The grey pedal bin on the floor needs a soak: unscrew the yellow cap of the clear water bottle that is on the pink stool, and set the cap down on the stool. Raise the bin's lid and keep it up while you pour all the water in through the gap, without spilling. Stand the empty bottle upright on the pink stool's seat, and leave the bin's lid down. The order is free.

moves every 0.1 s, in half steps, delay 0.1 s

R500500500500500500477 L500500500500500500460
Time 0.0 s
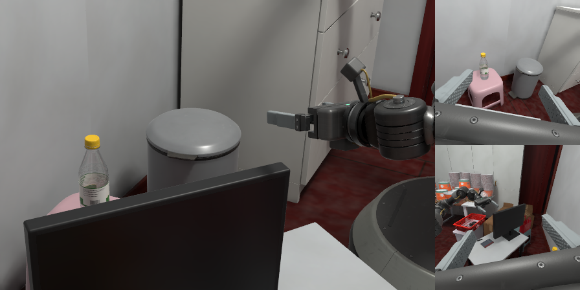C529 R547585645471507404407473526110e612613748 L537628521443529577582511556110e633641468

R504520498498504499500 L488500519498498496460
R510552495499512497500 L467498548494496491460
R516582494499518494500 L449498576490494486460
R520598491497522493500 L440498590489494484472
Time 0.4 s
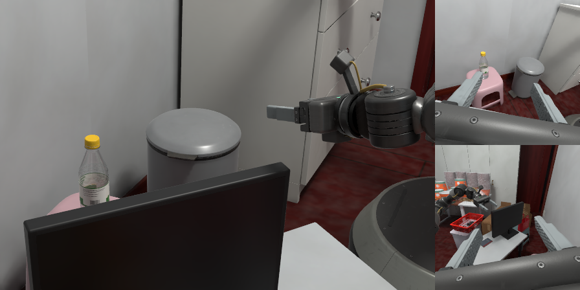C529 R549592644466507406408474531087e612616749 L532628527443534575581509558073e629639467

R522602488497522493500 L438498593489492484500e381456500
R521600490496522495500 L438496589488492485500e370458507
R521598490496522495500 L441496588488492485500e363460521
R523602491496522495500 L439498591489492484500e349464539
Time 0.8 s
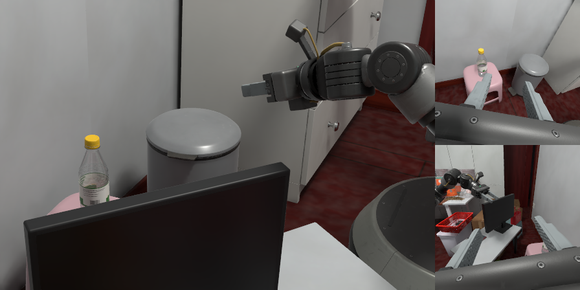C529 R553612642452506412414479545087e616628753 L520628545444546569579504561052e606630467

R523600491496522495500 L438498593489490484500
R521598490496522495500 L439498587488490485500
R517598492496522495500 L437502583488490485500
R510598495496522495500 L434508577488490485500
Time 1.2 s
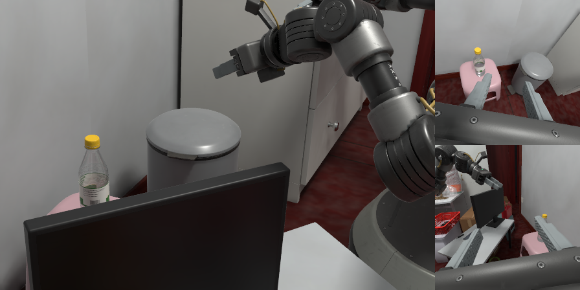C529 R557633640439506421421483559087e619644753 L507628563446557562576500566052e575623477

R500598500496522495500e524606477 L428522563488490485500e404468576
R490594505496520495500e532608473 L426538545487490487500e436466559
R478592512495520497500e541612469 L418552528489490488500e454466546
R469594516493522496500e548612462 L412564519489490488500e458478547
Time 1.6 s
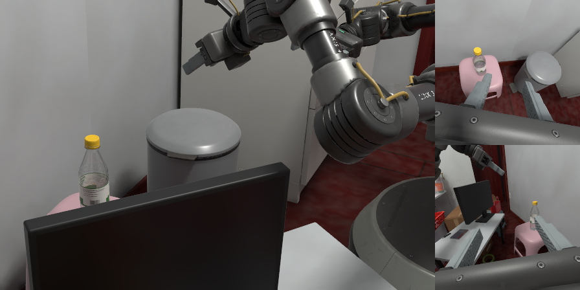C529 R557652641428506430430488571087e623666749 L493633575449568553571499570052e555617492

R466594516493522496500 L407570512489490488500
R465596518495522497500 L407572512487488487500
R466594519494522498500 L410572511487488487500
R468590517494520498500 L413568513489490488500
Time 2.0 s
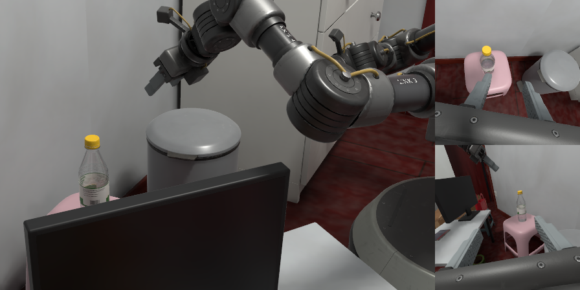C529 R549672644419505442442492581087e633687741 L474647579453577544566498575052e545614503

R468588517494520498500 L413566510490490489500
R466590519494522498500 L410568511488488490500
R469590518494522498500 L411566512488488490500
R470582517494520498500 L419560512489490491500
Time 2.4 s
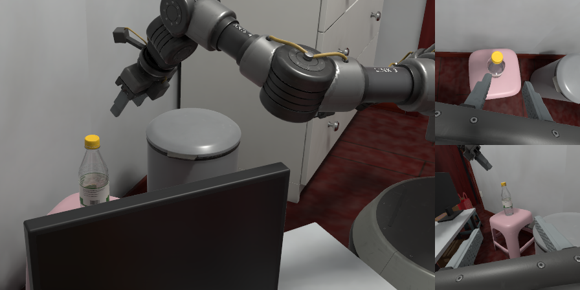C529 R543690648411504454454497589087e643701730 L457661582457584534560498580052e535615520

R477564514494516498500 L436548507492492495500
R485546509496510500500 L454534501493494496500
R491526506498506499500 L471518498
R496510502 L487506499
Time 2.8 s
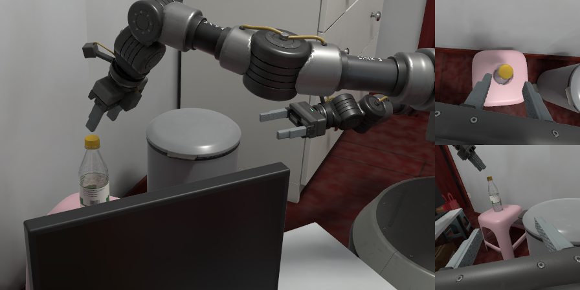C529 R539702650407503462462500593087e647708722 L445670584461588528557499582052e528615539

L497502498499498502500
hold
hold
L493518503
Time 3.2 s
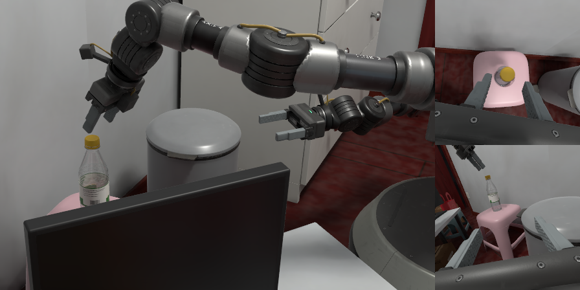C529 R538703650407504463463500593087e647709721 L444670584460588527556500583052e528615542

L488536507
L486546510
L486540510
L488530511
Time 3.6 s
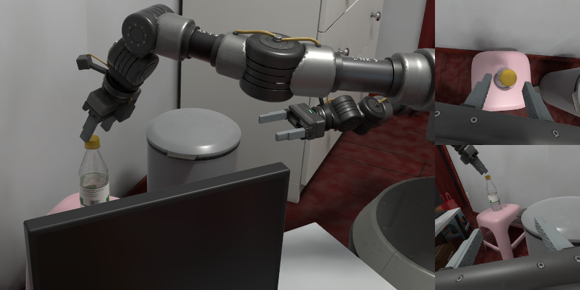C529 R538703650407504463463500593087e647709721 L442677585460588527556500583052e527618544

L489526510
L491518506
L496512502
L498504499
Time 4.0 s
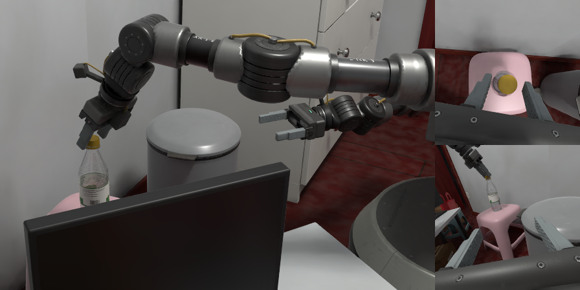C529 R538703650407504463463500593087e647709721 L440682587460588527556500583052e526621548

hold
L500498500500500500493
hold
hold
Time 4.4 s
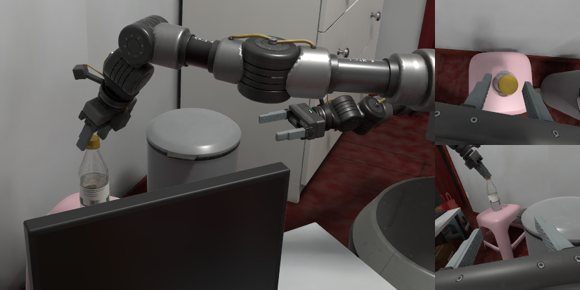C529 R538703650407504463463500593087e647709721 L440682587460588527556500583046e526621549

L500500500500500500493
hold
L500500500500500500493
hold
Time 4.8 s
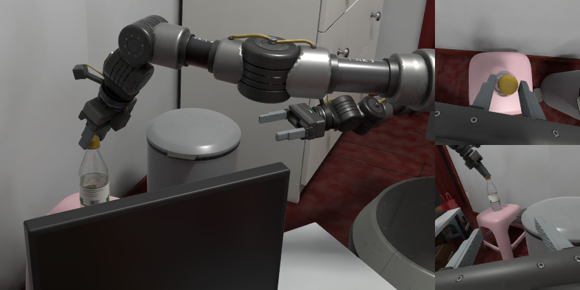C529 R538703650407504463463500593087e647709721 L440682587460588527556500583032e526621549

L500500500500500500493
hold
L500500500500500500493
L500500500500500500504
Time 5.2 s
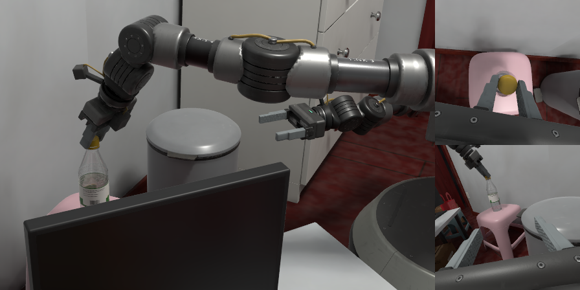C529 R538703650407504463463500593087e647709721 L440682587460588527556500583030e526621549

hold
hold
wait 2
L503478502
L510460506498504499500
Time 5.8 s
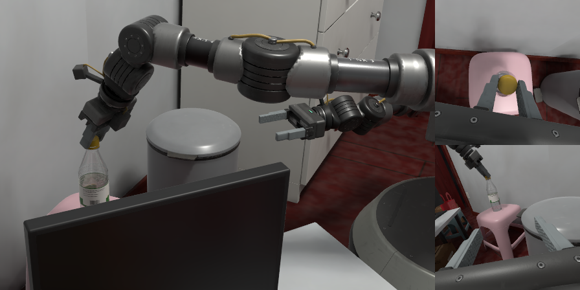C529 R538703650407504463463500593087e647709721 L440682587460588527556500583030e526621549

L524450518498512499500
L541458529497520498500
L561470539496528495500
L572476546494534494500
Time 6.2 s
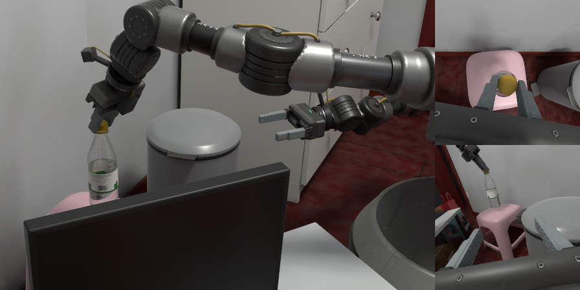C529 R538703650407504463463500593087e647709721 L446674591463589529563501577030e526616547

L576482551493538496500e509472479
L576484551495538497500e509464482
L578482548496538495500e510466485
L581482552499540494500e506478490
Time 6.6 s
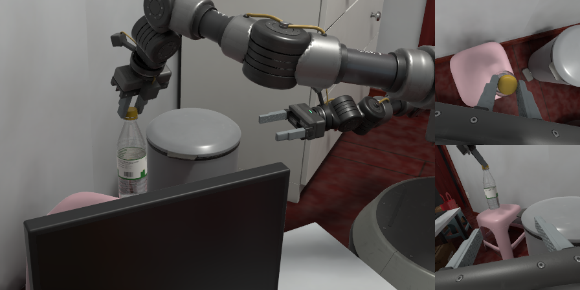C529 R538703650407504463463500593087e647709721 L461670601474591533581502559030e528611543

L579484551499538494500e505482496
R499500497 L576484549499538497500e504484498
R499500494 L576486551501538498500e504478500
R495500492 L579490551502540497500e503484502
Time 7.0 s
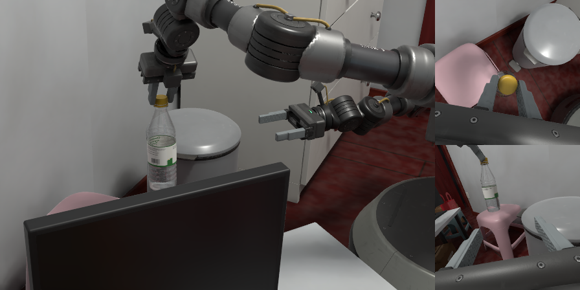C529 R538703650407504463463500593087e647709721 L477667611485592537594501535030e529607541

R494500491500498500500 L579494551502540497500e501490506
R495500490 L576494549504538498500
R493498488500498500500 L576494551504538498500
R494500487500498500500 L579496551506538499500
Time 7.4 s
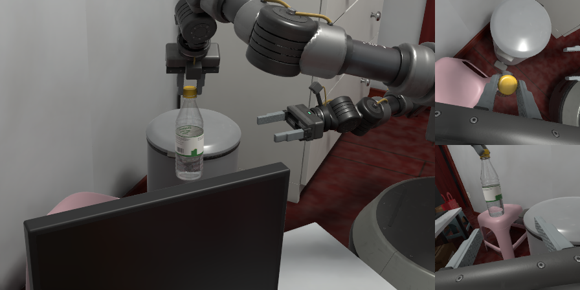C529 R537703648408504462462500593087e646709720 L492666621497591541600499509030e530605542

R493498488 L577496550506538499500
R496500488500498500500 L574494548507536500500
R495500490 L572494546507534500500
R495500490500498500500 L566496542507532500500
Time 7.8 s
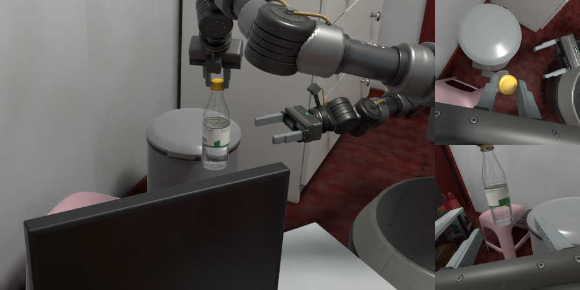C529 R536703646408504461461500592087e644709718 L508666631508589544598499483030e529605544

R495500492 L549496531506524499500
R496500495500498500500 L530496519504514498500
R499500497 L515498510503508499500
L505498503
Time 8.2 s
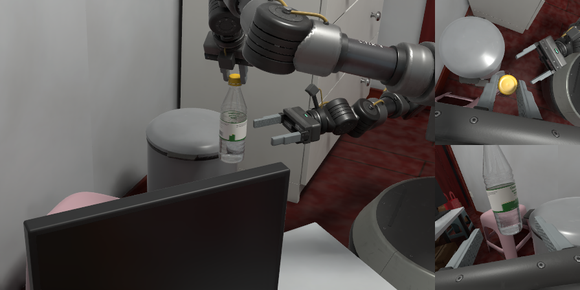C529 R535703644408504460460500592087e643709717 L517665637516588545595500468030e528606547

hold
hold
hold
R475500491
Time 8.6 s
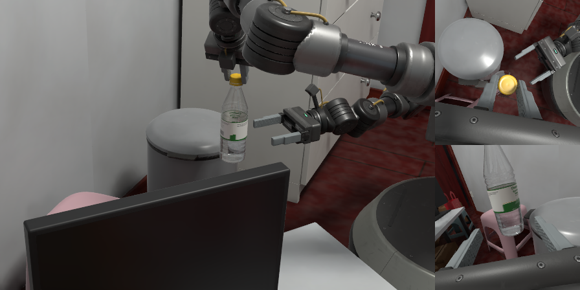C529 R535703644409504460460500592087e643709717 L517665637516588546594500467030e528606547

R449500479
R431500470
R431504470
R430502472
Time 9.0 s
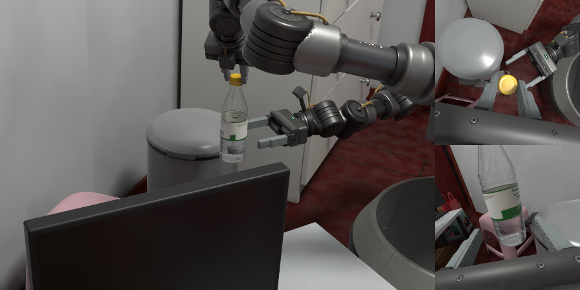C529 R525703640409504460460500591087e636708713 L517665637516588546595500467030e528606547

R436502473
R447500478
R460500484
R473500490
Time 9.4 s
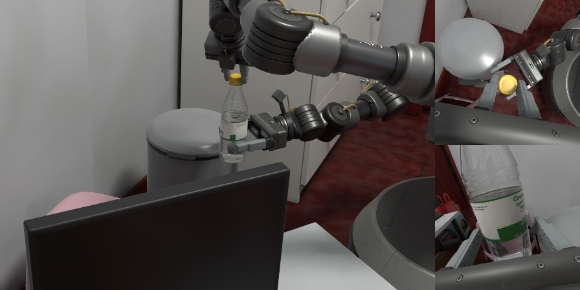C529 R512704635409504460460500592087e625705705 L517665637516588546594500467030e528606547

R484500492
hold
hold
R500500500
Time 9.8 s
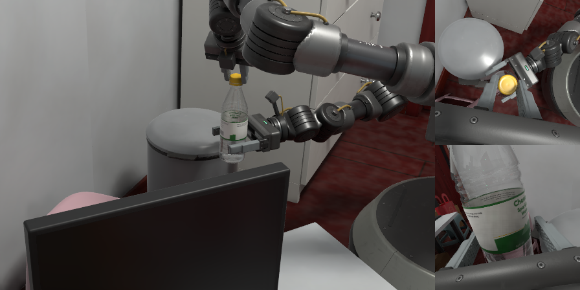C529 R509704634409504460460500592087e622704702 L517665637516588546594500467030e528606547

R500500500500500500494
hold
R500500500500500500494
hold
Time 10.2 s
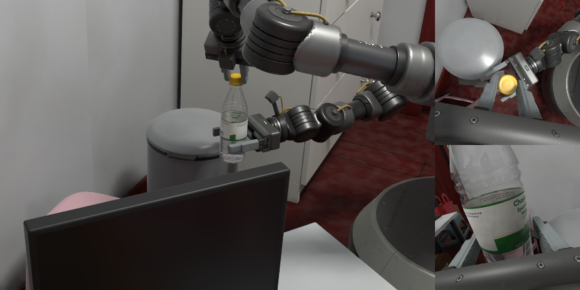C529 R509704634409504460460500592077e622704702 L517665637516588546595500467030e528606547

R500500500500500500494
hold
R501498498500500500494
hold
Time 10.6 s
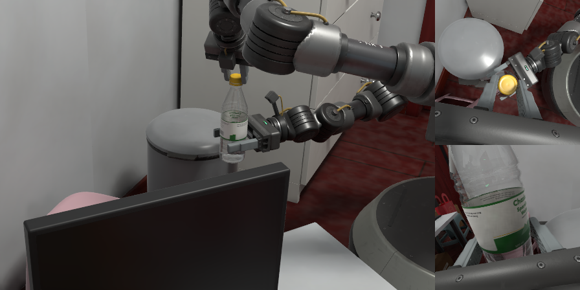C529 R509704634409504460460500592065e622704702 L517665637516588546594500467030e528606547

R500500500500500500494
hold
R500500500500500500494
hold
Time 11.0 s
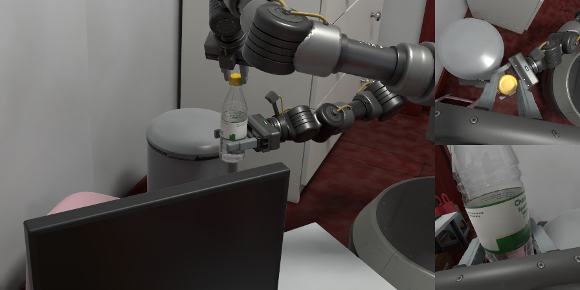C529 R509704633409504460460500592061e622704702 L517665637516587546595500467030e528606547

hold
hold
R502498501500500500494 L501498498500500500520
hold
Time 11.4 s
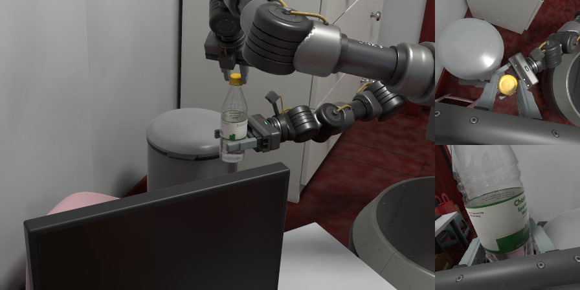C529 R509704633409504460460500592061e622704702 L517665637516587546595500467030e528606547

hold
L500500500
R500498500
hold
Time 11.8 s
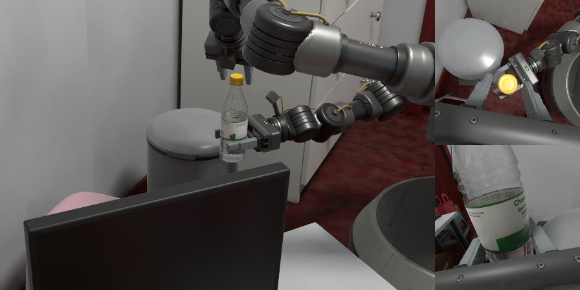C529 R510704634409504460460500592060e622704702 L517665637516587546595500467050e528606547

R502498508506500499500 L500500500497500501500
R506496520515502495500 L500500500493500503500
R512496534524502492500 L500498500491500503500
R515496543530500491500 L500498500488500504500
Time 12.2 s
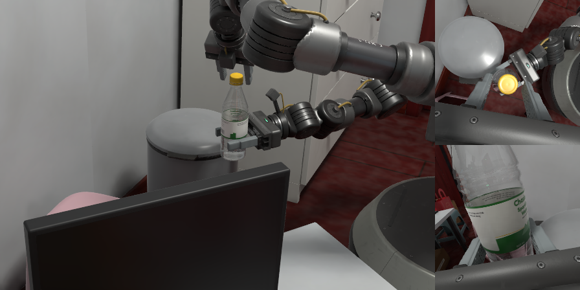C529 R510704636408509461460495592060e622703704 L517665637515589543595500467050e528606548

R514496545533500490500 L498500499485500505500
R513496542530500491500 L499500502488500504500
R512494534524498492500 L499500502491500503500
R508496524516498494500 L500500500493500503500
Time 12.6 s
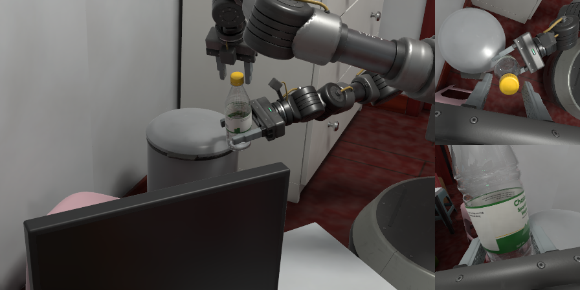C529 R513703644409521464460480589060e621698715 L516665637513592536594500467050e529602554

R504498512509500497500 L500500500497514508500
R501498506504500498500 L500500500502540516500
L500500500506564523500
L500498500509576527500e507482497
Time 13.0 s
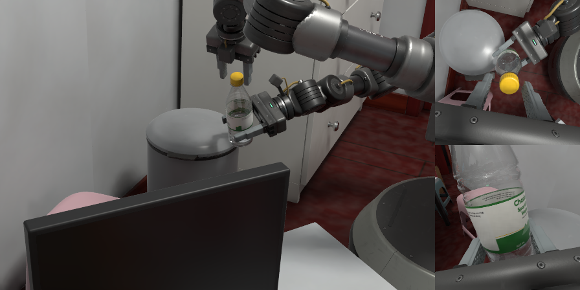C529 R514703647410527465458474587060e621695719 L516665637511594533587507451050e529600556

L501498498510580528500
L500498500510584528500
L502500501509576527500
L502500501506554520500
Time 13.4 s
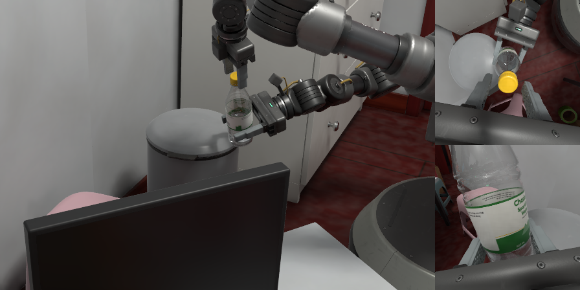C529 R514703647410527465458474587060e620695719 L516665637512594533544525414050e530597556

L501500498504532512500
hold
hold
L502498501500500500500
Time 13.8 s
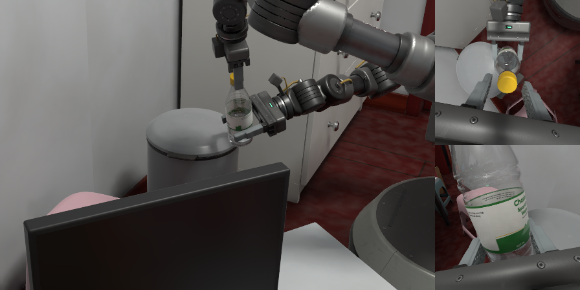C529 R514703647410527465458474587060e620695719 L516666637511594533524530408050e531596556

L502498501500500500494
hold
L500500500
hold
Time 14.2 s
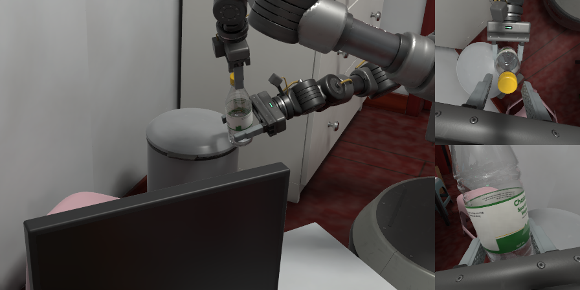C529 R514703647410527465458474587060e620695719 L516665637511594533524530408044e531595556

L500500500500500500494
hold
L500500500500500500494
hold
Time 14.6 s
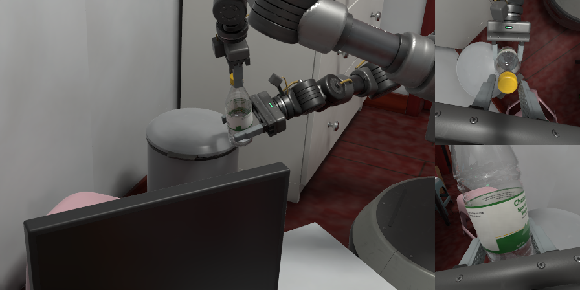C529 R514703647410527465458474587060e620695719 L516665637511594533524530408032e531596556

L500500500500500500494
hold
hold
hold
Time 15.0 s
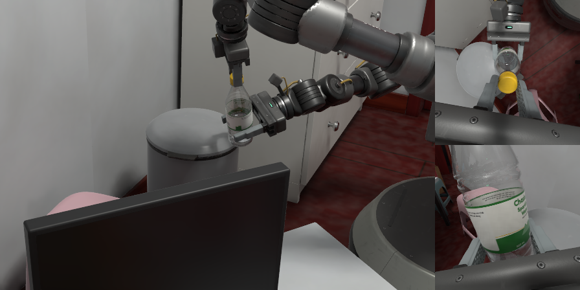C529 R514703647410527465458474587060e620695719 L516665637512594533524530408030e531596556

L500498500500500500494
hold
hold
hold
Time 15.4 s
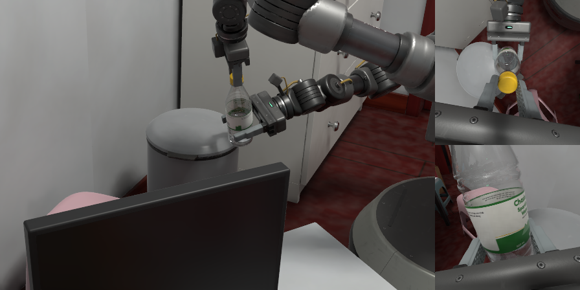C529 R514703647410527465458474587060e620695719 L516665637512594533524530408030e531596556

L500500500496464488500
L500500500492428476500
L500498500490404467500
R500498500502506504500 L500498500489400465500
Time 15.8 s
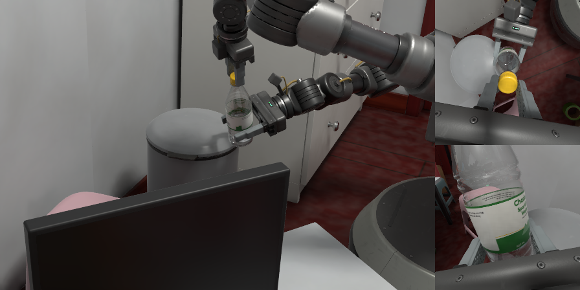C529 R514703647411528463456475586060e620695719 L516665637511594533553522418030e530597556

L500498500488400464500
L500500500488398464500e497508501
L499498502488400466500e502494497
L500498500490402467500
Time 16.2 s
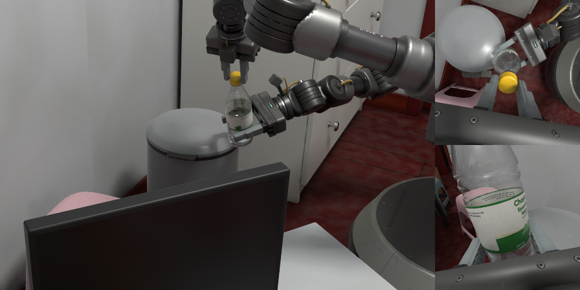C529 R514703647410527466459474588060e621696718 L516665637512594533596497472030e529600556

L499498502488402466500e501498498
L499498502488400466500e501496498
L499496502488400466500
L499498502490404467500e500500496
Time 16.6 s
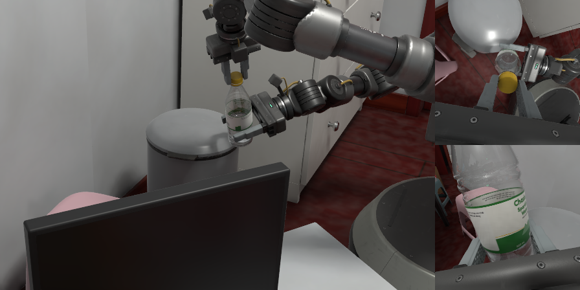C529 R514703647410527466459474588060e621695718 L517665637512594533588475541030e529599556

L497500501488400466500
L497498501488398466500e499502497
L497496501488400466500e502494497
L498498499488402466500
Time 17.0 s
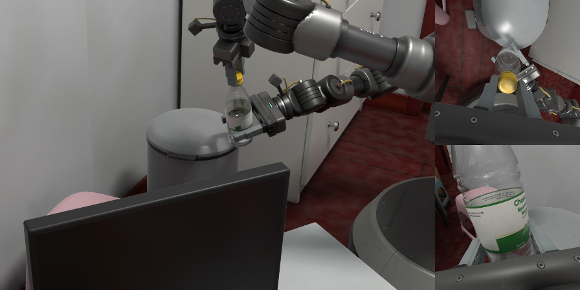C529 R514703647410527466459474588060e620695718 L517665637512594533534465587030e529600556

R503498499 L498498499487402468500e501498498
L497498501488398466500e501496498
L497498501487396465500
L498498499487396465500e502494501
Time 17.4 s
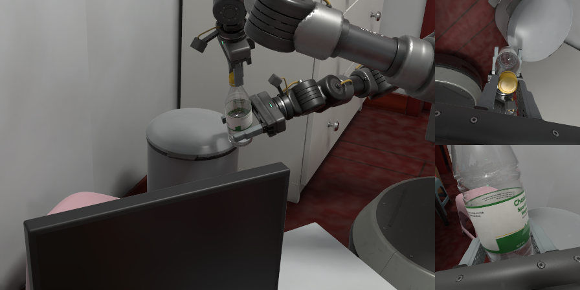C529 R514703647410528466459474588060e620695718 L517665637512593533461474588030e529599556

L498498499487400465500
L498498499487402468500e500500500
L498498499487402465500e502494501
L498500499487400465500
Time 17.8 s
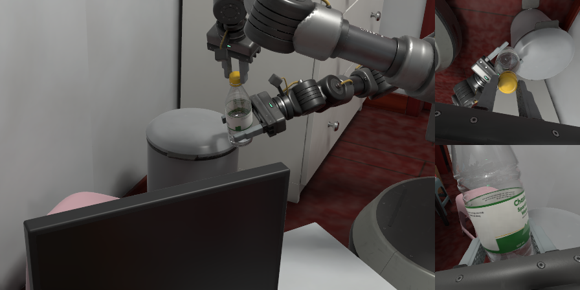C529 R514703647410527466459474587060e620695718 L516665637512593533409496542030e529600556

L498498499487400465500e501498498
L498500499488402466500e503492499
L499498497488402466500
L499498497487400465500e500500500
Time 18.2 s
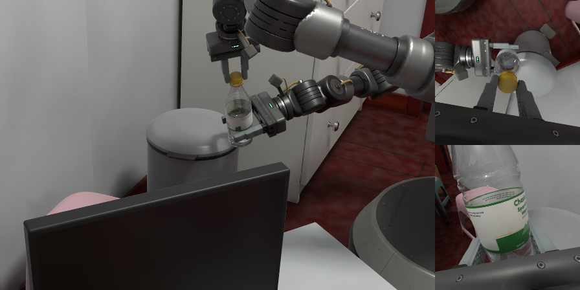C529 R514703647410527466459474587060e620695718 L516665637512593534406521474030e529599555

R501498498500500500500 L500500500487402465500e501498503
L500498500488408466500
L502498501491422473500
L500498500492442478500
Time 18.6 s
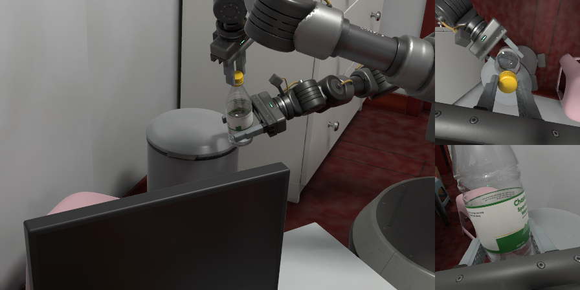C529 R514703647410527466459474587060e620695718 L516664637511594533449534421030e529599556

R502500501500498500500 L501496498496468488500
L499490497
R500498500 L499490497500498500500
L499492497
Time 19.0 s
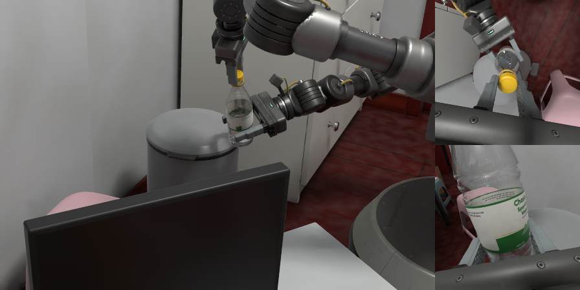C529 R514703647410527465458474587060e621695719 L516663636511594533469535412030e529601556

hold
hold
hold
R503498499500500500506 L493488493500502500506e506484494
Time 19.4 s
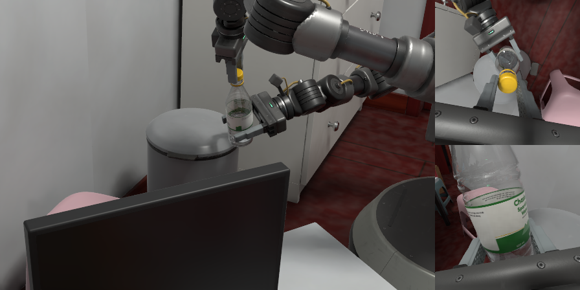C529 R514703647410527465458474587060e620695719 L516663636511594533469535412031e529600555

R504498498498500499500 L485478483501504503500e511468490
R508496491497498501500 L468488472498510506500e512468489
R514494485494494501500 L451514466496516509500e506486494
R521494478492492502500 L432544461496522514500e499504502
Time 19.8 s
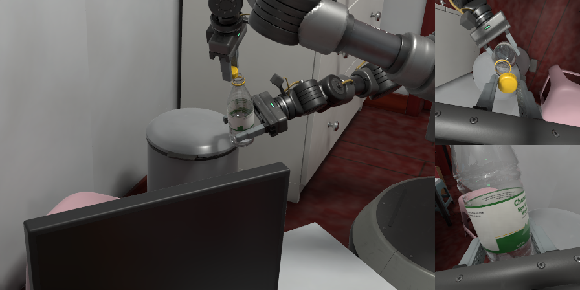C529 R515703646411526464458475587061e621695719 L512661632511594532464534413031e531595554

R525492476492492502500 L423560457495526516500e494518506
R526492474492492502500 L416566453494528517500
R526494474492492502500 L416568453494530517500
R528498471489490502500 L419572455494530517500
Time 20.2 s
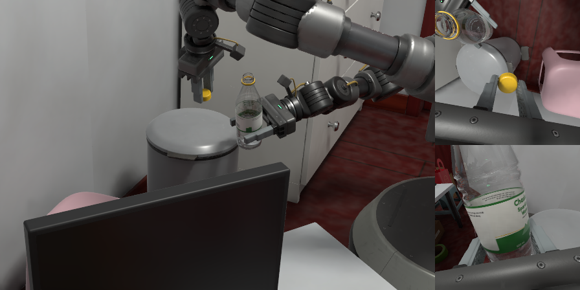C529 R520701641413523457453480586061e623697719 L496673623507596527445526420031e530598555

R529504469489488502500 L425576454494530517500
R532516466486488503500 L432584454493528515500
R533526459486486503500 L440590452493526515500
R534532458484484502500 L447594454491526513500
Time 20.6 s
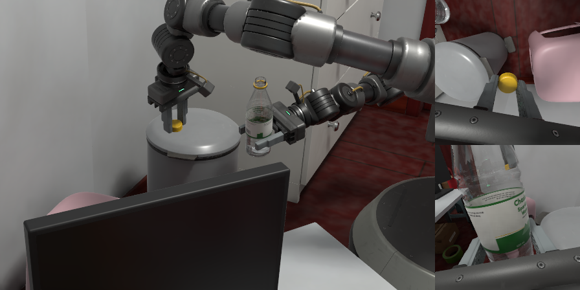C529 R526704634416518449446486583061e626700718 L481689614502598522428517433031e528606559

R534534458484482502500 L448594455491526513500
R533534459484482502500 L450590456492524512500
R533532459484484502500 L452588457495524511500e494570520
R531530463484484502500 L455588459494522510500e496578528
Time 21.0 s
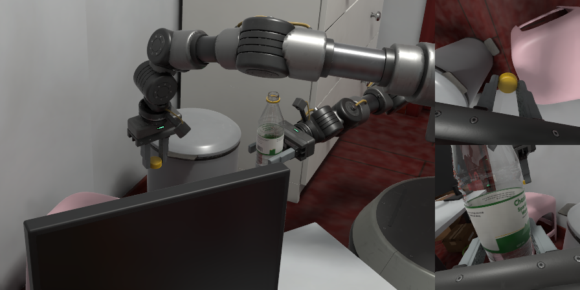C529 R533710626423510438437494577061e631704715 L471707605498599517416507446031e525617563

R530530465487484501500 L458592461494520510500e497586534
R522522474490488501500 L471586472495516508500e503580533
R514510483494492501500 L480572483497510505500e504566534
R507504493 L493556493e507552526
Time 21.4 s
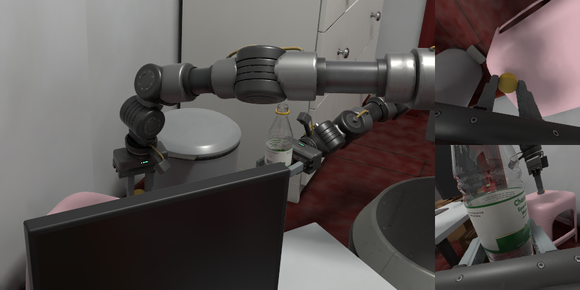C529 R538716619429504430430500571061e633707712 L463724598495599514409501458031e525633569

L498542499499502502500e505540518
L499526502e503522509
R500498500 L499512502e503512507
L500506500e501504503
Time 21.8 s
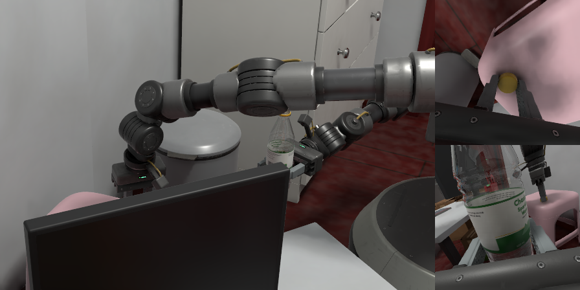C529 R539716619429504429429500571061e633707712 L463732597494599513409500459031e526641574

L500502500500500500519e500500500
hold
hold
hold
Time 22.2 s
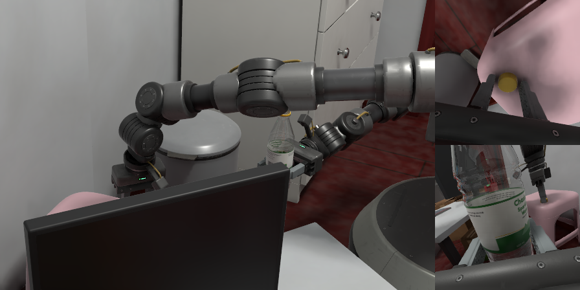C529 R539716619429504429429500571061e633707712 L462733597494599513409500459048e527642574

hold
hold
L502476504500500500505
L503452509503502499540
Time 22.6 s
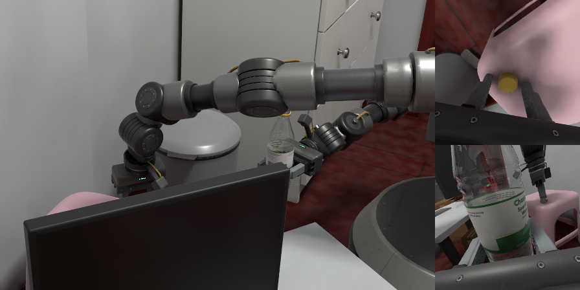C529 R539716619429504429429500571061e633707712 L463733597494599513409500459055e527642574

L508438529507510500539
L515444550511516498500
L519454570517522496500
L524460582521526497500
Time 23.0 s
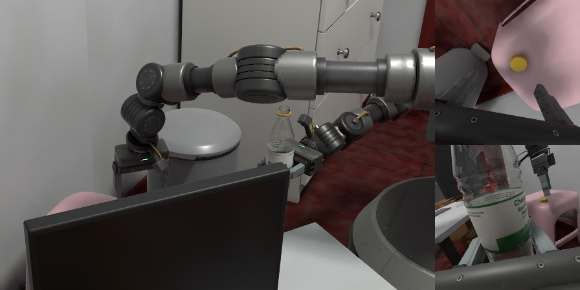C529 R539716619429504429429500571061e633707712 L465721605496598519406503466094e525633571

L528466587523530498500
L529466588524530499500
L532472573525528502500
L535480556525528502500
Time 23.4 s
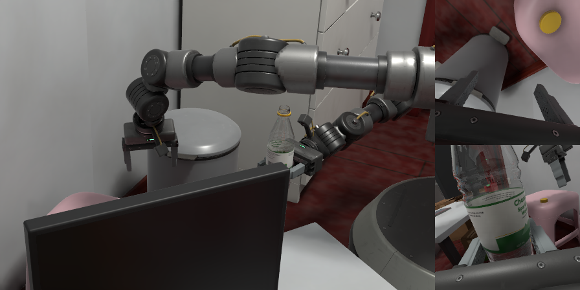C529 R539716619429504429429500571061e633707712 L470714622502594535401507487094e525630572

L539486539525528502500
L542490531527528503500
L540494523526526505500
L536494521523522505500
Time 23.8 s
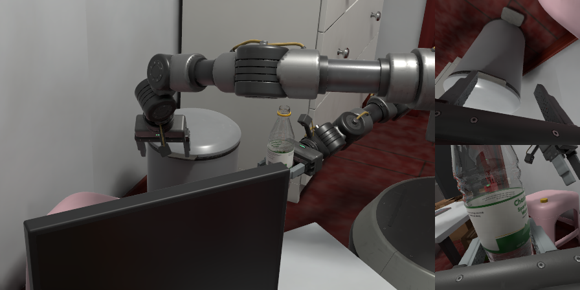C529 R539716619429504429429500571061e633707712 L478712630509586550400506508094e525629564

L527494517517516504500
L520496510513512501500
hold
L504500500
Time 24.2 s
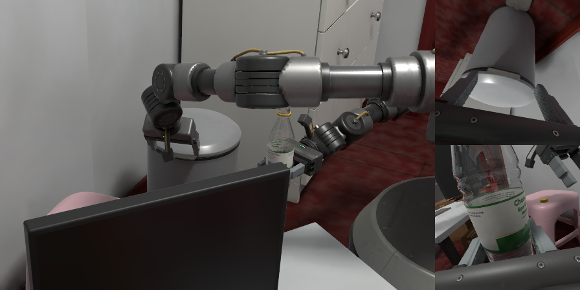C529 R539716619429504429429500571061e633707712 L483711633513581558402502519094e525631557

hold
hold
hold
L504520512
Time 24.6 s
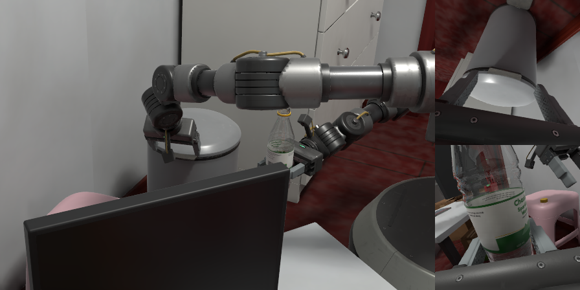C529 R539716619429504429429500571061e633707712 L483711633513580558402502519094e525632557

L510538525500498500500
L513548532
L510542528
L506534523500498500500
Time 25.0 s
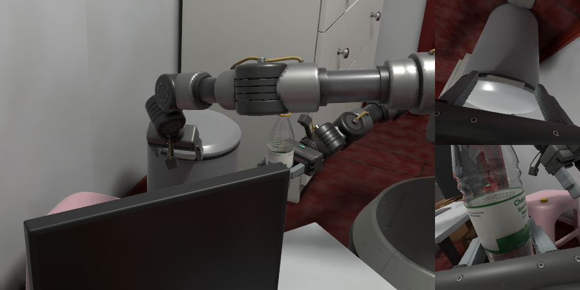C529 R539716619429504429429500571061e633707712 L485718637513580558402502519094e525636560

L504528519
L501518513
L502512508
hold
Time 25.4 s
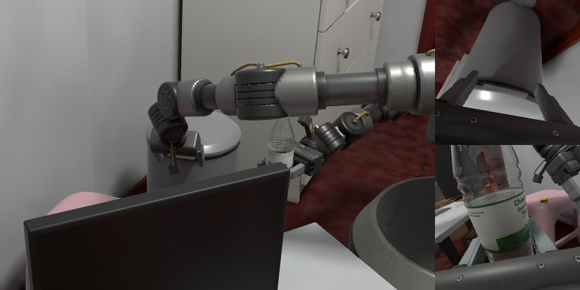C529 R539716619429504429429500571061e633707712 L486723641512580558402502518094e526640565

hold
hold
L500498500500500500496
hold
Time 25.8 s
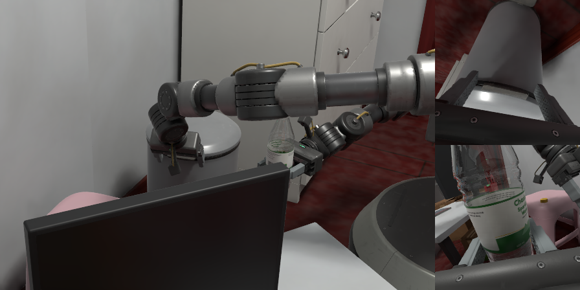C529 R539716619429504429429500571061e633707712 L486724641512580558402502518094e526641565

hold
L500500500500500500496
hold
L501500498500500500496
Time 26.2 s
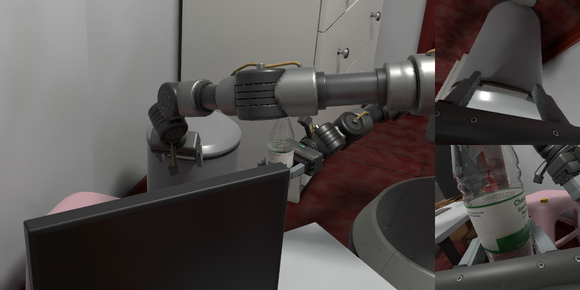C529 R539716619429504429429500571061e633707712 L486724641512580558402502518086e526641565

hold
L500500500500500500496
hold
L502500501499500502496
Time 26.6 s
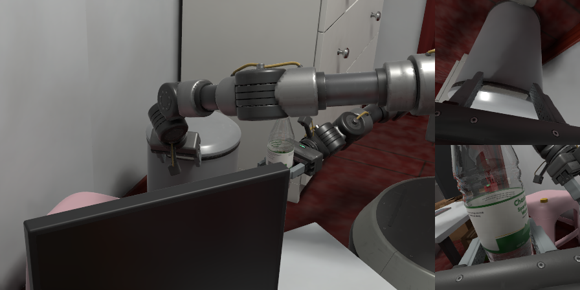C529 R539716619429504429429500571061e633707712 L486724641512580558402502518078e526641565

hold
L500498500500500500496
hold
L500498500500500500496
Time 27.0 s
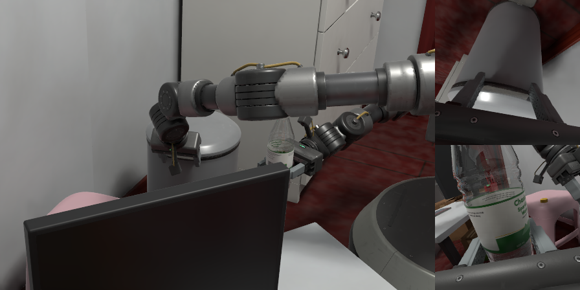C529 R539716619429504429429500571061e633707712 L486724641512581558402502518073e526641565

hold
hold
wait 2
R502504504494500494500 L500476500494500501500
R503508509488498490500 L499452502489500502500
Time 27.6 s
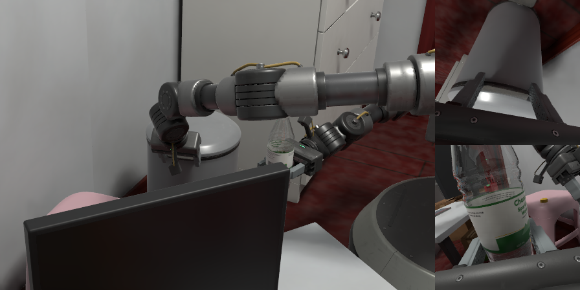C529 R539716619429504429429500571061e633707712 L486724641512581558402502518073e526641565

R503510509485498486500 L500434504484500502500e495434518
R503510507485498486500 L502434508484500502500
R504510500485498486500 L501434513484500502500
R504510498485500486500 L502434516482498503500
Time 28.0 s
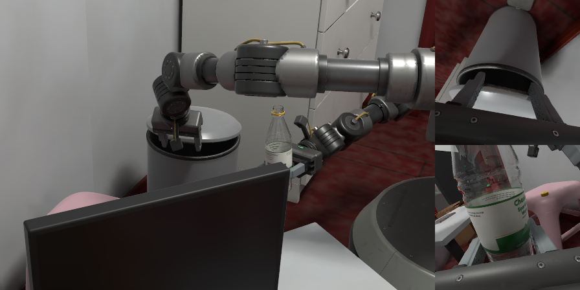C529 R539718620431503428429512569061e635708712 L486713642510586550402501518073e525630567

R502506497485500486500 L503434518482498503500
R502506497485500486500 L503436521482498503500
R504504498485500486500 L503438525484498502500
R504504498485500486500 L505438529484498502500
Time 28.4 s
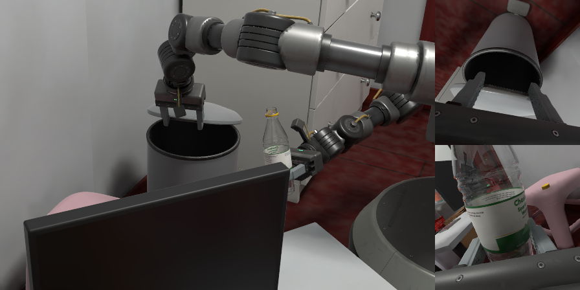C529 R540720620431503427431529566061e636709710 L487699646508593537402501517073e526618576

R501504498485500486500 L504438534483500504500
R500504500485500486500 L505438537482500503500
R499504502485500486500 L505444537483498504500
R498502503487500487500 L504454534485498505500
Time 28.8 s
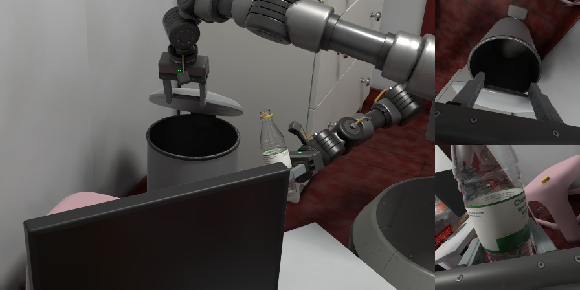C529 R540721620431502427435542563061e637710709 L488687652506597525402502517072e532610591

R498500503492500490500 L503468525491498503500
R499500502494500494500 L501478520493498503500
L498490511
L497496505501498503506
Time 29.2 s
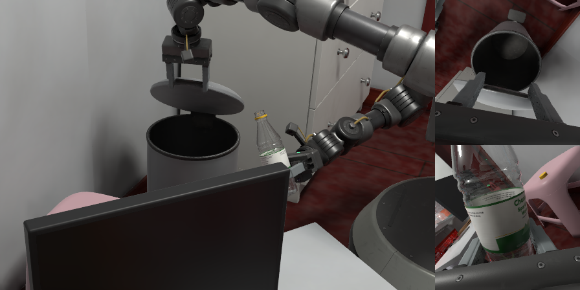C529 R540722620432502427437550560061e638710709 L489680656505598518402502517072e538607605

hold
L497500501
hold
hold
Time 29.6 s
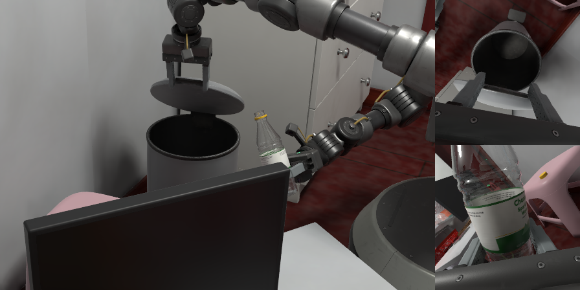C529 R540722620432502427437550560061e638711708 L489680656505598518402502517072e539607605

hold
hold
hold
L495498504
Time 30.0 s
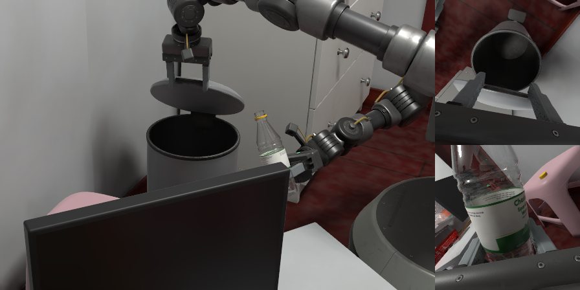C529 R540722620432502427437550560061e638711708 L489680656505598518402502517072e539607605

hold
hold
hold
R495500504491500492500
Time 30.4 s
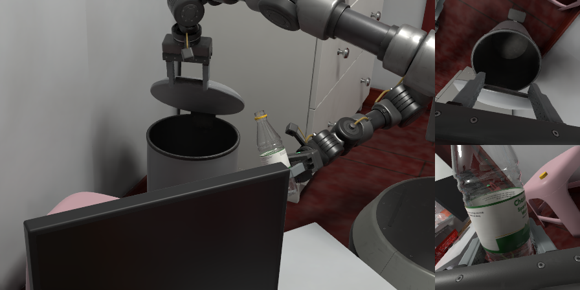C529 R540722620432502427437550560061e638711708 L489680657505598518402502517072e539607606

R489500510481500481500
R486498515476500475500
R484496518474500474500
R479494522473500475500
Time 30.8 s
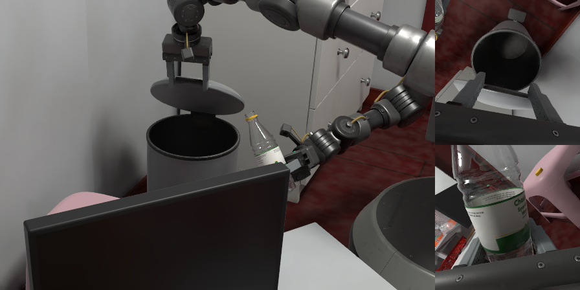C529 R538721622432501427445565552061e637711708 L489680657505598518402502517072e539607606

R473492528473500475500
R468488532474500474500
R467486533474500474500
R473480528474500474500
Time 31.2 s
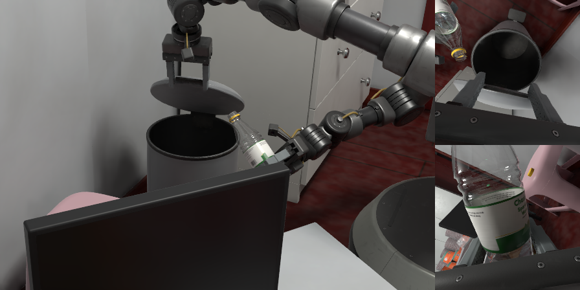C529 R532720628432500427458582538061e636710708 L489680657505598518402502517072e539607606

R481478519476500475500
R492472509476500475500
R498468503476500475500
R500468500476500478500
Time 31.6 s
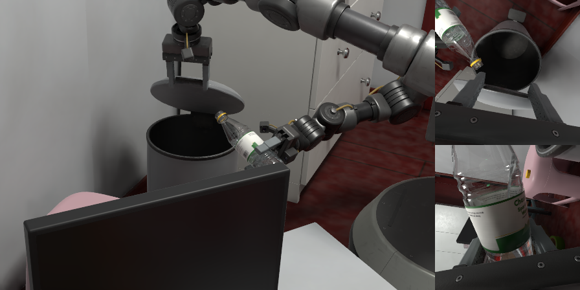C529 R529715631432499427474594522061e634709708 L489680657505598518402502517072e539607606

R500470500479500481500
R500472500482500484500
R500472500484500485500
R497472501484500485500
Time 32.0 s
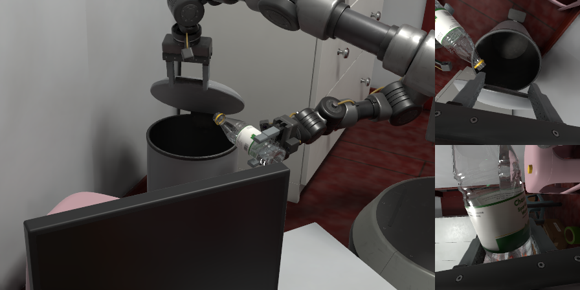C529 R529709631431498427488599508061e634709708 L489680657505598518402502517072e539607606

R499474502484500485500
R499476502487500487500
R498478503489500488500
R496482502490500489500
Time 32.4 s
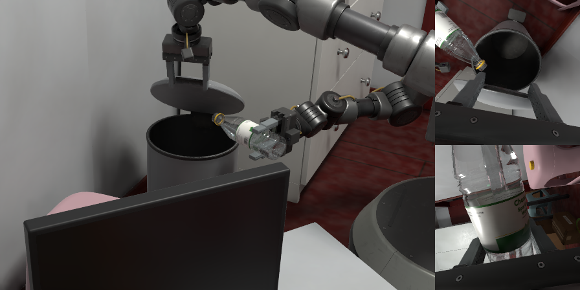C529 R529704632431497428498600498061e634709707 L489680657505598518402502517072e539607606

R496484502489500491500
R496484502489500491500
R498484503491500492500
R498484503491500492500
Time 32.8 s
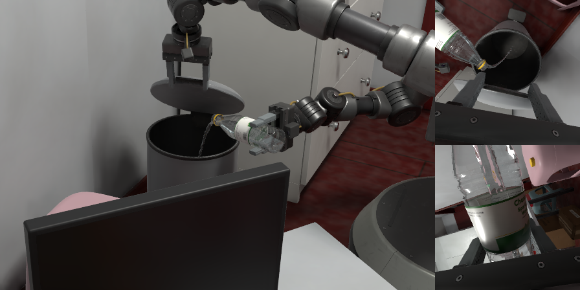C529 R528701632431497428505599491061e634709707 L489680657505598518402502517072e539607606

R498484503491500492500
R496484502490500489500
R496484502490500489500
R496484502489500491500
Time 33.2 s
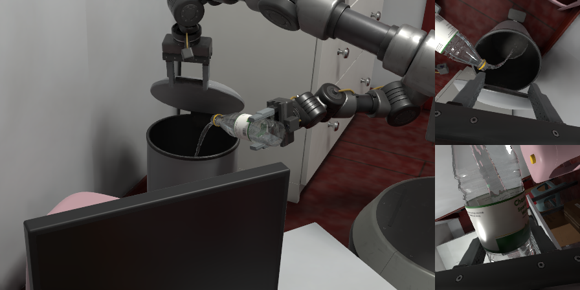C529 R527698633431497428513598483061e633709707 L489680657505598518402502517072e539607606

R497484505491500492500
R497484505491500492500
R494482506492500490500
R494484506490500489500
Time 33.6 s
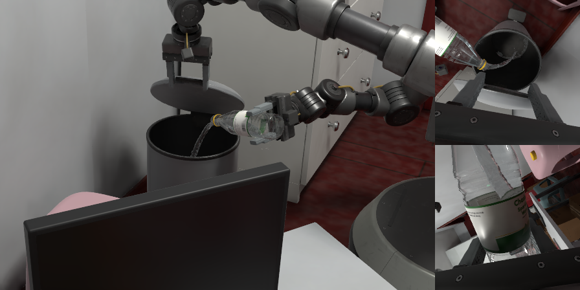C529 R527695634430496428519595477060e633709706 L489680657505598518402502517072e539607606

R494484506489500491500
R495484504489500491500
R495482504491500492500
R495484504491500492500
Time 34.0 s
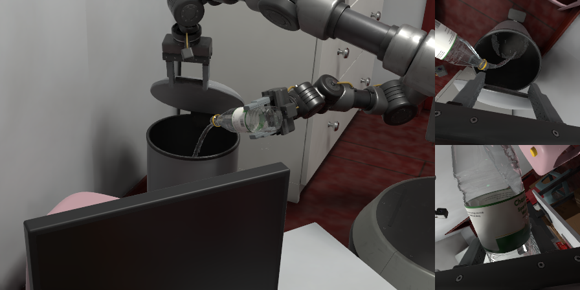C529 R526691635430496429526592470060e631708706 L489680657505598518402502517072e539607606

R497486505491500492500
R498490503494500494500
R498492503496500495500
hold
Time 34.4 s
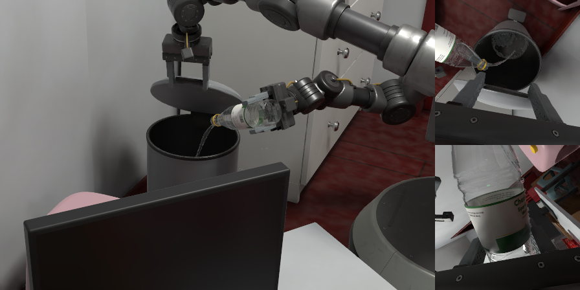C529 R525689635430496429530589465060e630708706 L489680657505598518402502517072e539607606

hold
hold
hold
hold
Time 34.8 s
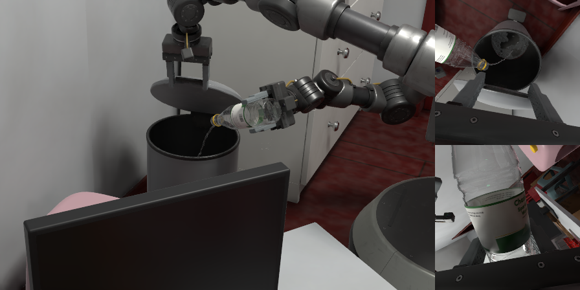C529 R525688636430496429531588465060e630708706 L489680657505598518402502517072e539607606

hold
hold
hold
hold
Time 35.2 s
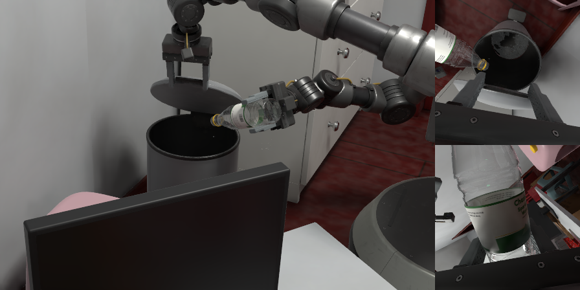C529 R525688636430496429531588465060e630708706 L489680657505598518402502517072e539607606

hold
hold
hold
hold
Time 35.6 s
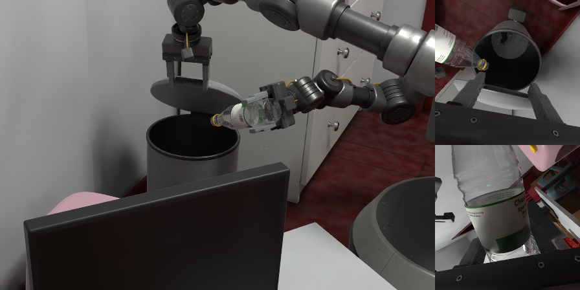C529 R525688636430496429531588465060e630708706 L489680657505598518402502517072e539607606

R500502500502500501500
R502514497509500508500
R507528493517500518500
R509538489524500525500
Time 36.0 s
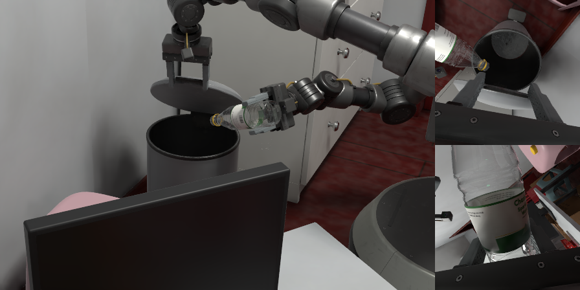C529 R525690635430496429527591468060e630708706 L489680657505598518402502517072e539607606

R511542490526500526500
R511542490527500525500
R511542490527500525500
R509542489526500526500
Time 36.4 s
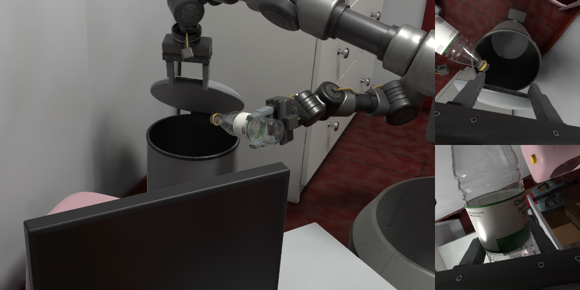C529 R527697633431497428512598483060e633709707 L489680657505598518402502517072e539607606

R508542491528500527500
R506540494528500527500
R501538498526500526500
R500540500526500526500
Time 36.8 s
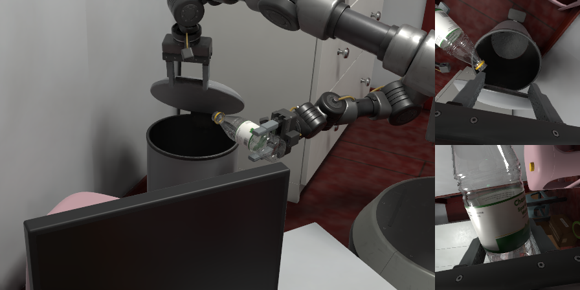C529 R529707632431497427491599505060e634709708 L489680657505598518402502517072e539607606

R500542500527500525500
R500540500527500525500
R504536498526500526500
R510534492526500526500
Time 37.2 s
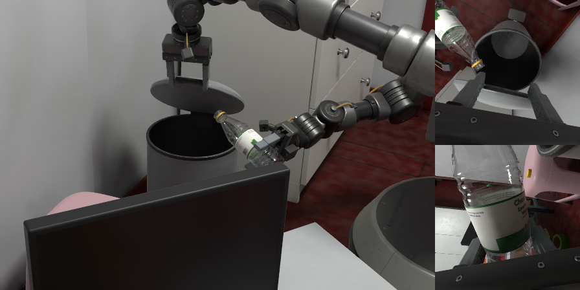C529 R529715631432499427473594523060e633708709 L489680657505598518402502517072e539607606

R515528484526500526500
R523522475527500525500
R529514469527500525500
R521510475526500526500
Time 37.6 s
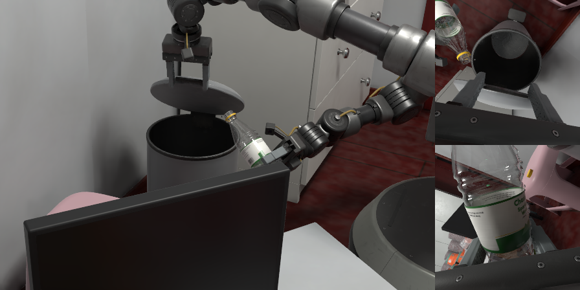C529 R532720628432500427457581540060e634709709 L489680657505598518402502517072e539607606

R505506484528500527500
R479500503529502528500
R459496516528502527500 L496502500
R448492521526500526500 L495508497502498501500
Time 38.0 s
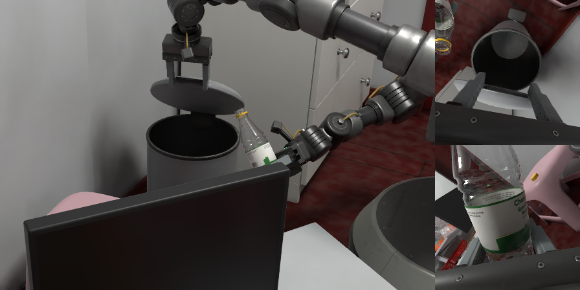C529 R532721626431501427443562555060e634708709 L489680657505598518402502517072e539607606

R449494513525500523500 L494516491504498500500
R453492496524502522500 L492534478510498499500
R457492477522502521500 L490550467516498498500
R462492463520500520500 L488564464520498499500
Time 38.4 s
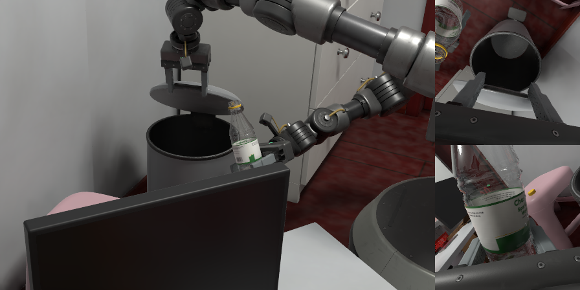C529 R522719627431502428435541564060e625703709 L488684653506597523401502517072e536608600

R467492460518500516500 L489570465523500498500
R467492455518500516500 L490578467524500496500e466554405
R466492452520502517500 L492582471524500496500
R466492452519502519500 L495584478524498496500
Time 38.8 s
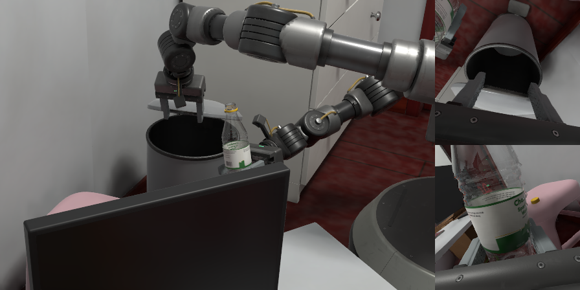C529 R514718618431503428430523568060e617700702 L486699645509592537402502518072e527616580

R469494456518500516500 L496582483524498496500
R471494460518500516500 L499580490523500498500
R474492462516500515500 L500576493521500497500
R482494472512500510500 L501560498517500499500
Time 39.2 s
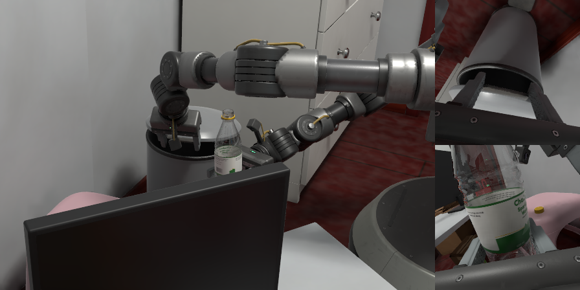C529 R508716609430503429429505570060e609696693 L485715641511585551402502518072e525631568

R489496484506500506500 L502544501513500499500
L502526504
R499498497 L502514504504500500500
hold
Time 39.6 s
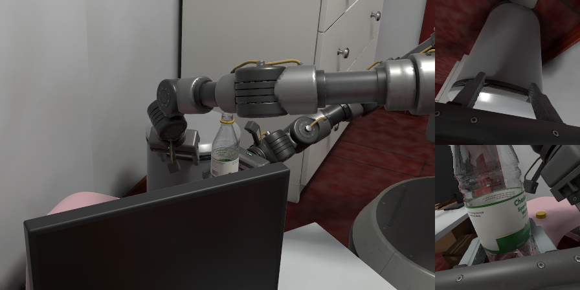C529 R506716606430503429429500570060e606694688 L485723641513581557402503518072e525640566

L502500504502500501522
hold
R500500500
hold
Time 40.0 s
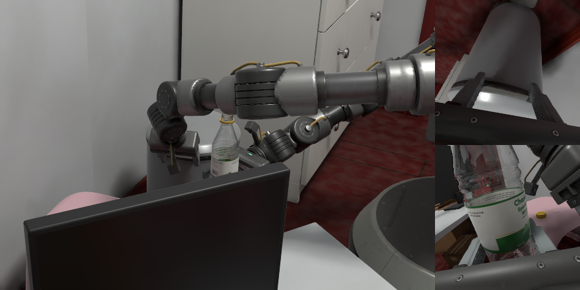C529 R506716606430503429429500570060e606694688 L486723641513581558402503518080e526641566

hold
hold
L500500500
hold
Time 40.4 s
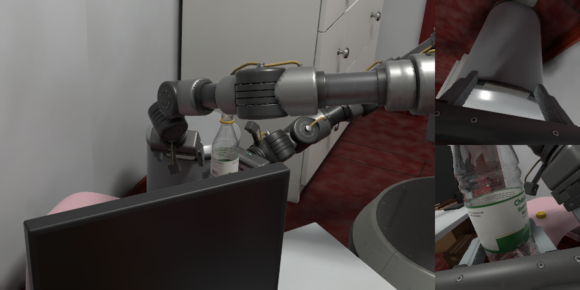C529 R506716606430503429429500570060e606694688 L486723641512581558402502518094e526641565

hold
hold
hold
L503500499
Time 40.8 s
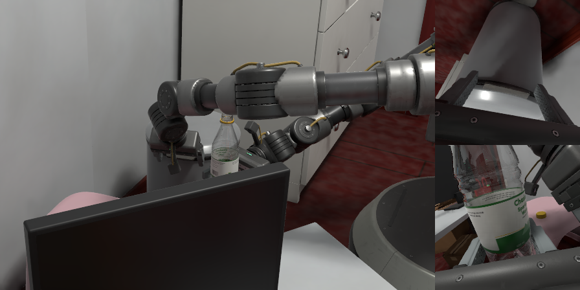C529 R506716606430503429429500570060e606694688 L486723641512581558402502518094e526641565

hold
hold
hold
L496478483
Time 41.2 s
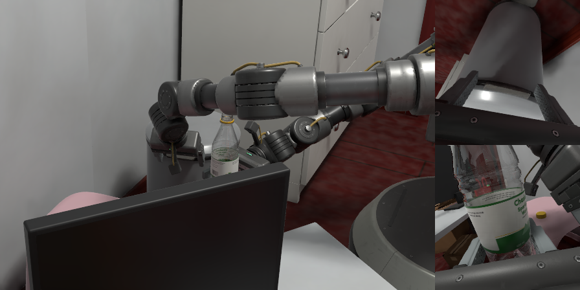C529 R506716606430503429429500570060e606694688 L486723641512581558402502518094e526641565

L493454470
L492434464498500503500
L499432468497504505496
L503428476491508511500
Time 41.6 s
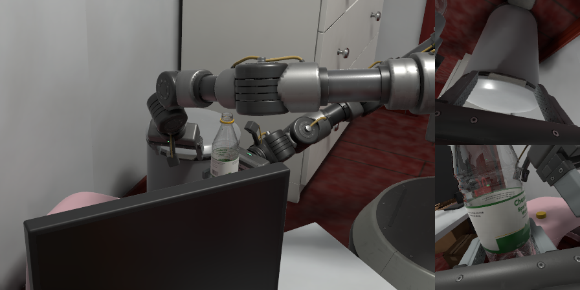C529 R506716606430503429429500570060e606694688 L485714636511581557402501518094e525635559

L510426485484510514500e499424487
L513422494479512518496e504414505
L514422500478516519500e507414519
L516422501475518520496
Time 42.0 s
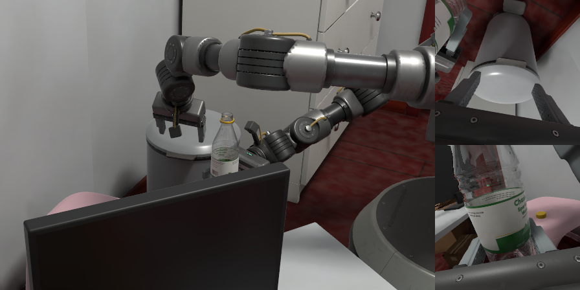C529 R506716606430503429429500570060e606694688 L487699633506588547404493525086e525621555

L516420501475518520500
L517418499474518519496
L518418497472518518500
L524426492472520518496
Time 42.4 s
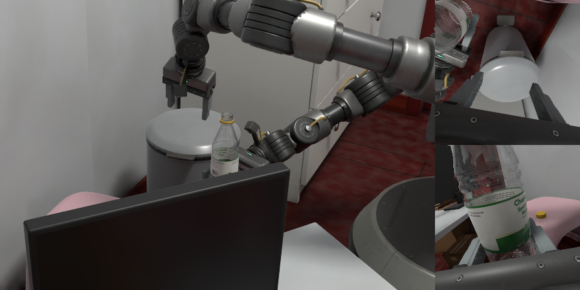C529 R506716606430503429429500570060e606694688 L490683633498595531409485539078e528604561

L530442486472520518500
L537462476471518515496
L541472469471518512500
L547476464472518510496e525450513
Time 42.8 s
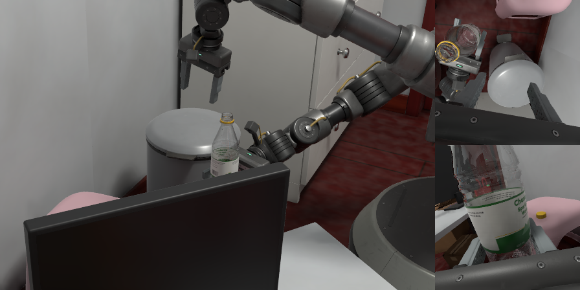C529 R506716606430503429429500570060e606694688 L496672629490599513417484554070e533591567

L548480462472518510500e526452512
L550480459469520511496e527454517
L550480459467520510500e526458522
L546480461470518509496e526462522
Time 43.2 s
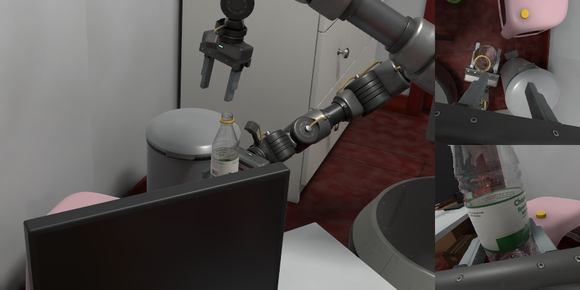C529 R506716606430503429429500570060e606694688 L506668621482598495427490567062e538581569

L542482468474516507500e524468522
L531488477482510503496e520476520
L520492484487506501500e518480516
L510498492493502500496e510488511
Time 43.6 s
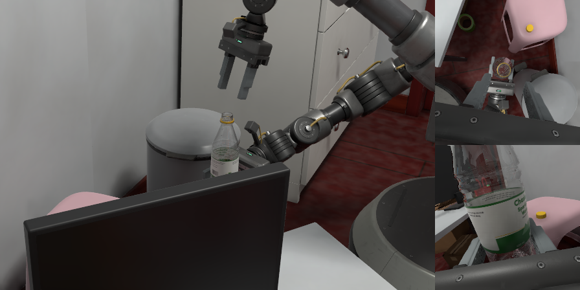C529 R506716606430503429429500570060e606694688 L514664615477595481434499575054e543574573

hold
L500500500500500500497
hold
hold
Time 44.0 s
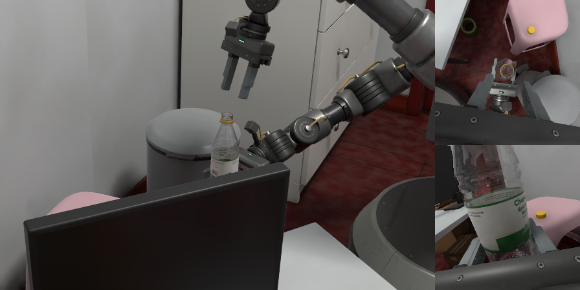C529 R506716606430503429429500570060e606694688 L514664614476595479434500575047e544573575

hold
hold
hold
L495520497
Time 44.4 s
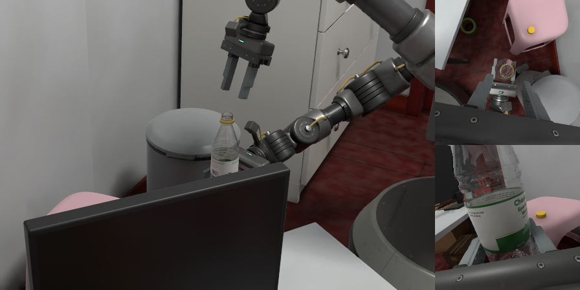C529 R506716606430503429429500570060e606694688 L514664614476595479434500575047e544573574

L491542492
L487554487
L489548488
L491538492
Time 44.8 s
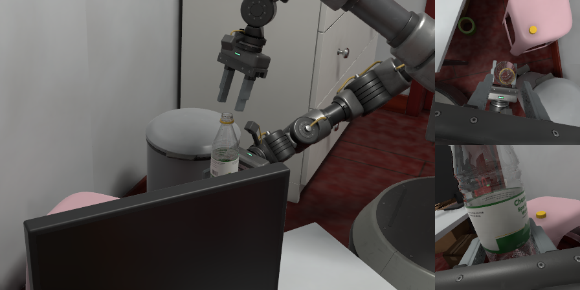C529 R506716606430503429429500570060e606694688 L512672612476595479434500575047e541577574

L492532495
L493522496
L497512498
hold
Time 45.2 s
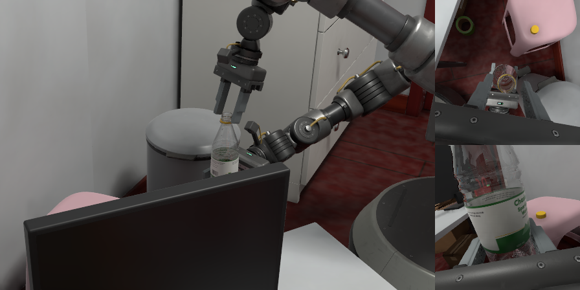C529 R506716606430503429429500570060e606694688 L511678611476595479434500575047e538582574

hold
L501500498500500500496
hold
L500500500500500500496
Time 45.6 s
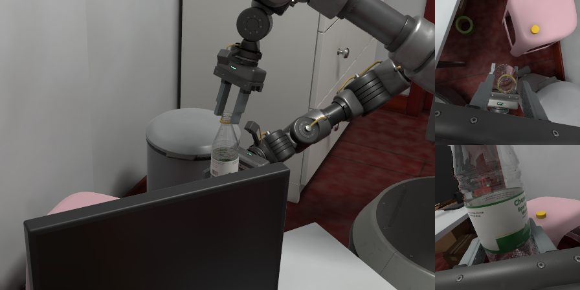C529 R506716606430503429429500570060e606694688 L511678611476595479434500575043e538582574

hold
L500500500500500500496
hold
L500500500500500500496
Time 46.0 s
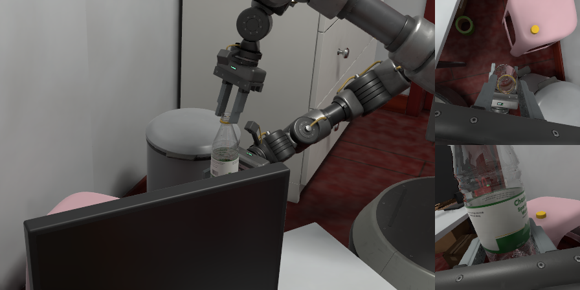C529 R506716606430503429429500570060e606694688 L511678611476595480434500575035e538582574

hold
L500500500500500500496
hold
L500498500500500500496
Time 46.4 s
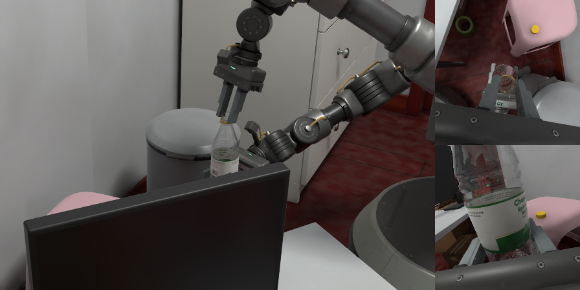C529 R506716606430503429429500570060e606694688 L511679611476595480434500575027e538582574

hold
L500498500500500500496
hold
R500500500502500501506 L500500500
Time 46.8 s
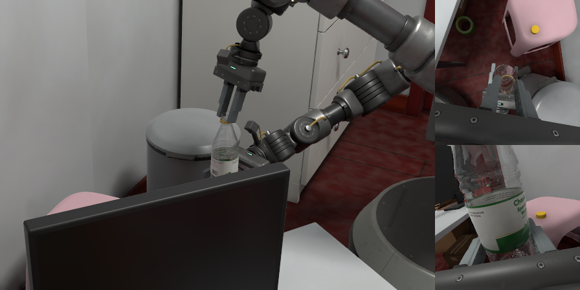C529 R506716606430503429429500570059e606694688 L511678611476595479434500575024e538582574

hold
hold
hold
hold
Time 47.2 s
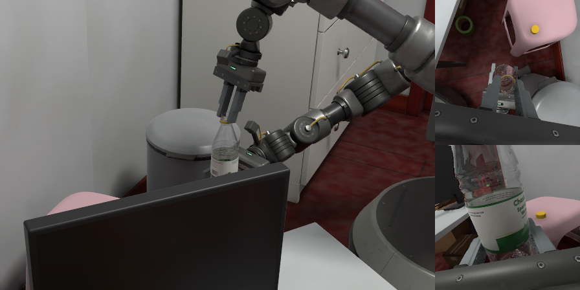C529 R506716606430503429429500570059e606694688 L511678611476595480434500575023e538582574

hold
R501500498500500500533
hold
hold
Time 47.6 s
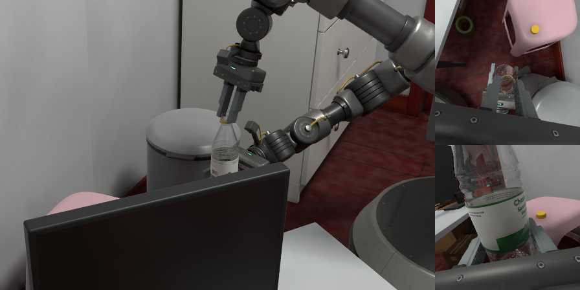C529 R506716606430503429429500570069e606694688 L511678611476595480434500575023e538582574

hold
hold
R515498517
R537498538
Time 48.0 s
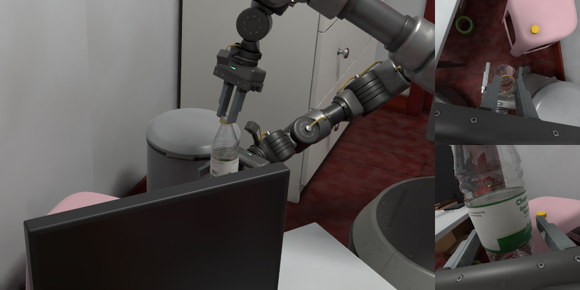C529 R506716606430503429429500570092e606694688 L511678611476595480434500575024e538582574

R551500554 L497498498500502500500
R555498555 L489498495500504500500
R545496545500500500500 L468496487501512498500
R530498531 L446494480501520498500e498498473
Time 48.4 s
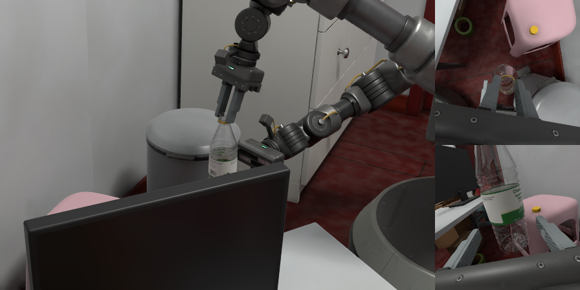C529 R516715617430504429429500570092e614697701 L509678611476595480436500577024e538582573

R516498515 L424492470501528498500e494504461
L405488463501534498500e485522450
L394488458501540498500e477536443
L391490456501540498500e480538449
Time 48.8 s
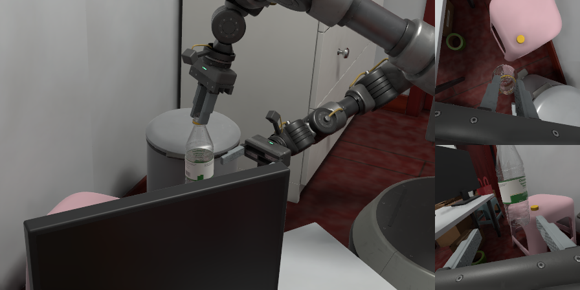C529 R519715620430504429429500570092e617699707 L493676604475596486453501588025e536584566

L392492457502540501500e483536463
R500500500 L389492457501540503500e484540473
L394496458501540503500e481548481
L400498460501538503500e481548497
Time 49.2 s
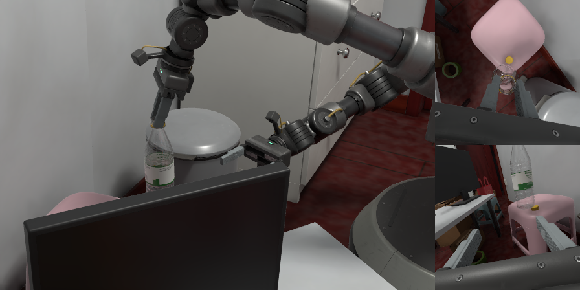C529 R519715620430504429429500570092e617699707 L471675595473596494479500598025e532592558

L403502462500536504500e482550510
L407504467500534504500e484554528
L425516473500528504500e485554535
L450528482501518503500
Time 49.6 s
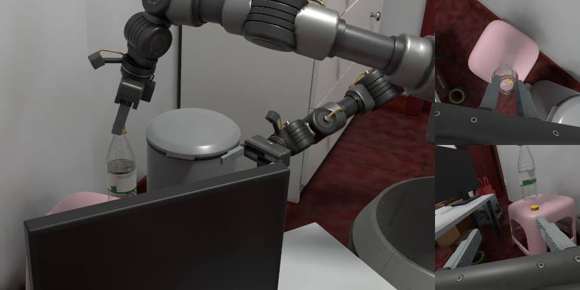C529 R519715620430504429429500570092e617699707 L452676588471596501504500600025e528602560

L474534493501510503500
L491530499
L500524500
L502514501
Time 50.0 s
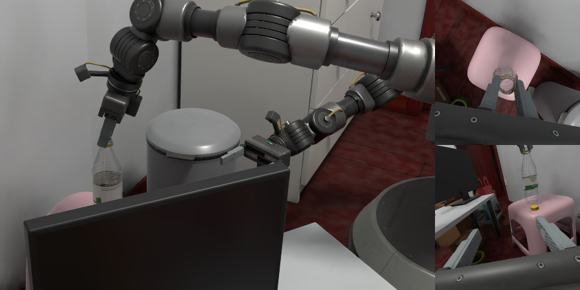C529 R519715620430504429429500570092e617698707 L447682586470595503510500599025e527609564

hold
hold
L500500500
hold
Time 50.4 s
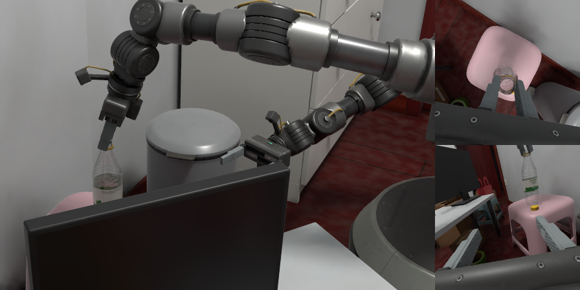C529 R519715620430504429429500570092e617698707 L447683586470595503510500599025e526610563

hold
L500500500500500500533
hold
hold
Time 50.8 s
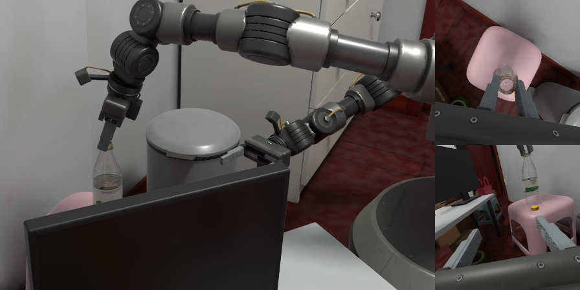C529 R519715620430504429429500570092e617698707 L447683586470595503510500599033e526610563

hold
hold
hold
L502492501
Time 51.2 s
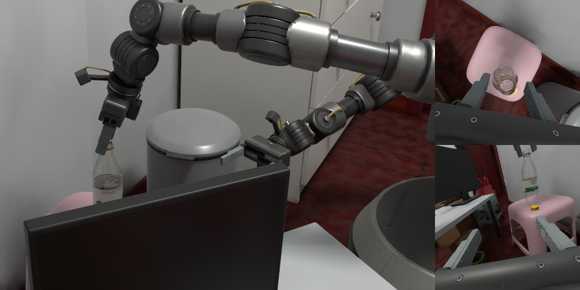C529 R519715620430504429429500570092e617698707 L447684586470595503510500599058e526610563

L509472501
L517450499
L521434497500500500503
L523430498
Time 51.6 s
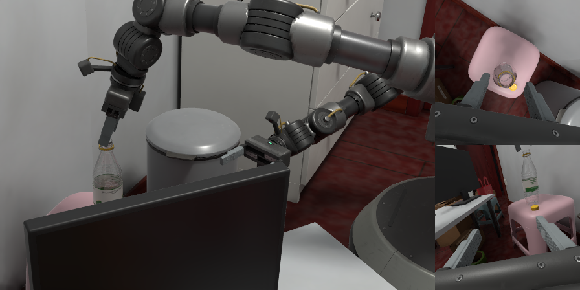C529 R519715620430504429429500570092e617698707 L449677586469595503510500599058e527607561

L521434497
L520442499
L514458500
L509474501
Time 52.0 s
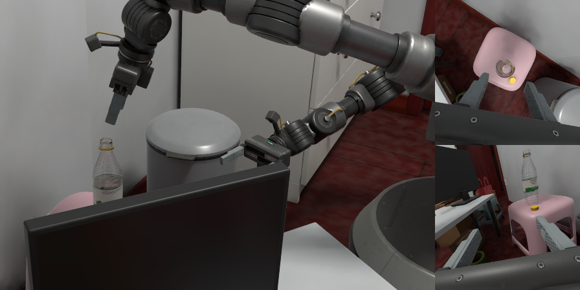C529 R519715620430504429429500570092e617698707 L453664585469595503510500599061e530598557

hold
hold
hold
hold
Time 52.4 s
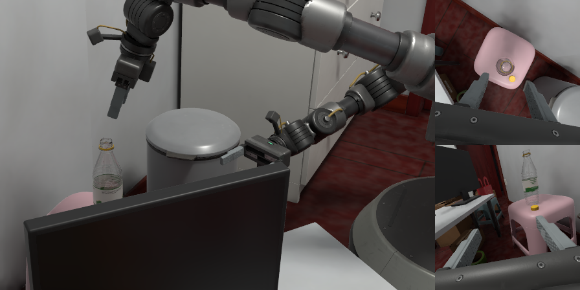C529 R519715620430504429429500570092e617699707 L454662585470595503510500599061e530596557

hold
hold
hold
hold
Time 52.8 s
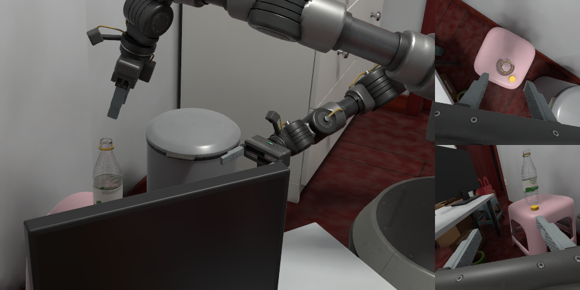C529 R519715620430504429429500570092e617698707 L454662585470595503510500599061e530596557

hold
hold
hold
hold
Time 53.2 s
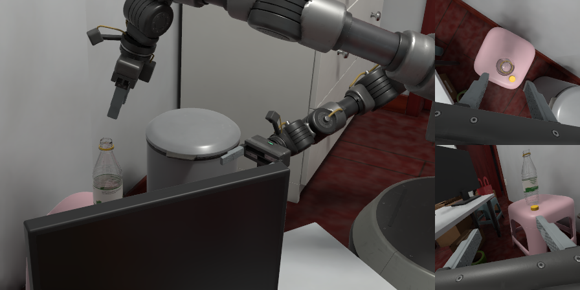C529 R519715620430504429429500570092e617698707 L454662585470595503510500599061e530596557

hold
hold
hold
hold
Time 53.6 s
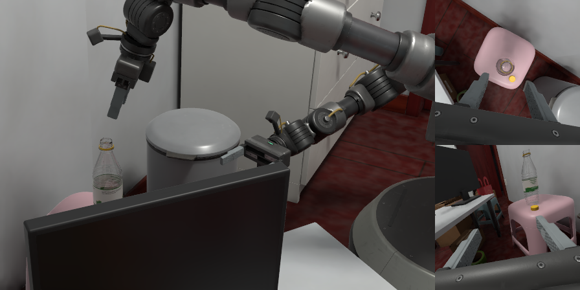C529 R519715620430504429429500570092e617698707 L454662585470595503510500599061e530596557

done
